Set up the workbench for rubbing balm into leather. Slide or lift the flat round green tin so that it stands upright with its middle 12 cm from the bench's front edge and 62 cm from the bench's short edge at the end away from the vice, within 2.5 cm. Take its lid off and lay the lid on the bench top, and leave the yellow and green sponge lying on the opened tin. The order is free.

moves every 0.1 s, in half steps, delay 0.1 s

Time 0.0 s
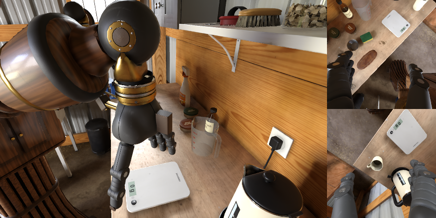C528 R491563311500600500549500587126t500425645i523574647m500574647r477574647e409528321 L437547432538590478443504418126t500576645i523426647m500426647r477426647e391534517

hold
Li500498499r500498499
Li500490495r500490495
Li500486493r500486493
Li500480489r500480489
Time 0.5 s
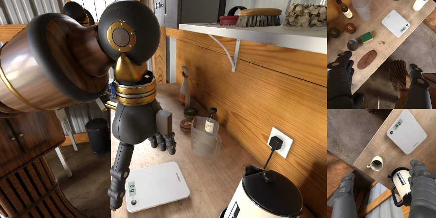C528 R491563311500600500549500587126t500425645i523574647m500574647r477574647e409528321 L437547432538590478443504418126t500576645i523424645m500426647r477424645e391534517

Li500485491r500485491
Li500487491r500487491
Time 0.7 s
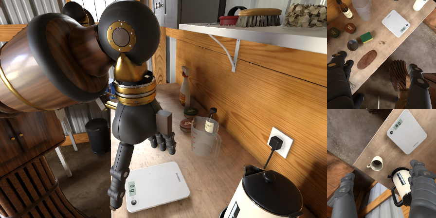C528 R491563311500600500549500587126t500425645i523574647m500574647r477574647e409528321 L437547432538590478443504418126t500576645i523413640m500426647r477413640e391534517

Li500491492r500491492
hold
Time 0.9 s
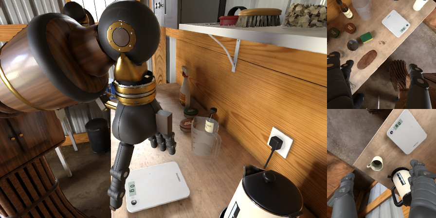C528 R491563311500600500549500587126t500425645i523574647m500574647r477574647e409528321 L437547432538590478443504418126t500576645i523404635m500426647r477404635e391534517

hold
Ri500503499r500503499
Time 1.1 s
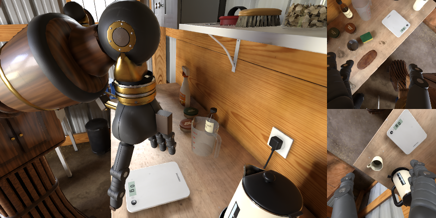C528 R491563311500600500549500587126t500425645i523574647m500574647r477574647e409528321 L437547432538590478443504418126t500576645i523400631m500426647r477400631e391534517

Ri500511495r500511495 Li500499500r500499500
Ri500517491r500517491 Li500500501r500500501
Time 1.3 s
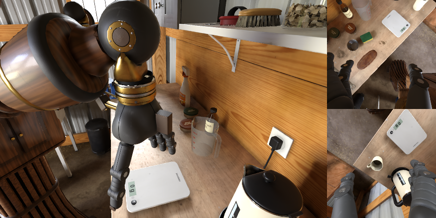C528 R491563311500600500549500587126t500425645i523575646m500574647r477575646e409528321 L437547432538590478443504418126t500576645i523398629m500426647r477398629e391534517

Ri500521487r500521487 Li500500501r500500501
Ri500517489r500517489
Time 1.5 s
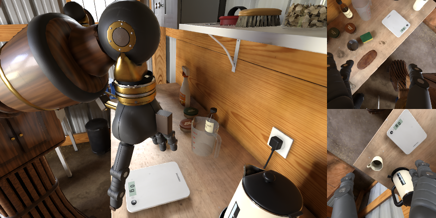C528 R491563311500600500549500587126t500425645i523586641m500574647r477586641e409528321 L437547432538590478443504418126t500576645i523397629m500426647r477397629e391534517

Ri500512492r500512492
Ri500507494r500507494 Li500499499r500499499
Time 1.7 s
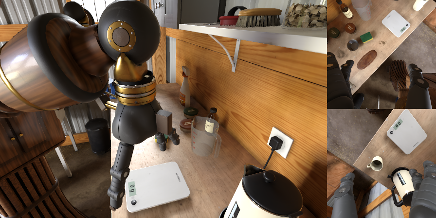C528 R491563311500600500549500587126t500424645i523597634m500574647r477597634e409528321 L437547432538590478443504418126t500576645i523398630m500426647r477398630e391534517

Ri500504496r500504496
Rt500501500m500499500 Lt500499500i500499499m500501500r500499499
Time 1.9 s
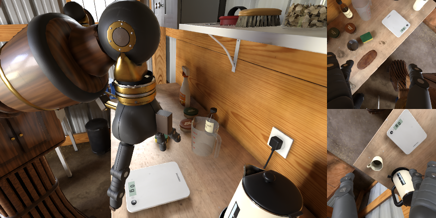C528 R491563311500600500549500587126t500424645i523600631m500574647r477600631e409528321 L437547432538590478443504418126t500576645i523399630m500426647r477399630e391534517

R501498502t500509500m500491500 L503500497499496507500t500491500m500509500
R503498503501502497500t500512500m500488500 L508500492495488518500t500491502m500509503
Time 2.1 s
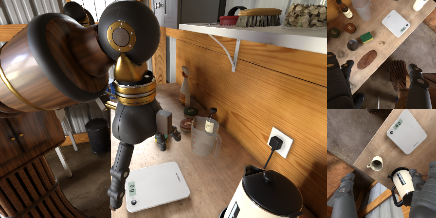C528 R491563311500600500549500587126t500425645i523602629m500573647r477602629e409528321 L437547432537590478443503418126t500575645i523399630m500427647r477399630e391534517

R511500504505502496500m500492500 L515502485489478529500t500478505i500501501m500535505r500501501
R513498505508504492500t500512502i500499501m500482503r500499501e506512493 L523502477485468540500t500498499i500498498m500503499r500498498
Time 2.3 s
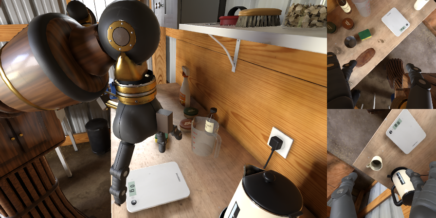C528 R492562312501600501550499587113t500433646i523602629m500564647r477602629e409529321 L438547431531593477448496414116t500568646i523399631m500434648r477399631e391532516

R521502508509508492500t500499500i500500501m500498500r500500501e504522494 L533506470483460547500t500501498m500496497
R523498512512510488500t500500499e513534490 L537508464485454550500t500505497m500488496
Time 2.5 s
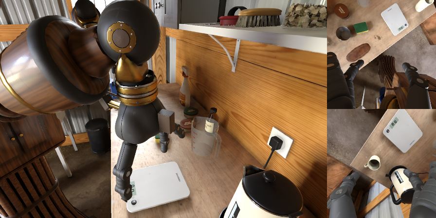C528 R494562313504600504552494585102t500438646i523602629m500557649r477602629e410531320 L441548428518595475462483409097t500562648i523399631m500446650r477399631e394527514

R524504516515510489500t500500499m500501499e509534490 L539512459485450550500t500500499i500498498m500499499r500498498
R522504516515510489500t500518502i500496503m500471499r500496503 L542516456487446549500t500481502i500501500m500531500r500501500
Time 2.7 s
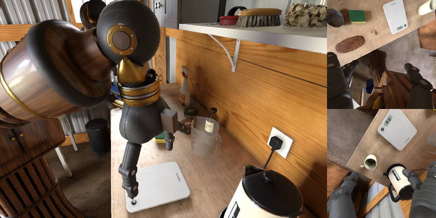C528 R497563315509599509555488583105t500436646i523603629m500559648r477603629e411534319 L444549424504596471484472405111t500566646i523400631m500437647r477400631e397521510

R520504515516510491500t500501500i500499500m500501500r500499500 L543518453490444548500t500499499i500497497m500499499r500497497
R520508515518510492500t500498499i500501499m500508498r500501499 L546522449491442545500
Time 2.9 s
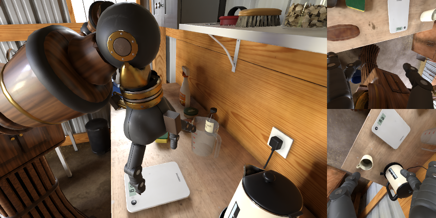C528 R499563316513598514557481580085t500443647i523600631m500546648r477600631e412538318 L449551419492594467509467406088t500558647i523401633m500452649r477401633e402516507

R517506514518512492500 L546526445492440543500i500497498m500483498r500497498
R515508513518512492500 L544528441493438540500i500497498r500497498
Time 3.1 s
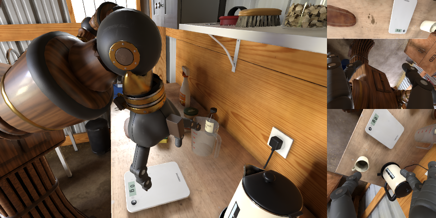C528 R501564318517597520560474576098t500440646i523602630m500556648r477602630e413540317 L454554413484591461536469412102t500561646i523401632m500442647r477401632e407510501

R513508514517510495500 L546532441493438540500i500497497r500497497
R512508512518510496500m500501500 L546534441495436537500
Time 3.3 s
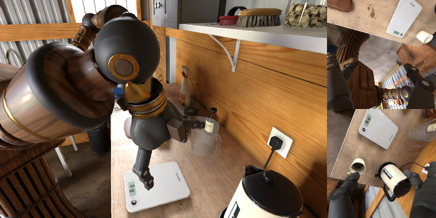C528 R503565320520594526562467571105t500438645i523603629m500560646r477603629e414545316 L459557406480587456560475424109t500564645i523399631m500438647r477399631e411506496

R510508513518512496500 L543536440496436537500
R507510512518512496500 L543538438496436535500i500496497r500496497
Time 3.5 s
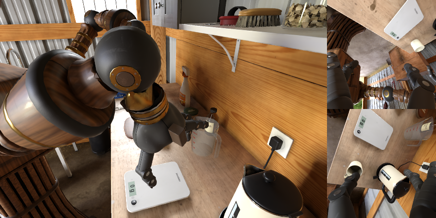C528 R505566321523592531565462566105t500438645i523603629m500561646r477603629e414547315 L464561399479583449580484441109t500564645i523400632m500437647r477400632e416503492

R507510512519510498500 L543540438495434533500i500497497r500497497
R507510512519510498500 L542538440492432532500
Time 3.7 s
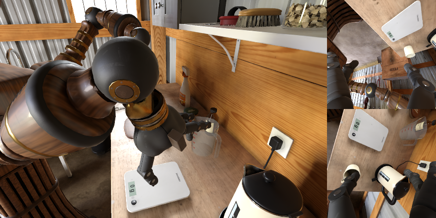C528 R505567323525590536567457561106t500438645i523603629m500561646r477603629e415552314 L469566392481580443593496463109t500564645i523399631m500437647r477399631e420500486

R504510514520510500500 L541538445492432532500
R502510514520510500500 L538538448491432530500
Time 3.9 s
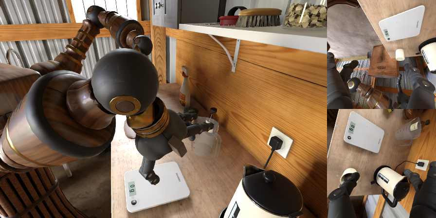C528 R506568324527587542569452555106t500438645i523603629m500561646r477603629e415555314 L474570386487576437599507488109t500564645i523398629m500437647r477398629e424499482

R502510510518510501500 L538538453491432528500
R501512508519510503500 L537536460488432527500
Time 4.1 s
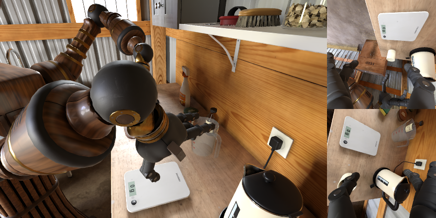C528 R507569326528584547571449548106t500438645i523603629m500561646r477603629e415559313 L479575380495573432597519513109t500564645i523397629m500437647r477397629e427498478

R502512510519510503500 L536534467487432525500
R500512511519510503500 L535530476486432523500
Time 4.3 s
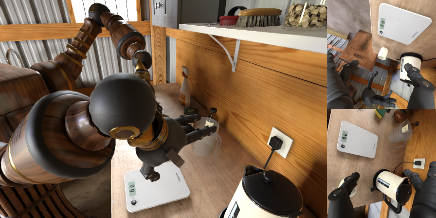C528 R507570327529581552574447542106t500438645i523603629m500561646r477603629e415562312 L483579376505570429588530537109t500564645i523397629m500437647r477397629e430497474

R498512510519510503500 L531526486485436522500
R498512510519508503500 L526524495485442520500
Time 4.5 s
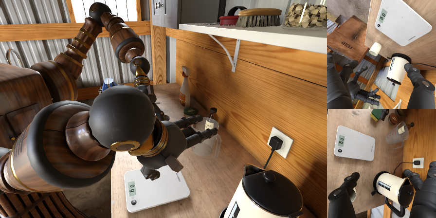C528 R507572328531577556576445535106t500438645i523603629m500561646r477603629e415566312 L488582373517568429573540556109t500564645i523397629m500437647r477397629e431497472

R498512510519508505500 L526522504485444515500
R496512511520508506500 L528520514485446515500
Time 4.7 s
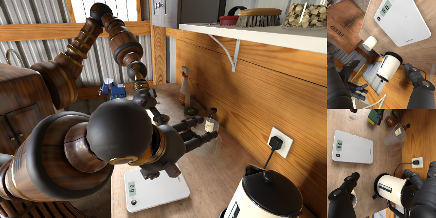C528 R507573329532573560577443529106t500438645i523603629m500561646r477603629e415570312 L491585373528566430556548567109t500564645i523397629m500437647r477397629e433497471

R495512509520508506500 L527520521485446515500
R495512509518508505500 L525522528485446515500
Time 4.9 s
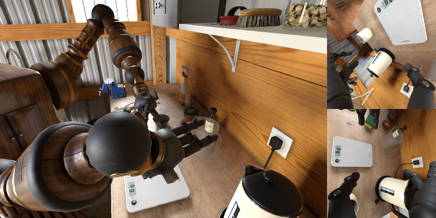C528 R506574330532569565580443522106t500438645i523603629m500561646r477603629e414573311 L494587375538564433538556574109t500564645i523397629m500437647r477397629e434498471

R495514509518508505500 L525522537482444514500
R495514509518508507500 L525526552480438515500
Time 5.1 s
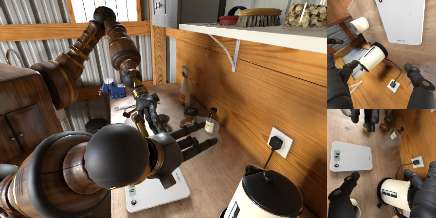C528 R506576331532566568581444515106t500438645i523603629m500561646r477603629e414577311 L498590379548562438519562576109t500564645i523397629m500437647r477397629e435500473

R492514508519506509500 L526530565481434517500
R492514508518506507500 L527530576479432518500
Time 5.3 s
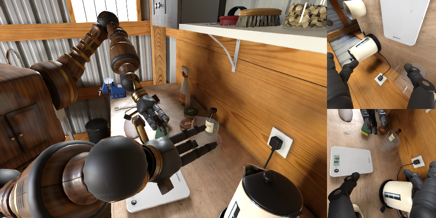C528 R505577332533562572584446509106t500438645i523603629m500561646r477603629e413580311 L501593385558561446496568573109t500564645i523397629m500437647r477397629e437505477

R492514506518506507500 L525530581478430519500
R492514506517506510500 L524530584475432518500
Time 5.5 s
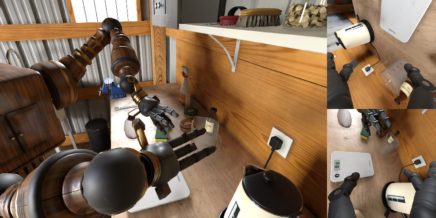C528 R505579333533557575585448503106t500438645i523603629m500561646r477603629e412583311 L504596394566561457473573563109t500564645i523397629m500437647r477397629e438512484

R492514506517506510500 L524526585472432517500
R491514508517506510500 L529522586470432515500
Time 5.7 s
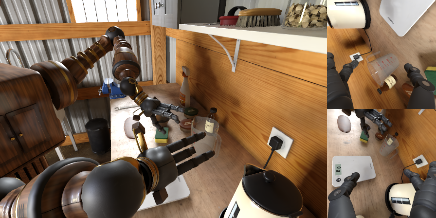C528 R504580334532554578587451498106t500438645i523603629m500561646r477603629e412587311 L506600403572562468454576546109t500564645i523397629m500437647r477397629e439522491

R490514507517506510500 L533518581469434514500
R489516505517504510500 L538512577467436510500
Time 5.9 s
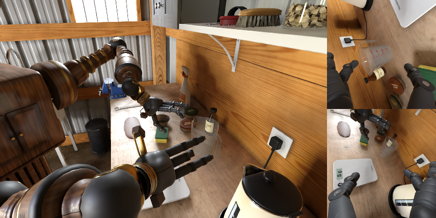C528 R503582335532549581589455492106t500438645i523603629m500561646r477603629e411590311 L510603412574564479440577523109t500564645i523397629m500437647r477397629e438535499

R488516503517504510500 L543504573467438504500e488644533
R489516505518504512500 L546500569468440501500e495592518
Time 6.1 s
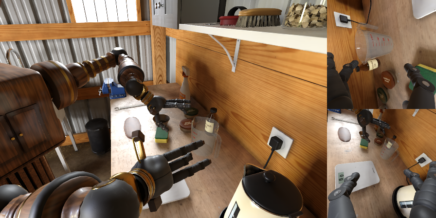C528 R502584335532545583590459488106t500438645i523603629m500561646r477603629e410593311 L514604421576564489435576498109t500564645i523397629m500437647r477397629e437549504

R492512506516504511500 L548496569469442498500e498532505
R491512504515504509500 L544492566469444494500e498534501
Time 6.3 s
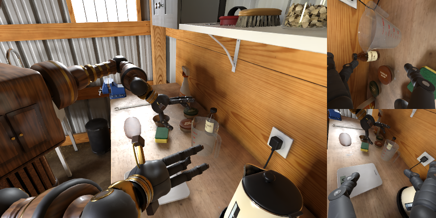C528 R501585336531541586592464484106t500438645i523603629m500561646r477603629e408596311 L519604428577564498438574474109t500564645i523397629m500437647r477397629e436561506

R490512502513502510500 L538492562471448493500e497574497
R490514502514502511500 L538492566471444493500e503592492
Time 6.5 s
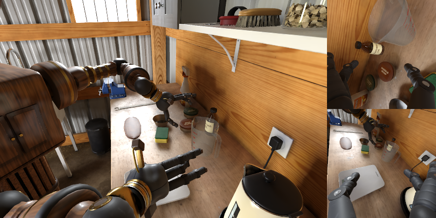C528 R499587336531538587593468481106t500438645i523603629m500561646r477603629e408599311 L524603435577563507447571453109t500564645i523397629m500437647r477397629e436564506

R489516505516504511500 L539496575467438490500
R489518505516504512500 L537498575467436488500
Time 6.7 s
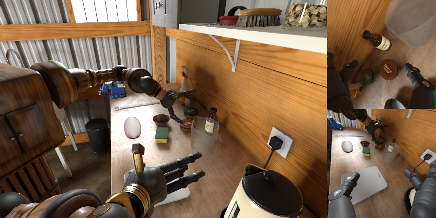C528 R498588337530534589594473478106t500438645i523603629m500561646r477603629e407600311 L528603443576562516461565435109t500564645i523397629m500437647r477397629e436574505

R488518503516502512500 L532498573467434488500
R487518501516502512500 L526500569466434487500
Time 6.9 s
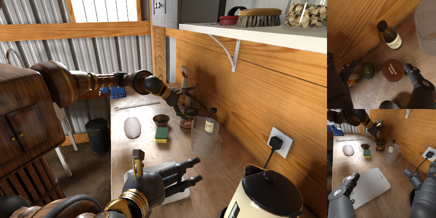C528 R497590337530530590595479475106t500438645i523603629m500561646r477603629e405604312 L532603452574562526481556420109t500564645i523397629m500437647r477397629e437582503

R487518501517502514500 L523502567467434484500
R488518503516502512500 L518506566469434485500
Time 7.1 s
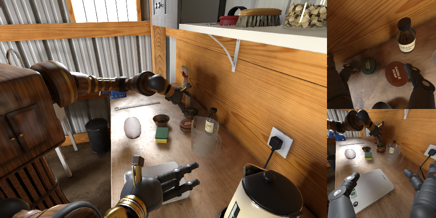C528 R496592337530526592595486473106t500438645i523603629m500561646r477603629e404606312 L535603459569563536505545411109t500564645i523397629m500437647r477397629e438589500

R489518505515502513500 L512510562471434484500
R488514503514502511500 L507512556473432483500
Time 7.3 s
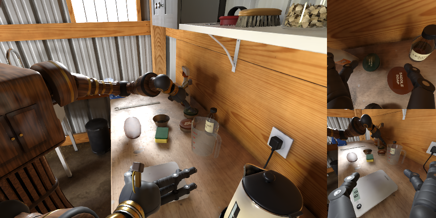C528 R495594338529522593596492472106t500438645i523603629m500561646r477603629e402609312 L536604467562564545530533411109t500564645i523397629m500437647r477397629e440595496

R490512502510500509500 L504514553473432483500
R494508501507500506500 L500522546475432483500
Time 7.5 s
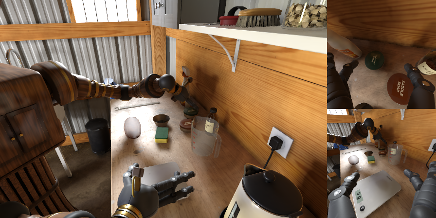C528 R494596338529519594596497471106t500438645i523603629m500561646r477603629e401611313 L537606473553566553554521419109t500564645i523397629m500437647r477397629e442600491

R496504502504500505500 L497530543478432484500
R498502501 L498538536484448488500
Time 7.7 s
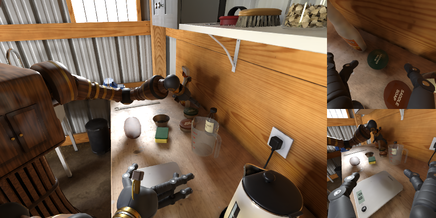C528 R493597338529517594596500471106t500438645i523603629m500561646r477603629e400612313 L537608478543568559574510434109t500564645i523397629m500437647r477397629e445603486

L504538529490470491500
L504530520496486495500
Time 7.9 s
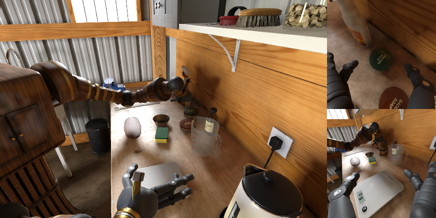C528 R493597338528517594596501471106t500438645i523603629m500561646r477603629e400613313 L537613482536570562585503447109t500564645i523397629m500437647r477397629e446605483

L504518514
L501508506
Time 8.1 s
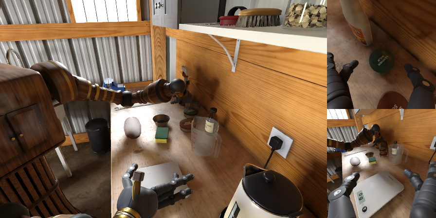C528 R493597338528517594596501471106t500438645i523603629m500561646r477603629e400613313 L537616484534571562587501451109t500564645i523397629m500437647r477397629e446606483

L501502502
hold
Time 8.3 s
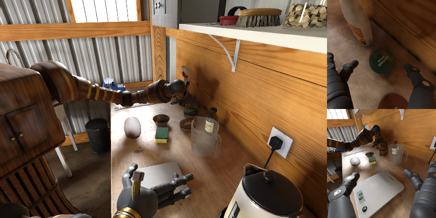C528 R493597338528517594596501471106t500438645i523603629m500561646r477603629e400613313 L537617484534570562587502451109t500564645i523397629m500437647r477397629e445606483

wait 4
L498498501
hold
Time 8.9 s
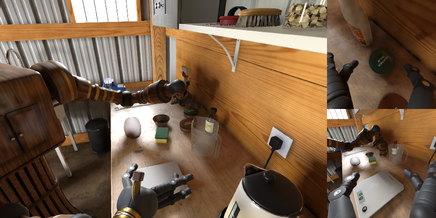C528 R493597338528517594596501471106t500438645i523603629m500561646r477603629e400612313 L537617484534570562587502450109t500564645i523397629m500437647r477397629e445606483

hold
L504506509t500499500m500501500
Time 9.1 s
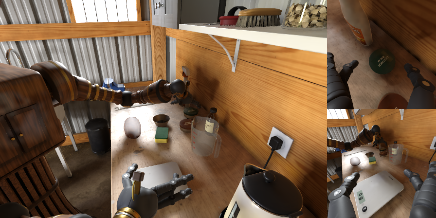C528 R493597338528517594596501471106t500438645i523603629m500561646r477603629e400612313 L537617484534570562587502450109t500564645i523397629m500437647r477397629e445606483

L511518519
L515538529
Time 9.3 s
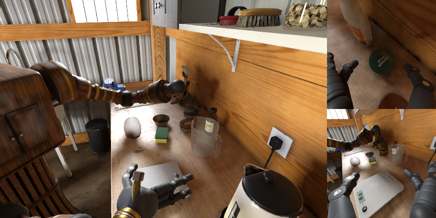C528 R493597338528517594596501471106t500438645i523603629m500561646r477603629e400612313 L538617485534570562587502450109t500564645i523397629m500437647r477397629e445606483

L515552530
L509552520
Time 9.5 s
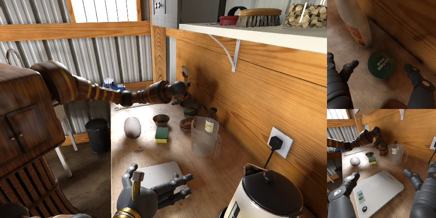C528 R493597338528517594596501471106t500438645i523603629m500561646r477603629e400612313 L539621488534570562587502451108t500564645i523397629m500438647r477397629e444606484

L503542507
L501528502
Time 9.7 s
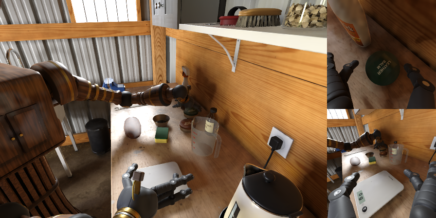C528 R493597338528517594596501471106t500438645i523603629m500561646r477603629e400612313 L541627491534571562587502450108t500564645i523397629m500438647r477397629e443607484

L500516500t500496500m500504500
L500508500t500488500m500512500
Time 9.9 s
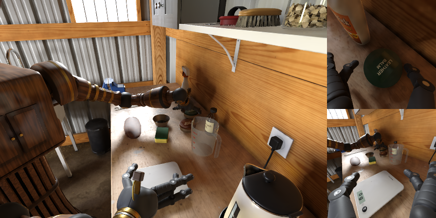C528 R493597338528517594596501471106t500438645i523603629m500561646r477603629e400612313 L541631491534570562587502450108t500564645i523397629m500438647r477397629e443609484

Lm500512500
Lt500498500m500512500
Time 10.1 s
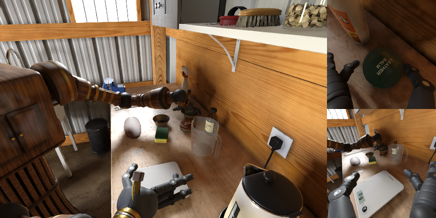C528 R493597338528517594596501471106t500438645i523603629m500561646r477603629e400612313 L541632491534570562587502450101t500561645i523397629m500442647r477397629e442609484

Lt500496502i500501501m500512501r500501501
Lt500477501i500504504m500541495r500504504
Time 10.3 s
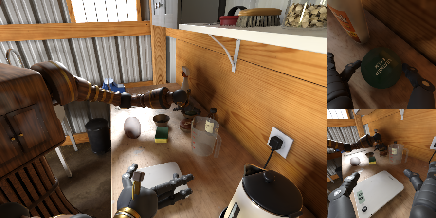C528 R493597338528517594596501471106t500438645i523603629m500561646r477603629e400612313 L541632491534570562587502450093t500557645i523397629m500446646r477397629e442609484

Lt500456495i500506505m500562481r500506505
Lt500450492i500506505m500567475r500506505
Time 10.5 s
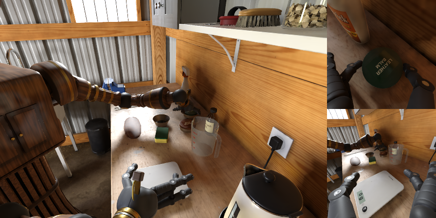C528 R493597338528517594596501471106t500438645i523603629m500561646r477603629e400612313 L541632491534570562587502450092t500559645i523398630m500449647r477398630e442609484

Lt500448489i500506505m500568471r500506505
Lt500448489i500506505r500506505
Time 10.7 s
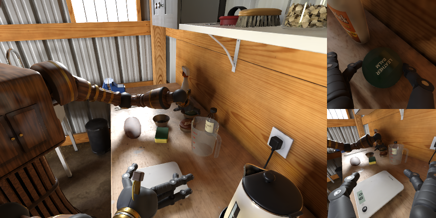C528 R493597338528517594596501471106t500438645i523603629m500561646r477603629e400612313 L541632491534570562587501450089t500557645i523403634m500450647r477403634e442609484

R498494501 L498494501i500507505m500569471r500507505
R498484501e500486500 L498484501i500506504r500506504e502484499
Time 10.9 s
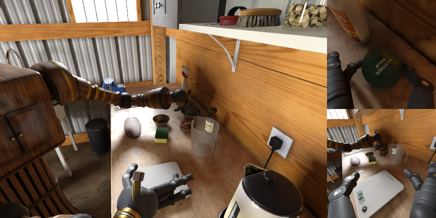C528 R493597338528517594596501471106t500438645i523603629m500561646r477603629e400612313 L541632491534570562587501450089t500556645i523405636m500449647r477405636e442609484

R500472500e500472500 L500472500e501472497
R498464501e500462500 L500460500i500505503r500505503e501462497
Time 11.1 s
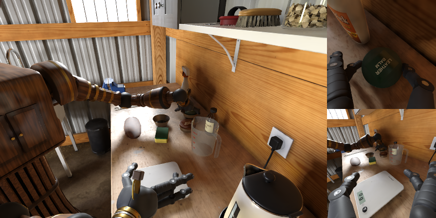C528 R493595338528517594596501471106t500438645i523603629m500561646r477603629e400611313 L541631491534571562587502450089t500556645i523410639m500449647r477410639e442608484

R497456499e500460500 L497452499e502458499
R497446499e502456499 L497444499i500505503r500505503e503454501
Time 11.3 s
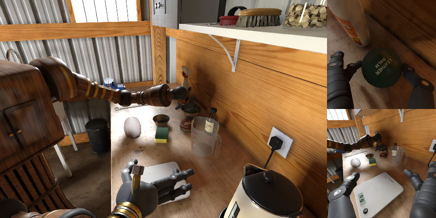C528 R493591338528517594596501471106t500438645i523603629m500561646r477603629e400607313 L541627491534571562587502450089t500556645i523411640m500449647r477411640e442604484

R500452500e502458499 L498450501e503456501
R500460500e500460500 L500456500e502460499
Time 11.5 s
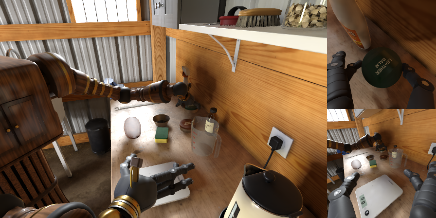C528 R493586338528517594596501471106t500438645i523603629m500561646r477603629e400602313 L541621491534570562587502450089t500556645i523414642m500449647r477414642e443599484

R498462501e500462500 L500460500e501462497
R498460501e498462501 L499462498i500502501r500502501e499462498
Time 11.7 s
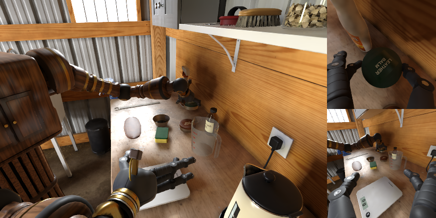C528 R493581338528517594596501471106t500438645i523603629m500561646r477603629e401598313 L541616491534570562587502450089t500556645i523416643m500449647r477416643e443595484

R498460501e500460500 L497460499e500460500
R499458498e500458500 L498456501e500458500
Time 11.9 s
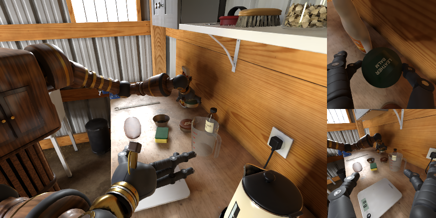C528 R493577338528517594596501471106t500438645i523603629m500561646r477603629e401594313 L541612491534570562587502450089t500556645i523416643m500449647r477416643e443590484

R499460498e500460500 L498456501e502458499
R498458501e500460500 L499458498e502460499
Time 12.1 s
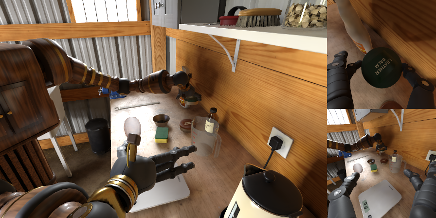C528 R493572338528517594596501471106t500438645i523603629m500561646r477603629e401589313 L541607491534570562587502450089t500555645i523417643m500449647r477417643e443586484

R498458501e500460500 L499456498e502460499
R498460501e500460500 L498458501e500460500
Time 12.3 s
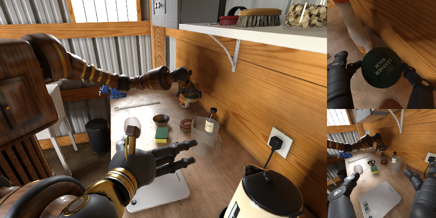C528 R493568338528517594596501471106t500438645i523603629m500561646r477603629e401585313 L541603491534570562587502450089t500555645i523417643m500449647r477417643e443581484

R499460498e500460500 L498458501e500460500
R499460498e500460500 L498458501e502460499
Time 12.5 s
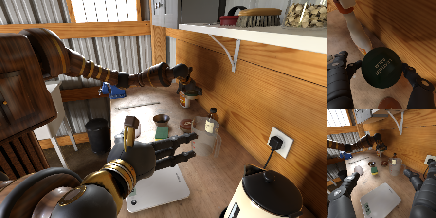C528 R493563338528517594596501471106t500438645i523603629m500561646r477603629e401580313 L541598491534570562587502450089t500555645i523417643m500449647r477417643e443577484

R498460501e500460500 L499460498e502460499
R498460501e498460501 L499460498e501460497
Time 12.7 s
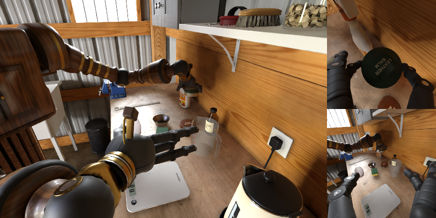C528 R493559338528517594596501471106t500438645i523603629m500561646r477603629e401576313 L541594491534570562587502450089t500555645i523417643m500449647r477417643e443572484

R498458501e500458500 L498458501e500458500
R497458499e500458500 L498456501e500458500
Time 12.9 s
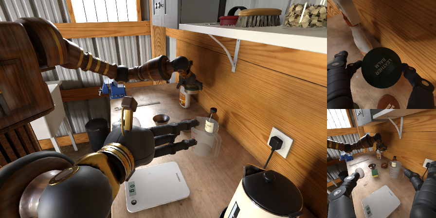C528 R493555338528517594596501471106t500438645i523603629m500561646r477603629e401571313 L541590491534570562587502450089t500555645i523417643m500449647r477417643e443568484

R498458501e500458500 L498456501e502458499
R500464500e498460501 L497462499e499462498
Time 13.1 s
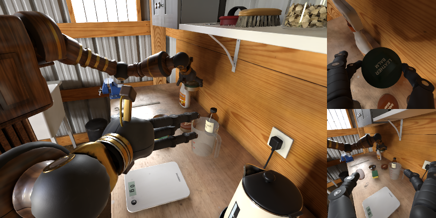C528 R493550338528517594596501471106t500438645i523603629m500561646r477603629e400567313 L541585491534570562587502450089t500555645i523417643m500449647r477417643e443563484

R500474500e498468501 L497474499e499468498
R497486499e498482501 L500486500e499482498
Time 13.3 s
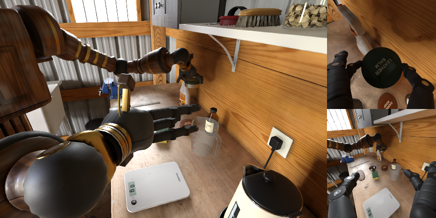C528 R493546338528517594596501471106t500438645i523603629m500561646r477603629e400562313 L541581491534570562587502450089t500555645i523417643m500449647r477417643e443559484

L500494500
R500498500
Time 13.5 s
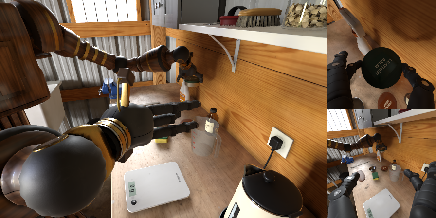C528 R493544338528517594596501471106t500438645i523603629m500561646r477603629e400560313 L541579491534570562587502450089t500555645i523417643m500449647r477417643e442557484

hold
hold
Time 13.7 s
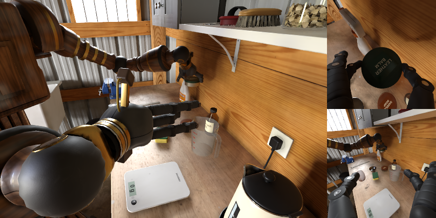C528 R493545338528517594596501471106t500438645i523603629m500561646r477603629e400560313 L541580491534570562587502450089t500555645i523417643m500449647r477417643e442557484

hold
R497500499 L495496483498506501500
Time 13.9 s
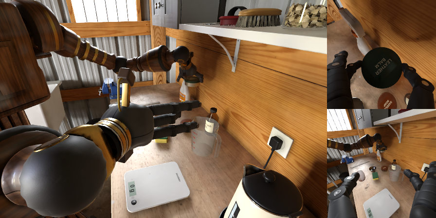C528 R493544338528517594596501471106t500438645i523603629m500561646r477603629e400560313 L541580491534570562587502450089t500555645i523417643m500449647r477417643e442557484

R499504498502500499500 L492496458498514501500
R498512496 L485498426496524502500
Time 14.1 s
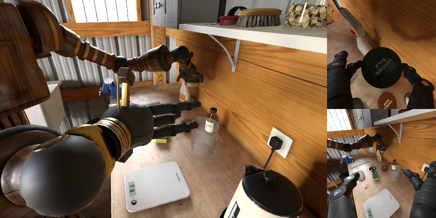C528 R493544338528517594596501471106t500438645i523603629m500561646r477603629e400560313 L541579489535571561586502449089t500555645i523417643m500449647r477417643e442557484

R498518496503500501500 L479500398495534502500
R498524496503500501500 L473500383493542503500
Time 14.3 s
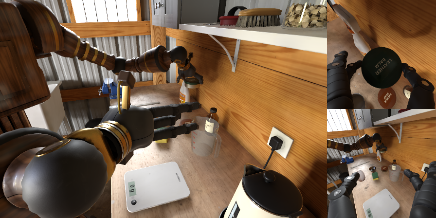C528 R493546338528516594596501471106t500438645i523603629m500561646r477603629e400560313 L540579482540572557581502442089t500555645i523417643m500449647r477417643e441558484

R498530495504500500500 L468502381493546503500
R498536495504500500500 L466500382493546503500
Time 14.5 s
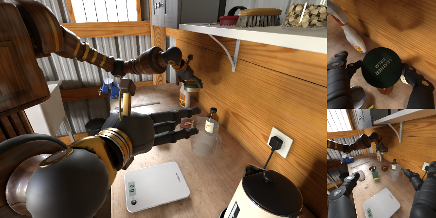C528 R493549338528515595596502471106t500438645i523603629m500561646r477603629e399561313 L537580469547574549571501430089t500555645i523417643m500449647r477417643e439561484

R498542495504500500500 L463502381490548502500
R497544493504500500500 L463502381490548502500
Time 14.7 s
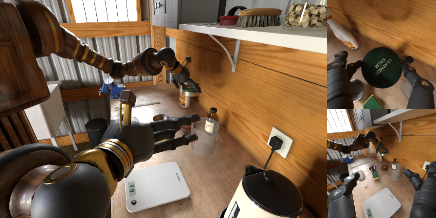C528 R493553337528514595596502471106t500438645i523603629m500561646r477603629e398562312 L533580456554575538558500418089t500555645i523417643m500449647r477417643e437564483

R497544493507500501500 L465500380489550500500
R498544495 L465500380487550499500
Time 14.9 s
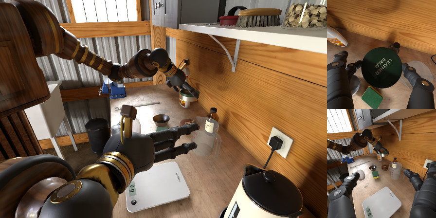C528 R493558336528512595596503471106t500438645i523603629m500561646r477603629e397563312 L530581442559577525542497409089t500555645i523417643m500449647r477417643e435567481

R498544495504502500500 L466500382487548499500
R498544495507504501500 L466498382487548499500
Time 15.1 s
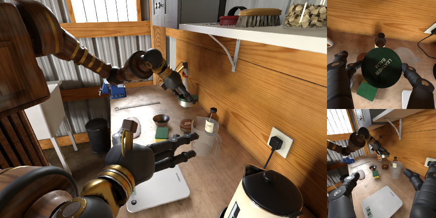C528 R493563336528510596596504472106t500438645i523603629m500561646r477603629e397564311 L526581429563577510524493403089t500555645i523417643m500449647r477417643e434570478

R500546496507504501500 L466498382486546497500
R505546496504504500500 L464500383487544499500
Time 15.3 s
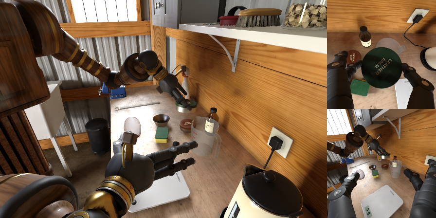C528 R493567335529507595595505470106t500438645i523603629m500561646r477603629e396565311 L522581415563577495506488401089t500555645i523417643m500449647r477417643e432575473

R505544498505506502500 L464500383487542499500
R508542499505508502500 L461500382485542500500
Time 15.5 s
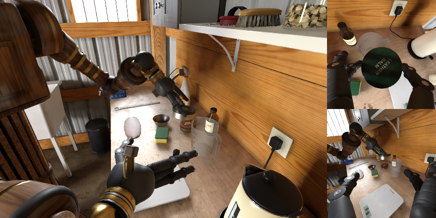C528 R493573335531505595595506469106t500438645i523603629m500561646r477603629e395566310 L518581402562576481490483402089t500555645i523417643m500449647r477417643e430580466

R509542500505508502500 L461500382485540500500
R510536502504508500500 L462502383487536499500
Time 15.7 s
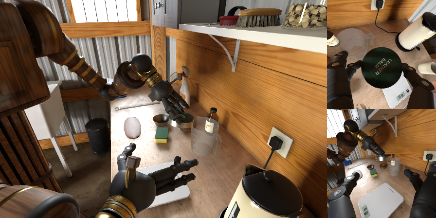C528 R494578334533503594594507467106t500438645i523603629m500561646r477603629e395566310 L514581389558575467474478406089t500555645i523417643m500449647r477417643e428585457

R508530503503508501500 L462502383487534499500
R505524502503506501500 L464502387487532499500
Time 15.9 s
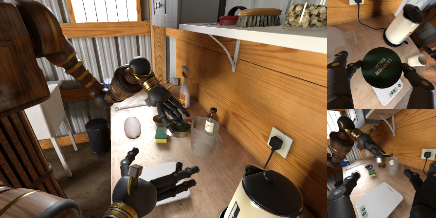C528 R495582335536502593593508464106t500438645i523603629m500561646r477603629e395566310 L510582376552573456462474411089t500555645i523417643m500449647r477417643e426590445

R503520503503506501500 L465500395487530499500
R503512503 L472498421490522498500
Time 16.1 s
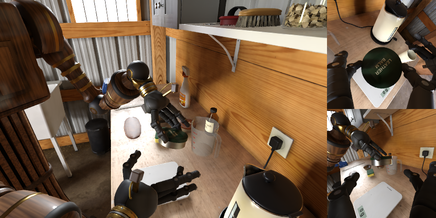C528 R496585335538501592592509462106t500438645i523603629m500561646r477603629e395566310 L506582363547570446451470418089t500555645i523417643m500449647r477417643e423592434

R501506502 L481498452493514499500
R501502502 L491498480
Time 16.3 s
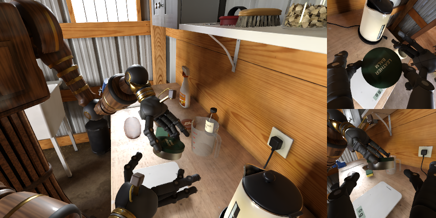C528 R497587335540500592591510460106t500438645i523603629m500561646r477603629e395566310 L503582353542568440444467424089t500555645i523417643m500449647r477417643e420593426

R501500502
hold
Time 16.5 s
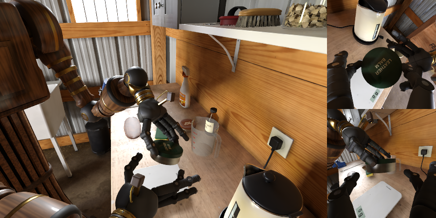C528 R497587335540500592591510460106t500438645i523603629m500561646r477603629e395565310 L502582350540567437441466426089t500555645i523417643m500449647r477417643e419593423

L498498501
hold
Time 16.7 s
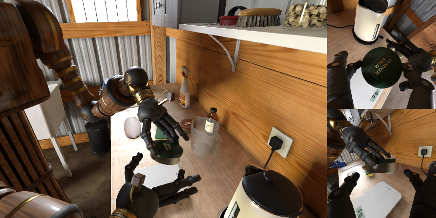C528 R497587335540500592591510460106t500438645i523603629m500561646r477603629e395565310 L502582350540567437442466426089t500555645i523417643m500449647r477417643e419593423

hold
R498498501
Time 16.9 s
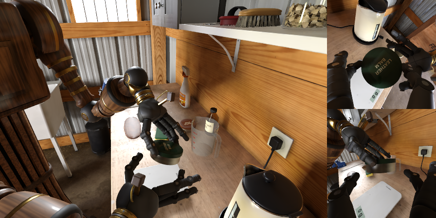C528 R497587335540500592591510460106t500438645i523603629m500561646r477603629e395565310 L502582350540567437442466426089t500555645i523417643m500449647r477417643e419593423

R498498501
R498498501
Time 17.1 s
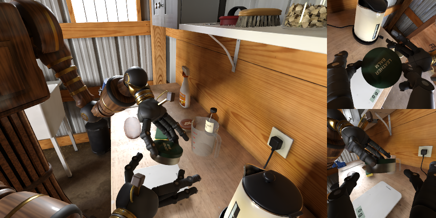C528 R497587335540500592591510460106t500438645i523603629m500561646r477603629e395565310 L502582350540567437442466426089t500555645i523417643m500449647r477417643e419593423

hold
hold
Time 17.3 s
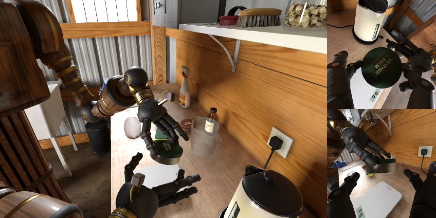C528 R497587335540500592591510460106t500438645i523603629m500561646r477603629e395566310 L502582350540567437442466426089t500555645i523417643m500449647r477417643e419593423

R501498508t500503501m500496501
R506500519t500509501i500496503m500486502r500496503
R512502532t500504501i500499501m500494501r500499501
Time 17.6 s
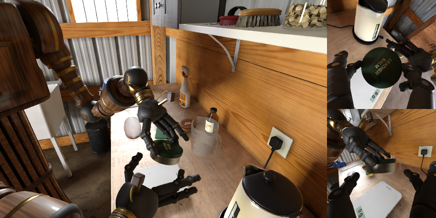C528 R497587336540500592591510460105t500438645i523603629m500560647r477603629e395566310 L502582350540567437442466426089t500555645i523417643m500449647r477417643e419593423

R515502539502502499500t500510501i500496503m500485501r500496503
R514502537t500497499i500502498m500506499r500502498
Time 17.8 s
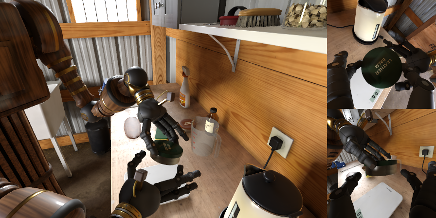C528 R498587339540500592591510460092t500443646i523601631m500552648r477601631e396565312 L502582350540567437442466426089t500555645i523417643m500449647r477417643e419593423

R511502530t500499499m500501499
R505500517t500506499m500504499
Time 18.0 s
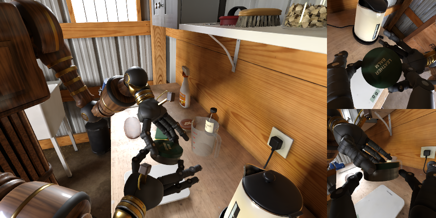C528 R500587343541499591591510460086t500445646i523600631m500549648r477600631e397564314 L502582350540567437442466426089t500555645i523417643m500449647r477417643e419593423

Rt500512499m500503499
R501500502t500513499
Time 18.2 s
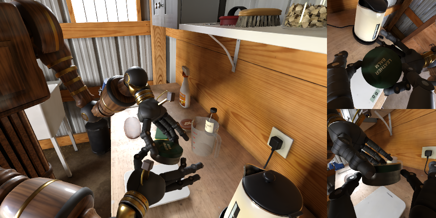C528 R501588345541499591591510460092t500443645i523602629m500553647r477602629e398563315 L502582350540567437442466426089t500555645i523417643m500449647r477417643e419593423

Rt500501500m500500499
R500498500t500508500i500498502m500481500r500498502
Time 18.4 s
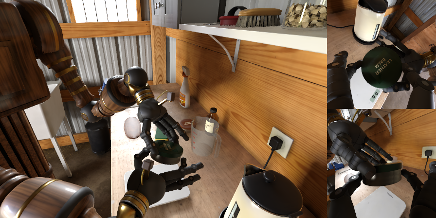C528 R501588346540499591591510460087t500450645i523602629m500554647r477602629e398563315 L502582350540567437442466426089t500555645i523417643m500449647r477417643e419593423

Rt500525498i500497503m500456494r500497503
Rt500543491i500494505m500437479r500494505
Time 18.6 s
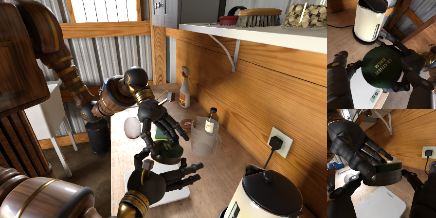C528 R501588346540499591591510460084t500449645i523602629m500551647r477602629e398563315 L502582350540567437442466426089t500555645i523417643m500449647r477417643e419593423

Rt500548488i500494505m500435474r500494505
Rt500551485i500494505m500434471r500494505 L498496501
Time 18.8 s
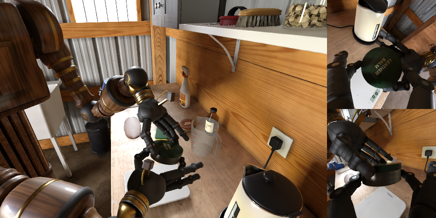C528 R501588346541499591591510460080t500450645i523600631m500548647r477600631e398563315 L502582350540567437442466426089t500555645i523417643m500449647r477417643e419593423

Ri500494505r500494505 L502490504
R500498500500500500500i500493505r500493505 L502480505
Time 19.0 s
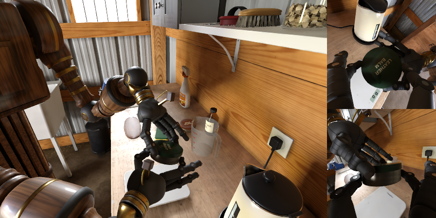C528 R501588346540499591591510460080t500450645i523596634m500548647r477596634e398563315 L502582350540567437441466426089t500555645i523417643m500449647r477417643e419593423

Rt500549486i500493504r500493504 L506472508
Ri500493504r500493504 L507464510
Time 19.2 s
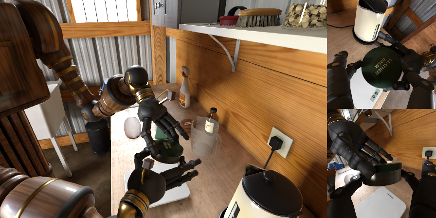C528 R501587346540499592591510460079t500451645i523593637m500548647r477593637e398563315 L502581350540567437442466426088t500555645i523417643m500449647r477417643e420593424

Ri500493504r500493504 L506462513
Ri500493504r500493504 L507466510
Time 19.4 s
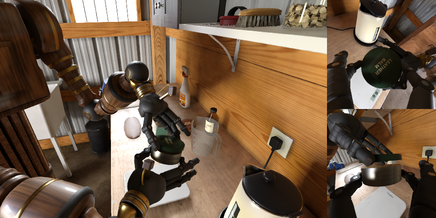C528 R501588345540499592591510460079t500451645i523588640m500548647r477588640e398563314 L503577351540567437442466426089t500555645i523417643m500449647r477417643e423592424

Ri500493504r500493504 L507468510
L505472507
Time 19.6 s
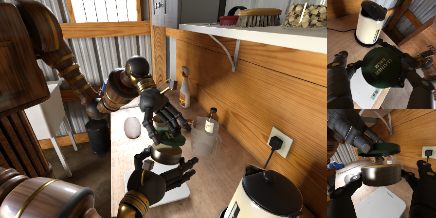C528 R501588345540499591591510460079t500451645i523584642m500548647r477584642e398563314 L504574352540567437442466426089t500555645i523417643m500449647r477417643e426590425

L503484503
L501494502
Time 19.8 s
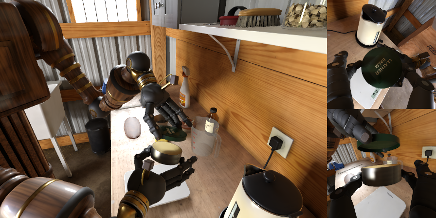C528 R501588345540499591591510460079t500451645i523581644m500548647r477581644e398563314 L505570353540567437442466426089t500555645i523417643m500449647r477417643e429589426

hold
hold
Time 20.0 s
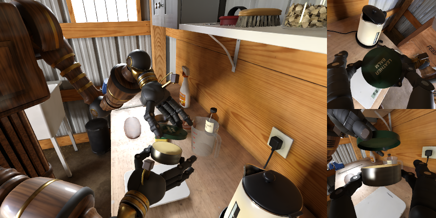C528 R501588345540499591591510460079t500451645i523580645m500548647r477580645e398563314 L505570353540567437442466426089t500555645i523417643m500449647r477417643e429589426

L512506503502502499500t500453491i500502501m500568474r500502501
L534516507505506498500t500460494m500561481
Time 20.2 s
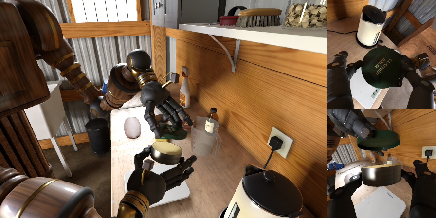C528 R501588345540499591591510460079t500451645i523579645m500548647r477579645e398563314 L505570353540567437442466426089t500555645i523417643m500449647r477417643e429589426

L560528513509510496500t500465496m500555485
L581538519511512495500t500468497m500551488
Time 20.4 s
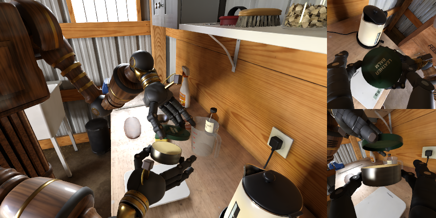C528 R501588345540499591591510460079t500451645i523579645m500548647r477579645e398563314 L508571354539568438440468427089t500555645i523419644m500449647r477419644e431588427

L589548520512512493500t500469498m500548490
L589558518513514490500t500470498m500547490
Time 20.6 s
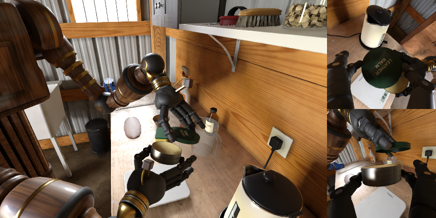C528 R501588345540499591591510460079t500451645i523579645m500548647r477579645e398563314 L517576356538570439436472429089t500556645i523419644m500449647r477419644e436585429

L577570512514514487500t500468497m500549489
L564580502516514486500t500465497m500552487
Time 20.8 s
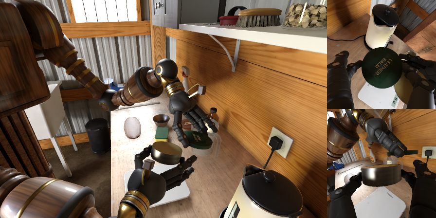C528 R501588346540500591591510460079t500451645i523579645m500548647r477579645e398563314 L527582358537571440431478431089t500556645i523419644m500449647r477419644e440582430

L550594495519512488500t500463496m500554485
L537602495519510489500t500462495m500556484
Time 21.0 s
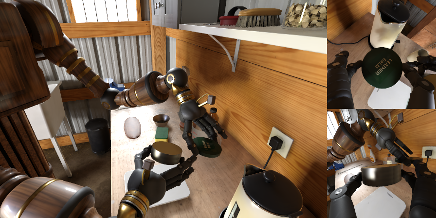C528 R501588346540499591591510460079t500451645i523579645m500548647r477579645e398563314 L535591359537573442427485434089t500556645i523419644m500449647r477419644e442580428

L530604498520510491500
L527604501523512492500
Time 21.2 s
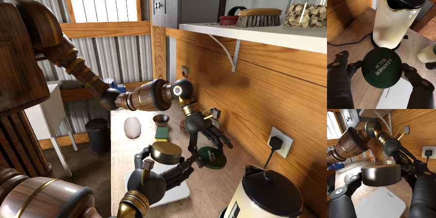C528 R501588345540499591591510460079t500451645i523579645m500548647r477579645e398563314 L539602358537576446423492436089t500556645i523419644m500449647r477419644e442580425

L524602505522516490500
L522594506520520491500
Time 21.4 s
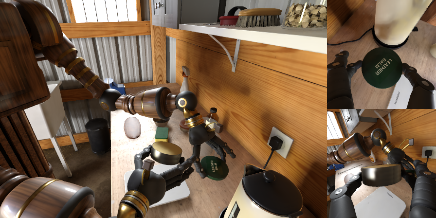C528 R501588345540499591591510460079t500451645i523579645m500548647r477579645e398563314 L543614359537579451420499439089t500556645i523419644m500449647r477419644e443578421

L515576504515516494500
L507554501507508497500t500463496m500555485
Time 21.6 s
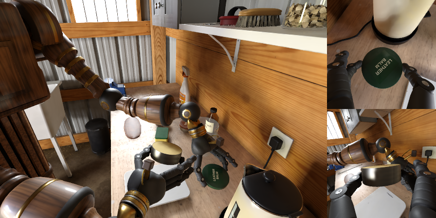C528 R501588345540499591591510460079t500451645i523579645m500548647r477579645e398563314 L545625359536582454416506446089t500556645i523419644m500449647r477419644e445576419

L501534502
L498520501t500472498m500543492
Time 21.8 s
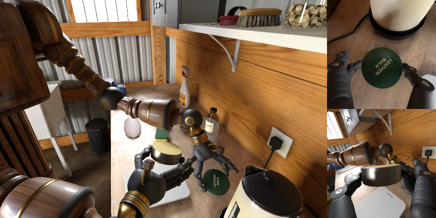C528 R501588345540499591591510460079t500451645i523579645m500548647r477579645e398563314 L546631360535583456414509449089t500556645i523419644m500449647r477419644e447575417

Lt500490501m500515500
Lt500501500m500499500
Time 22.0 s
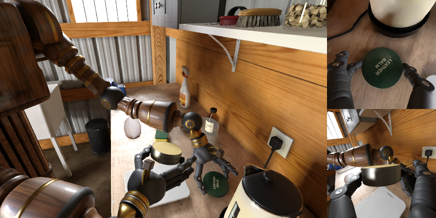C528 R501588345540499591591510460079t500451645i523579645m500548647r477579645e398563314 L546634360535583456414509449089t500556645i523419644m500449647r477419644e447574417

Lt500502500m500498500
Lt500503500m500497500
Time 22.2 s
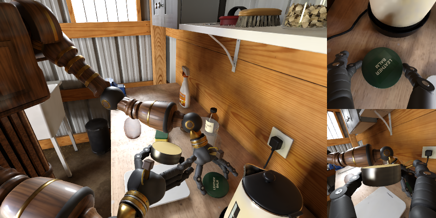C528 R501588345540499591591510460079t500451645i523579645m500548647r477579645e398563314 L546634360535583456414509449092t500557645i523419644m500448647r477419644e447574417

Lt500504500m500497500
Lt500507500i500490494m500491500r500490494
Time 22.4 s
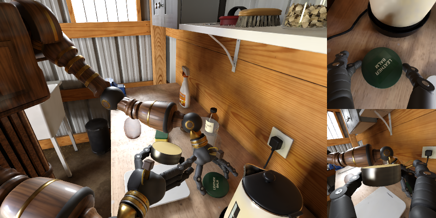C528 R501588345540499591591510460079t500451645i523579645m500548647r477579645e398563314 L546634360535583456414509449095t500559645i523419644m500446647r477419644e447574417

L498494501t500505500i500487492m500494500r500487492
L498480501t500501500i500487492r500487492
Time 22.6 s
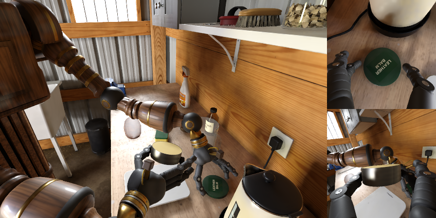C528 R501588345540499591591510460079t500451645i523579645m500548647r477579645e398563314 L546634360535583456414509449101t500562645i523418644m500443647r477418644e447574417

L496460500i500488491r500488491
L486430493492496501500i500490492r500491492
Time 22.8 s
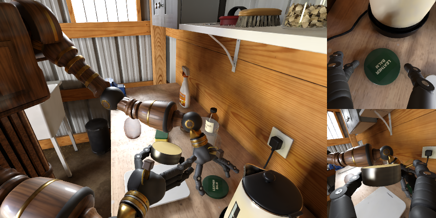C528 R501588345540499591591510460079t500451645i523579645m500548647r477579645e398563314 L546632360535583456414509449107t500564645i523408638m500439647r477408638e446575417

L475406489485492506500r500493494
L468394492482488508500r500495496
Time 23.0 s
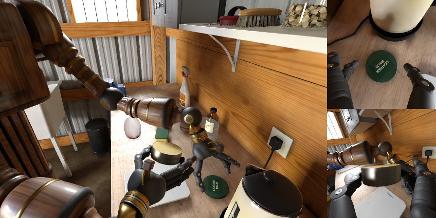C528 R501588345540499591591510460079t500451645i523579645m500548647r477579645e398563314 L545625359535582454415508448106t500563645i523402633m500439647r477403633e445576418

L464390498480484509500i500498498
L465390504481480511500
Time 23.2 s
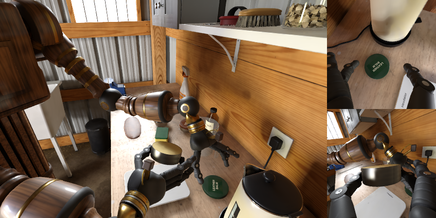C528 R501588345540499592591510460079t500451645i523579645m500548647r477579645e398563314 L542614358535579451417502444106t500563645i523399630m500439647r477398630e443578421

L467388510481476512500
L456394515481474512500
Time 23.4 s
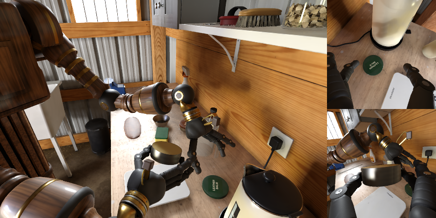C528 R501588345540499592591510460079t500451645i523579645m500548647r477579645e398563314 L538602358536577448422494438106t500563645i523398630m500439647r477397629e442580424

L442404512481476511500
L422424497482482510500
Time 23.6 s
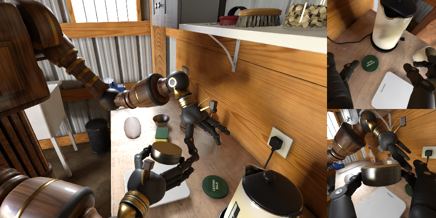C528 R501588345540499592591510460079t500451645i523579645m500548647r477579645e398563314 L533590360538575446429486431106t500562645i523398629m500439647r477397629e441581427

L407440482484488509500
L402458471485492506500
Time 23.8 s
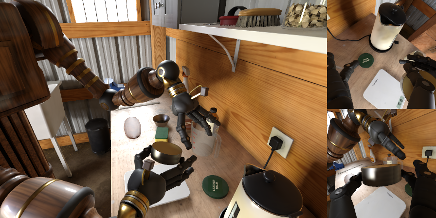C528 R501588346540499592591510460079t500451645i523579645m500548647r477579645e398563314 L525581360540573444435479427106t500562645i523398629m500439647r477397629e438583430

L409470468488494503500
L432480473492496501500
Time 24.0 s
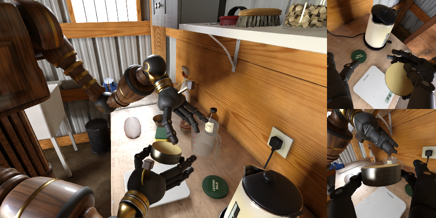C528 R501588346540499592591510460079t500451645i523579645m500548647r477579645e398563314 L515576357540570441438474426106t500562645i523398629m500439647r477397629e433586428

L456488484496496502500
L480494494498498501500
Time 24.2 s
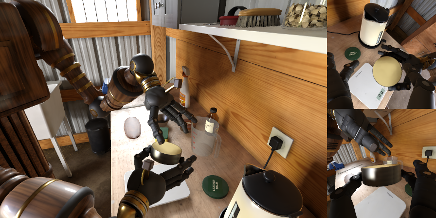C528 R501588345540499592591510460079t500451645i523579645m500548647r477579645e398563314 L506574354541568440440471426106t500562645i523398629m500439647r477398629e428589425

hold
hold
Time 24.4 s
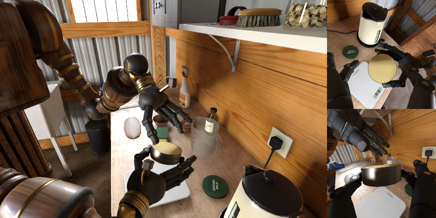C528 R501588345540499592591510460079t500451645i523579645m500548647r477579645e398563314 L504573353542568440441471425106t500562645i523398629m500439647r477398629e426590423

hold
L497506497t500499500
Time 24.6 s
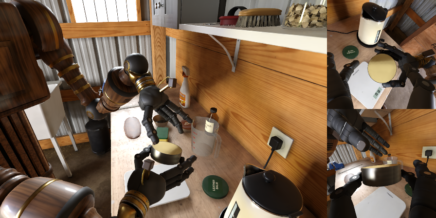C528 R501588346540499591591510460079t500451645i523579645m500548647r477579645e398563314 L504573353542568440441470425106t500562645i523398629m500439647r477398629e426590423

L493516494t500494501i500501501m500509501r500501501
L490530491t500498500i500499500m500502500r500500499
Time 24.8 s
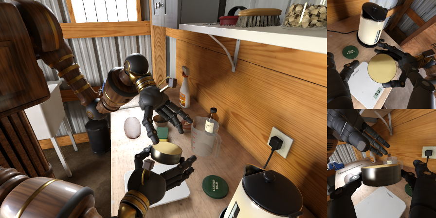C528 R501588345540499591591510460079t500451645i523579645m500548647r477579645e398563314 L504574353542568440441470425105t500562645i523398629m500439647r477398629e425590423

L489538490t500492501i500502502m500513501r500501501
L492536491t500501499i500500499m500497499r500499499
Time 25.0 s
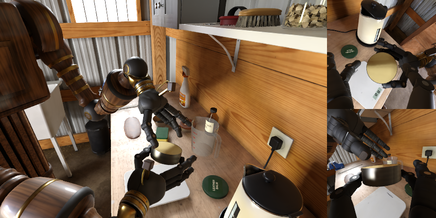C528 R501588345540499591591510460079t500451645i523579645m500548647r477579645e398563314 L503577352542568440440470425098t500560645i523398629m500444647r477398630e423592422

L492528492502500499500t500499499m500501499
L496516495t500492499i500498498m500506499
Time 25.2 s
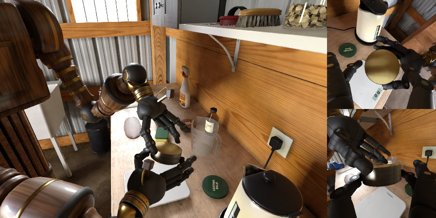C528 R501588345540499591591510460079t500451645i523579645m500548647r477579645e398563314 L502581350542568440440470425092t500557645i523400631m500447648r477400631e419593421

Lt500489500m500511500
L497500499t500489500m500511500
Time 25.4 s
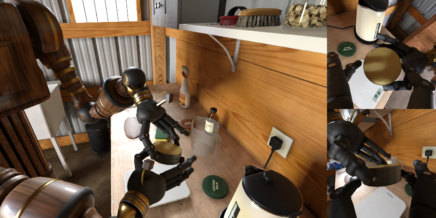C528 R501588345540499591591510460079t500451645i523579645m500548647r477579645e398563314 L502583350542569440440471425093t500557645i523401632m500446647r477399631e418594420

L498500501t500503500m500501500
Lt500486500i500498498m500527497r500500499
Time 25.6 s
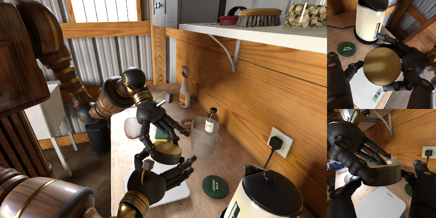C528 R501588345540499591591510460079t500451645i523579645m500548647r477579645e398563314 L502583350542569440440471425083t500552645i523401632m500451647r477399631e417594420

Lt500467496i500501501m500552485r500503502
Lt500451489i500504503m500566471r500506505
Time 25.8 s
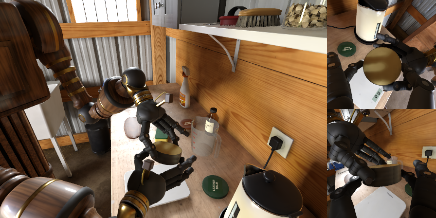C528 R501588345540499591591510460079t500451645i523579645m500548647r477579645e398563314 L502583350542569441440471425083t500554645i523401632m500453647r477399631e417594420

Li500506505r500506504
Rt500539492i500499500m500446483r500499500 Li500506505m500563472r500505503
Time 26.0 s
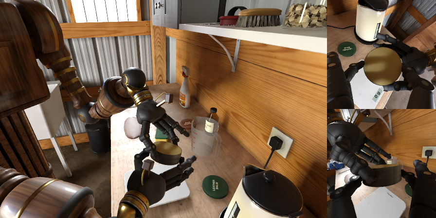C528 R501588345540499592591510460079t500451645i523579645m500548647r477579645e398563314 L502583350542569440440471425080t500552645i523403634m500455646r477405635e417594420

Rt500514500m500480499 Lt500459492i500507505m500556479r500504503
R499498498t500499500i500501500m500501500r500501500 Lt500466495m500548486
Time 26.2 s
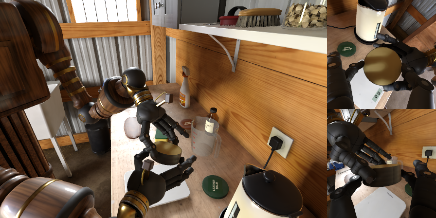C528 R501588345540499592591510460080t500451645i523579645m500548647r477579645e398563314 L502583350542569440440471425079t500552645i523406637m500454646r477410639e418594420

Rt500498500i500501500m500502500r500501500 Lt500473497m500540491r500499500
R497498497t500497500m500503500 L500496500t500477499m500534494
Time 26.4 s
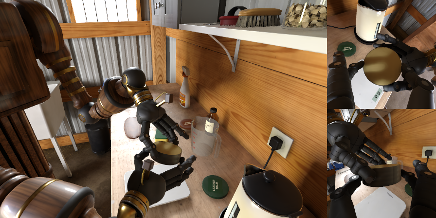C528 R501588345540499592591510460082t500449645i523579645m500549647r477579645e398563314 L502583350542569440440471425080t500552645i523412641m500454646r477412641e417594420

R496500495t500497500m500503500 L503478507t500479499m500531495
R494500492t500486500i500511494m500514500r500511494 L508462518499502498500t500480499m500529495r500501501
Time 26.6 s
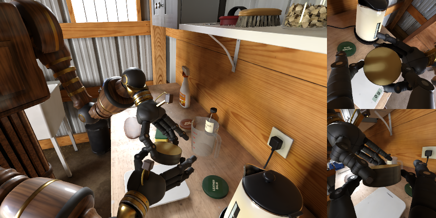C528 R501587345540499591591510460086t500448645i523580645m500551647r477580645e398563314 L502583350542569440441471425080t500552645i523414642m500454647r477412641e418594420

R492498486t500488500i500517490m500513500r500517490 L507478551502510495500r500502501
R489498481i500516489r500516489 L502506584504516489500
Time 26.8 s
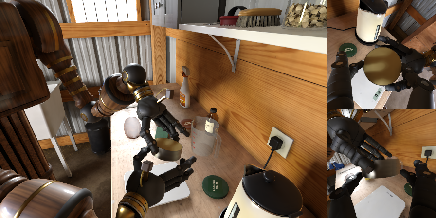C528 R500587344540499591591510460092t500445645i523582644m500555647r477582644e398564314 L502579351542568440440471425081t500552645i523414642m500454647r477412640e421592422

R486494473i500512491m500503499r500512491 L487530600503522488500m500530495r500501500
R479490463i500508493r500508493 L469550599505528487500r500502501
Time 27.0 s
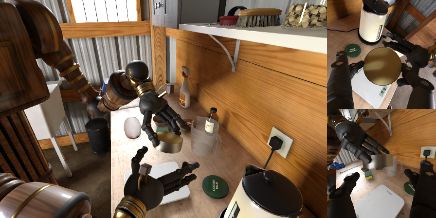C528 R499587342540499591591510460109t500437645i523593637m500563647r477593637e397565313 L503580360541568439435475428081t500552645i523414642m500454647r477414642e424592437

R478490455i500506495r500506495 L453568586507530486500m500531495r500503501
R476490450 L441582570507530486500t500479499r500504502
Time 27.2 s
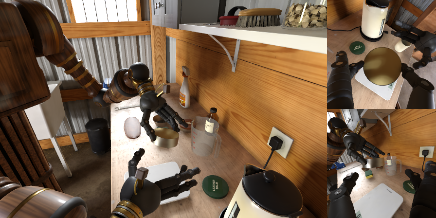C528 R498587338540500591591510460111t500435645i523599632m500564647r477599632e395566312 L500586371538567436426480435081t500552645i523414642m500454647r477414642e422588458

R477490447 L439590560507530486500
R476492450t500499500i500501499r500501499 L439592560507530486500r500504502
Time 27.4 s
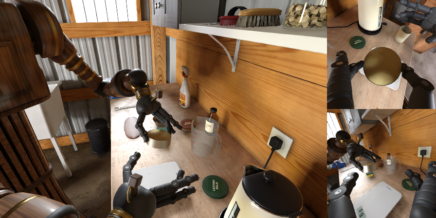C528 R495585333540500591591510460111t500435645i523602630m500564646r477602630e393568309 L494595379534567434419486444081t500552645i523414642m500454647r477417643e416583474

R482492460 L439592564507530486500
R486494473 L438590567508530488500
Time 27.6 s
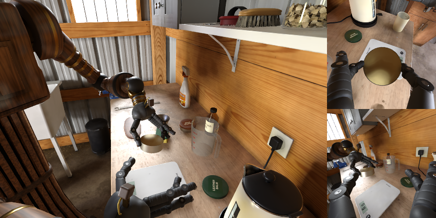C528 R493585327540500591591510460111t500435645i523602630m500564646r477602630e392569306 L487605385530567432412492453081t500552645i523414642m500454647r477418644e410578486

R492494486 L439582566509528490500
R497498493 L442574562509526490500
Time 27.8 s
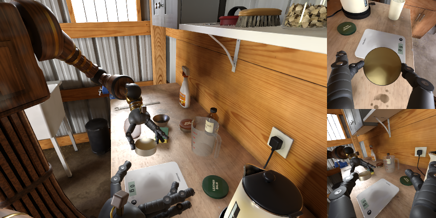C528 R491584324540499591591510460112t500434645i523602629m500564646r477602629e391569305 L480615392525568431407498463081t500552645i523414642m500454647r477420645e405572495

L453562551508520492500
L471550533507512495500t500476498m500535493r500502500
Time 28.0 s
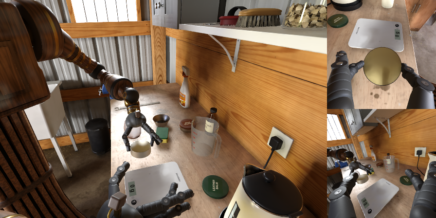C528 R491584323540499591591510460112t500434645i523602629m500564646r477602629e390569304 L473623399521569431404502473081t500552645i523414642m500454647r477421645e402566500

L485536515t500468496i500497498m500546488r500501500
L493524505502502499500t500457491m500559477
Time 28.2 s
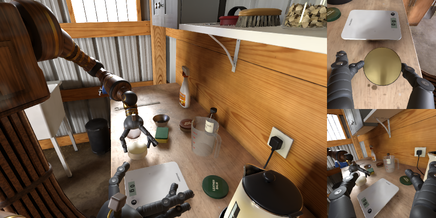C528 R491584323540499592591510460112t500434645i523602629m500564646r477602629e391569304 L470629403519570432403505478081t500552645i523414642m500454647r477421645e400565502

L498514501t500478498i500498499m500533494
Lt500501500i500501500m500500501
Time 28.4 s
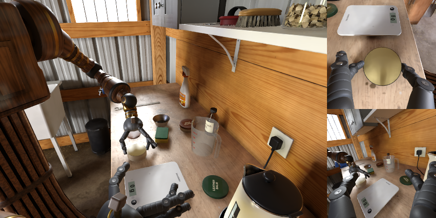C528 R491584323540499592591510460112t500434645i523602629m500564646r477602629e391569304 L469632404519571432403505478080t500552645i523414642m500454647r477422645e398567501

L500498500500500500500t500502500i500501500m500498500
Lt500503500m500497500
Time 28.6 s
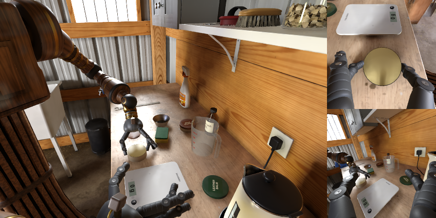C528 R491584323540499591591510460112t500434645i523602629m500564646r477602629e391569304 L469633404519571432403506479081t500552645i523414642m500453647r477422645e397568500

Lt500504501i500502501m500497500
Lt500509501i500497499m500489500r500493497
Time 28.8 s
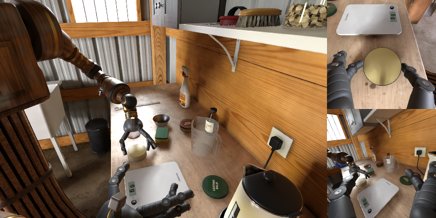C528 R491584323540499591591510460112t500434645i523602629m500564646r477602629e391569304 L469633404519571432402506479085t500554645i523415642m500451647r477422645e397568500

Lt500509500i500490494r500484491
Lt500505500i500487491r500484490
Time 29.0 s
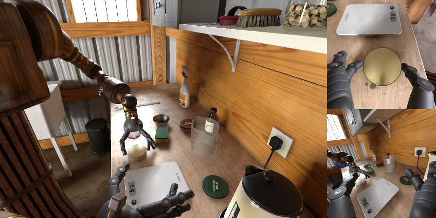C528 R491584323540499592591510460112t500434645i523602629m500564646r477602629e391569304 L469633404519571432402506479092t500557645i523415642m500448647r477421644e397568500

L500496500t500501500i500491494r500486490
L501480502i500493494r500489492
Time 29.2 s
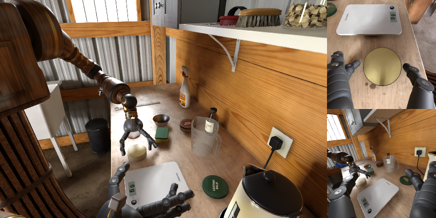C528 R491584323540499592591510460112t500434645i523602629m500564646r477602629e391569304 L469633404519571432402506479103t500562645i523408638m500441647r477410638e397568500

L502462504i500494494r500492494
L507458516498508505500i500496497
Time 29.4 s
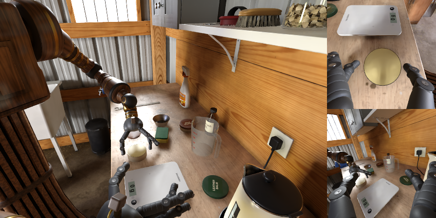C528 R491584323540499592591510460112t500434645i523602629m500564646r477602629e391569304 L469631404519571432403506478104t500562645i523403634m500440647r477403633e399566501

L515464535498516510500i500494495r500498498
L541468550502522505500i500493494
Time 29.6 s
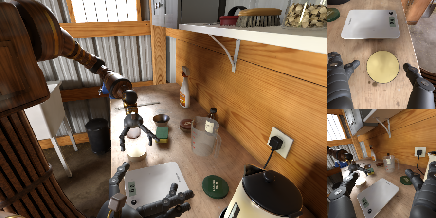C528 R491584323540499592591510460112t500434645i523602629m500564646r477602629e391569304 L469626406516571431402504481104t500562645i523403634m500440647r477399630e404559505

L569470562505526498500t500497500i500496497m500503500r500499499
L578478577505524498500t500489500m500511500
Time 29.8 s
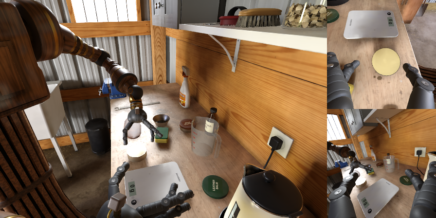C528 R491584323540499591591510460112t500434645i523602629m500564646r477602629e390569304 L473623411509571431401502489104t500561645i523399631m500440647r477398630e413549508

L573490592504520500500m500511500
L569496598502516499500t500491500m500510500
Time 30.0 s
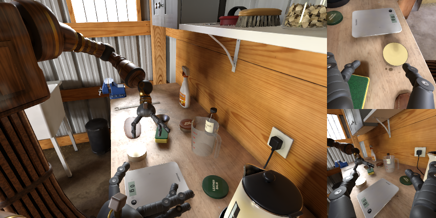C528 R491584323540499591591510460112t500434645i523602629m500564646r477602629e390569304 L482620419503573432400503498098t500559645i523398629m500443647r477398629e419543509

L563496595500512496500t500494500m500505500
L547496573498506495500i500502501m500514500r500501501
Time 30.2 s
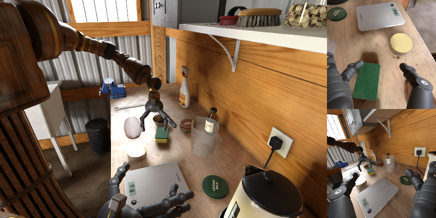C528 R491584323540499591591510460112t500434645i523602629m500564646r477602629e390569304 L490620430499574432400503505084t500552645i523397629m500451647r477398629e422541508

L532496547498502495500t500504500i500499500m500501500r500499500
L516496521500502496500t500499500
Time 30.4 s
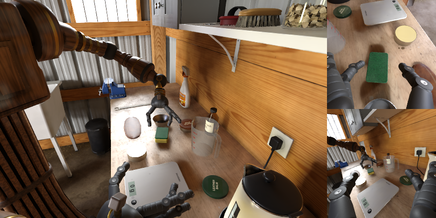C528 R491584323540499591591510460112t500434645i523602629m500564646r477602629e390569304 L495620439499573432400505507078t500550646i523398629m500454647r477398629e423541507

L504498505i500499499
Lt500497499
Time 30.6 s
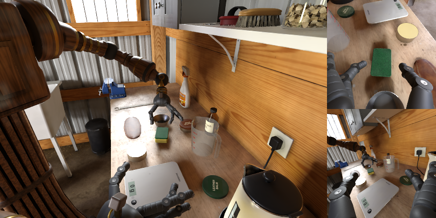C528 R491584323540499591591510460112t500434645i523602629m500564646r477602629e390569304 L497619442499573431401507508078t500552646i523398629m500456647r477397629e424541507

hold
hold
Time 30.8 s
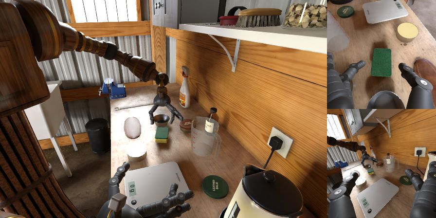C528 R491584323540499591591510460112t500434645i523602629m500564646r477602629e390569304 L497619442499573432401507508078t500550645i523398629m500454647r477399630e424542507

L500506496
L501514487
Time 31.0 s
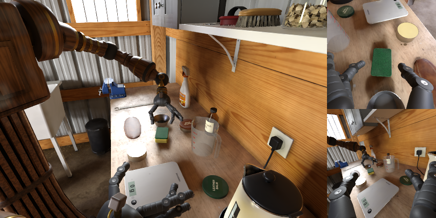C528 R491584323540499592591510460112t500434645i523602629m500564646r477602629e391569304 L497619442499573432401507508078t500549645i523398629m500453647r477399630e424542507

L501532478
L500550476
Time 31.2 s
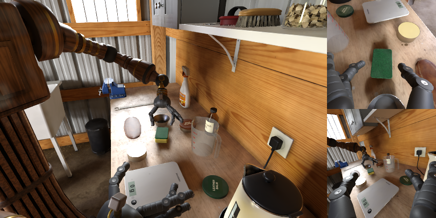C528 R491584323540499591591510460112t500434645i523602629m500564646r477602629e391569304 L498622440499573432401507509078t500549645i523398629m500453647r477399630e423545506

L500550480
L500542489
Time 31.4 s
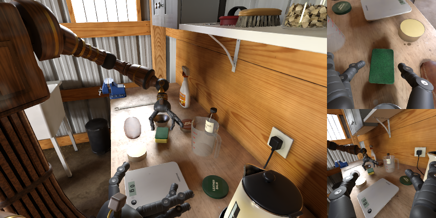C528 R491584323540499591591510460112t500434645i523602629m500564646r477602629e390569304 L498628437499573431401507508078t500549645i523398629m500453647r477399630e421554502

L499528498
L498518501t500497500m500503500
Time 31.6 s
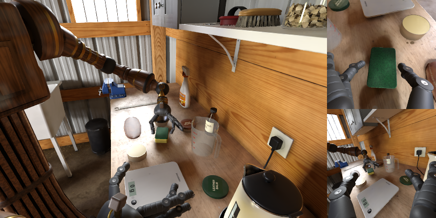C528 R491584323540499591591510460112t500434645i523602629m500564646r477602629e390569304 L498632436499573432401507508078t500549645i523398629m500453647r477399630e420560498

L500508500t500489500m500511500
L500504500t500489500m500512500
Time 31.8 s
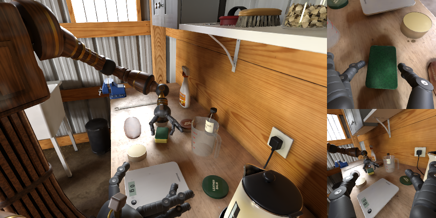C528 R491584323540499591591510460112t500434645i523602629m500564646r477602629e390569304 L498633436499573432401507508076t500548645i523398629m500455647r477399630e420562497

Lt500490500m500511500
Lt500496500m500505500
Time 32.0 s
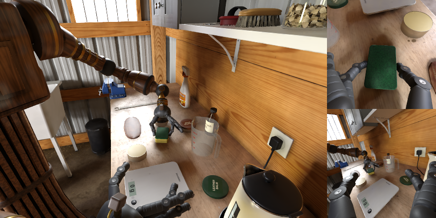C528 R491584323540499591591510460112t500434645i523602629m500564646r477602629e390569304 L498634436499573432401507508061t500541645i523398629m500462647r477399630e420562497

Lt500496500m500505500
Lt500495500
hold
Lt500495500
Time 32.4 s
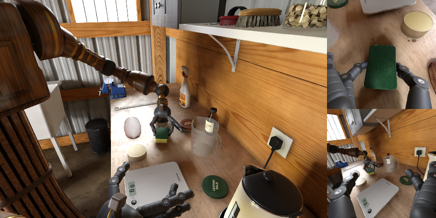C528 R491584323540499591591510460112t500434645i523602629m500564646r477602629e390569304 L498634436499573432401507508056t500538645i523398629m500464647r477399630e420562497

L498498501t500497500i500501501m500506499r500499499
L497482499t500494499i500503503m500512498r500502502
L495464493t500492498i500506505m500514497r500506505
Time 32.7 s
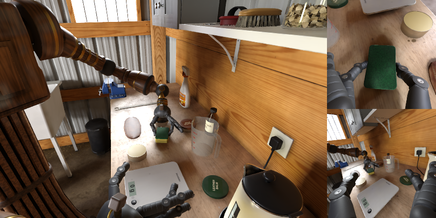C528 R491584323540499591591510460112t500434645i523602629m500564646r477602629e390569304 L498634436499573432401507508055t500538645i523398629m500464647r477399630e420562497

L478462464500496500500t500491498i500506505m500513497r500508506
L455472432500490500500t500491499i500506505m500512498r500508506
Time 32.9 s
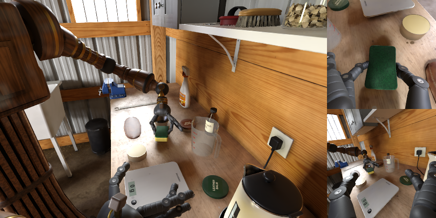C528 R491584323540499592591510460112t500434645i523602629m500564646r477602629e391569304 L497630436499573432401507508050t500536645i523400631m500469646r477401632e420558499

L443474420500484500500t500493500i500506505m500508499r500506505
L440472422500482500500t500495500i500507505m500506500r500507504
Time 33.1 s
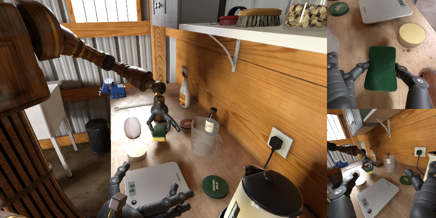C528 R491584323540499592591510460112t500434645i523602629m500564646r477602629e391569304 L493627429502573432400507505045t500534644i523404634m500471646r477406637e419555503

L438478429498482501500i500507504m500504500r500502502
L439490435498484501500t500497500i500504502r500497498
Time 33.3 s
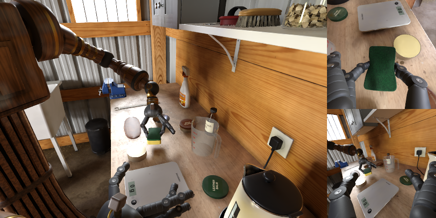C528 R491584323540499592591510460112t500434645i523602629m500564646r477602629e391569304 L486624420507574433400507498044t500533645i523407637m500471646r477409639e417551506

L441500445501484502500i500501500m500504499r500492494
L442504453500482500500t500498500i500496498m500504499r500491493
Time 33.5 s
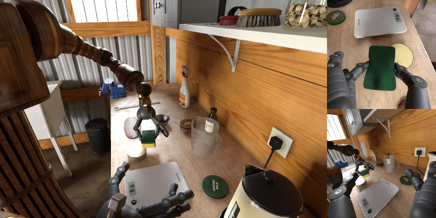C528 R491584323540499592591510460112t500434645i523602629m500564646r477602629e391569304 L480623413511573433401507491045t500534645i523412639m500470647r477412641e414551507

L449504463497484499500i500495497m500503499r500493495
L462506473497488499500i500494496r500493495
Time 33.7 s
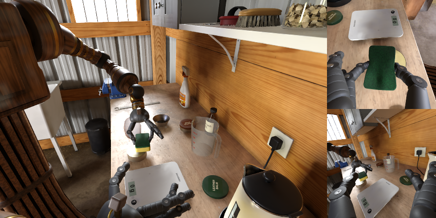C528 R491584323540499592591510460112t500434645i523602629m500564646r477602629e391569304 L474623407515573434401507485047t500534645i523411639m500470647r477409638e409555506

L480512485500492500500i500496497r500493495
L494516496i500496497
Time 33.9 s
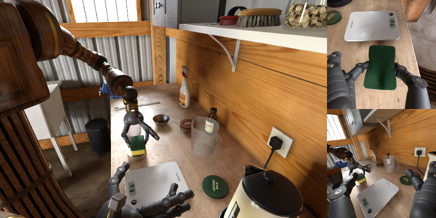C528 R491584323540499592591510460112t500434645i523602629m500564646r477602629e391569304 L469624404519573434402507480048t500534645i523407637m500469647r477406636e405558506

Lt500502500i500496497m500499500r500497497
Lt500512500i500495496m500488500r500496496
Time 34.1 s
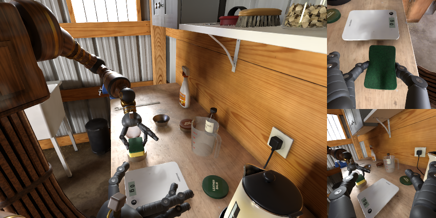C528 R491584323540499592591510460112t500434645i523602629m500564646r477602629e391569304 L468626404520573435403507478048t500534645i523405635m500468647r477402634e402561504

L500498500t500519500i500494495m500481500
Lt500518499i500495496m500482499r500496497
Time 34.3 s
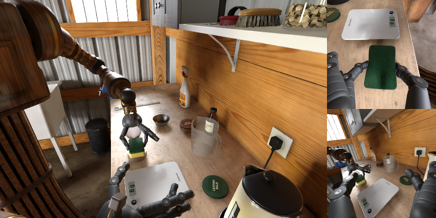C528 R491584323540499591591510460112t500434645i523602629m500564646r477602629e390569304 L469626404520573435403507478056t500538645i523402633m500464647r477403634e402562504

hold
Lt500506499m500495499
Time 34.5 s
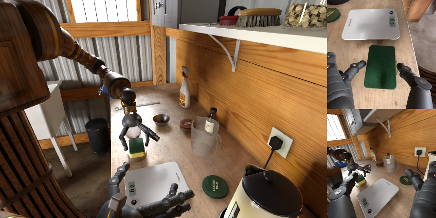C528 R491584323540499592591510460112t500434645i523602629m500564646r477602629e391569304 L469626404520573435403507478079t500549646i523399630m500452647r477403634e402562504

Lr500496496
Lr500496496
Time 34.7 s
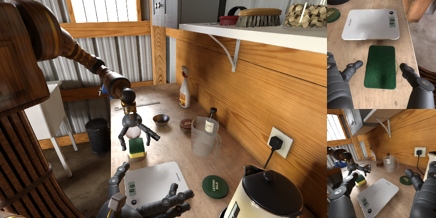C528 R491584323540499591591510460112t500434645i523602629m500564646r477602629e391569304 L469626404520573435403507478089t500554645i523397629m500447646r477401632e402562504

L500494500t500504500m500497500
L499476498m500496500
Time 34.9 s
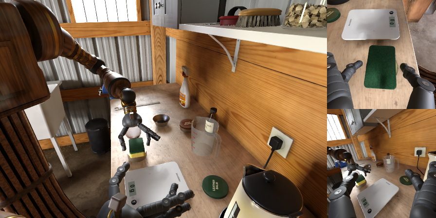C528 R491584323540499592591510460112t500434645i523602629m500564646r477602629e391569304 L469626404520573435403507478089t500554645i523397629m500447646r477401632e402562504

L502454495t500504500
L511430484499502503500
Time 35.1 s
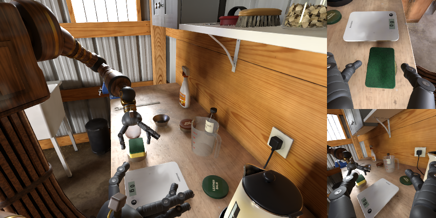C528 R491584323540499592591510460112t500434645i523602629m500564646r477602629e391569304 L469622403520573435403507478094t500557645i523397629m500445646r477401632e404559505

L521416478500502504500
L534418478501500502500
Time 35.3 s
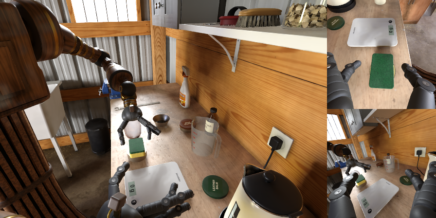C528 R491584323540499591591510460112t500434645i523602629m500564646r477602629e391569304 L470614401518573434402506479096t500558645i523397629m500444646r477401632e410552508

L541430484499500498500
L533448490498500496500
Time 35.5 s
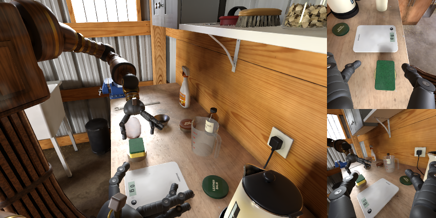C528 R491584323540499591591510460112t500434645i523602629m500564646r477602629e390569304 L474605399518573435402506479097t500558645i523397629m500444646r477401632e418544508

L520468496
L507486497
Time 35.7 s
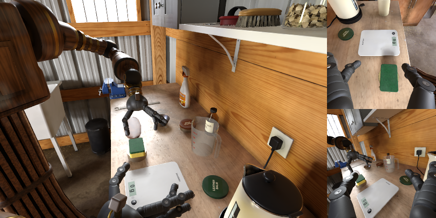C528 R491584323540499591591510460112t500434645i523602629m500564646r477602629e391569304 L478600398519573434402507479097t500558645i523397629m500444646r477401632e423539508

L502496499
hold
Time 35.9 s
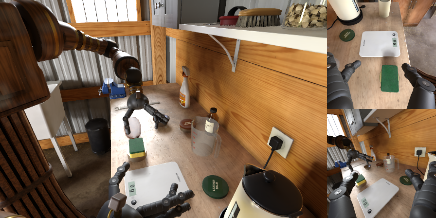C528 R491584323540499591591510460112t500434645i523602629m500564646r477602629e391569304 L478600398519573434402507479097t500558645i523397629m500444646r477401632e424539508

hold
hold
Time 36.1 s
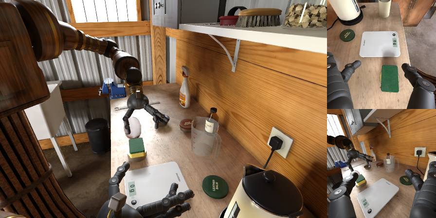C528 R491584323540499591591510460112t500434645i523602629m500564646r477602629e391569304 L478599398519573434402507479097t500558645i523397629m500444646r477401632e424539508

hold
hold
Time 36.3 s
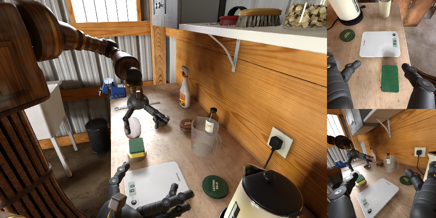C528 R491584323540499591591510460112t500434645i523602629m500564646r477602629e390569304 L478599398519573434402507479097t500558645i523397629m500444646r477401632e424539508

hold
hold
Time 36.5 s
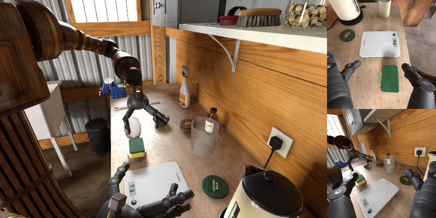C528 R491584323540499591591510460112t500434645i523602629m500564646r477602629e390569304 L478599398519573434402507479097t500558645i523397629m500444646r477401632e424539508

hold
hold
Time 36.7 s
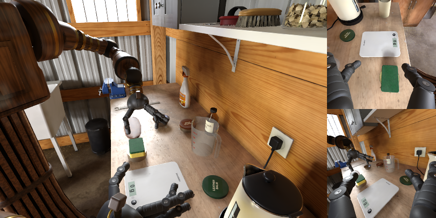C528 R491584323540499591591510460112t500434645i523602629m500564646r477602629e390569304 L478599398519573434402507479097t500558645i523397629m500444646r477401632e424539508

done
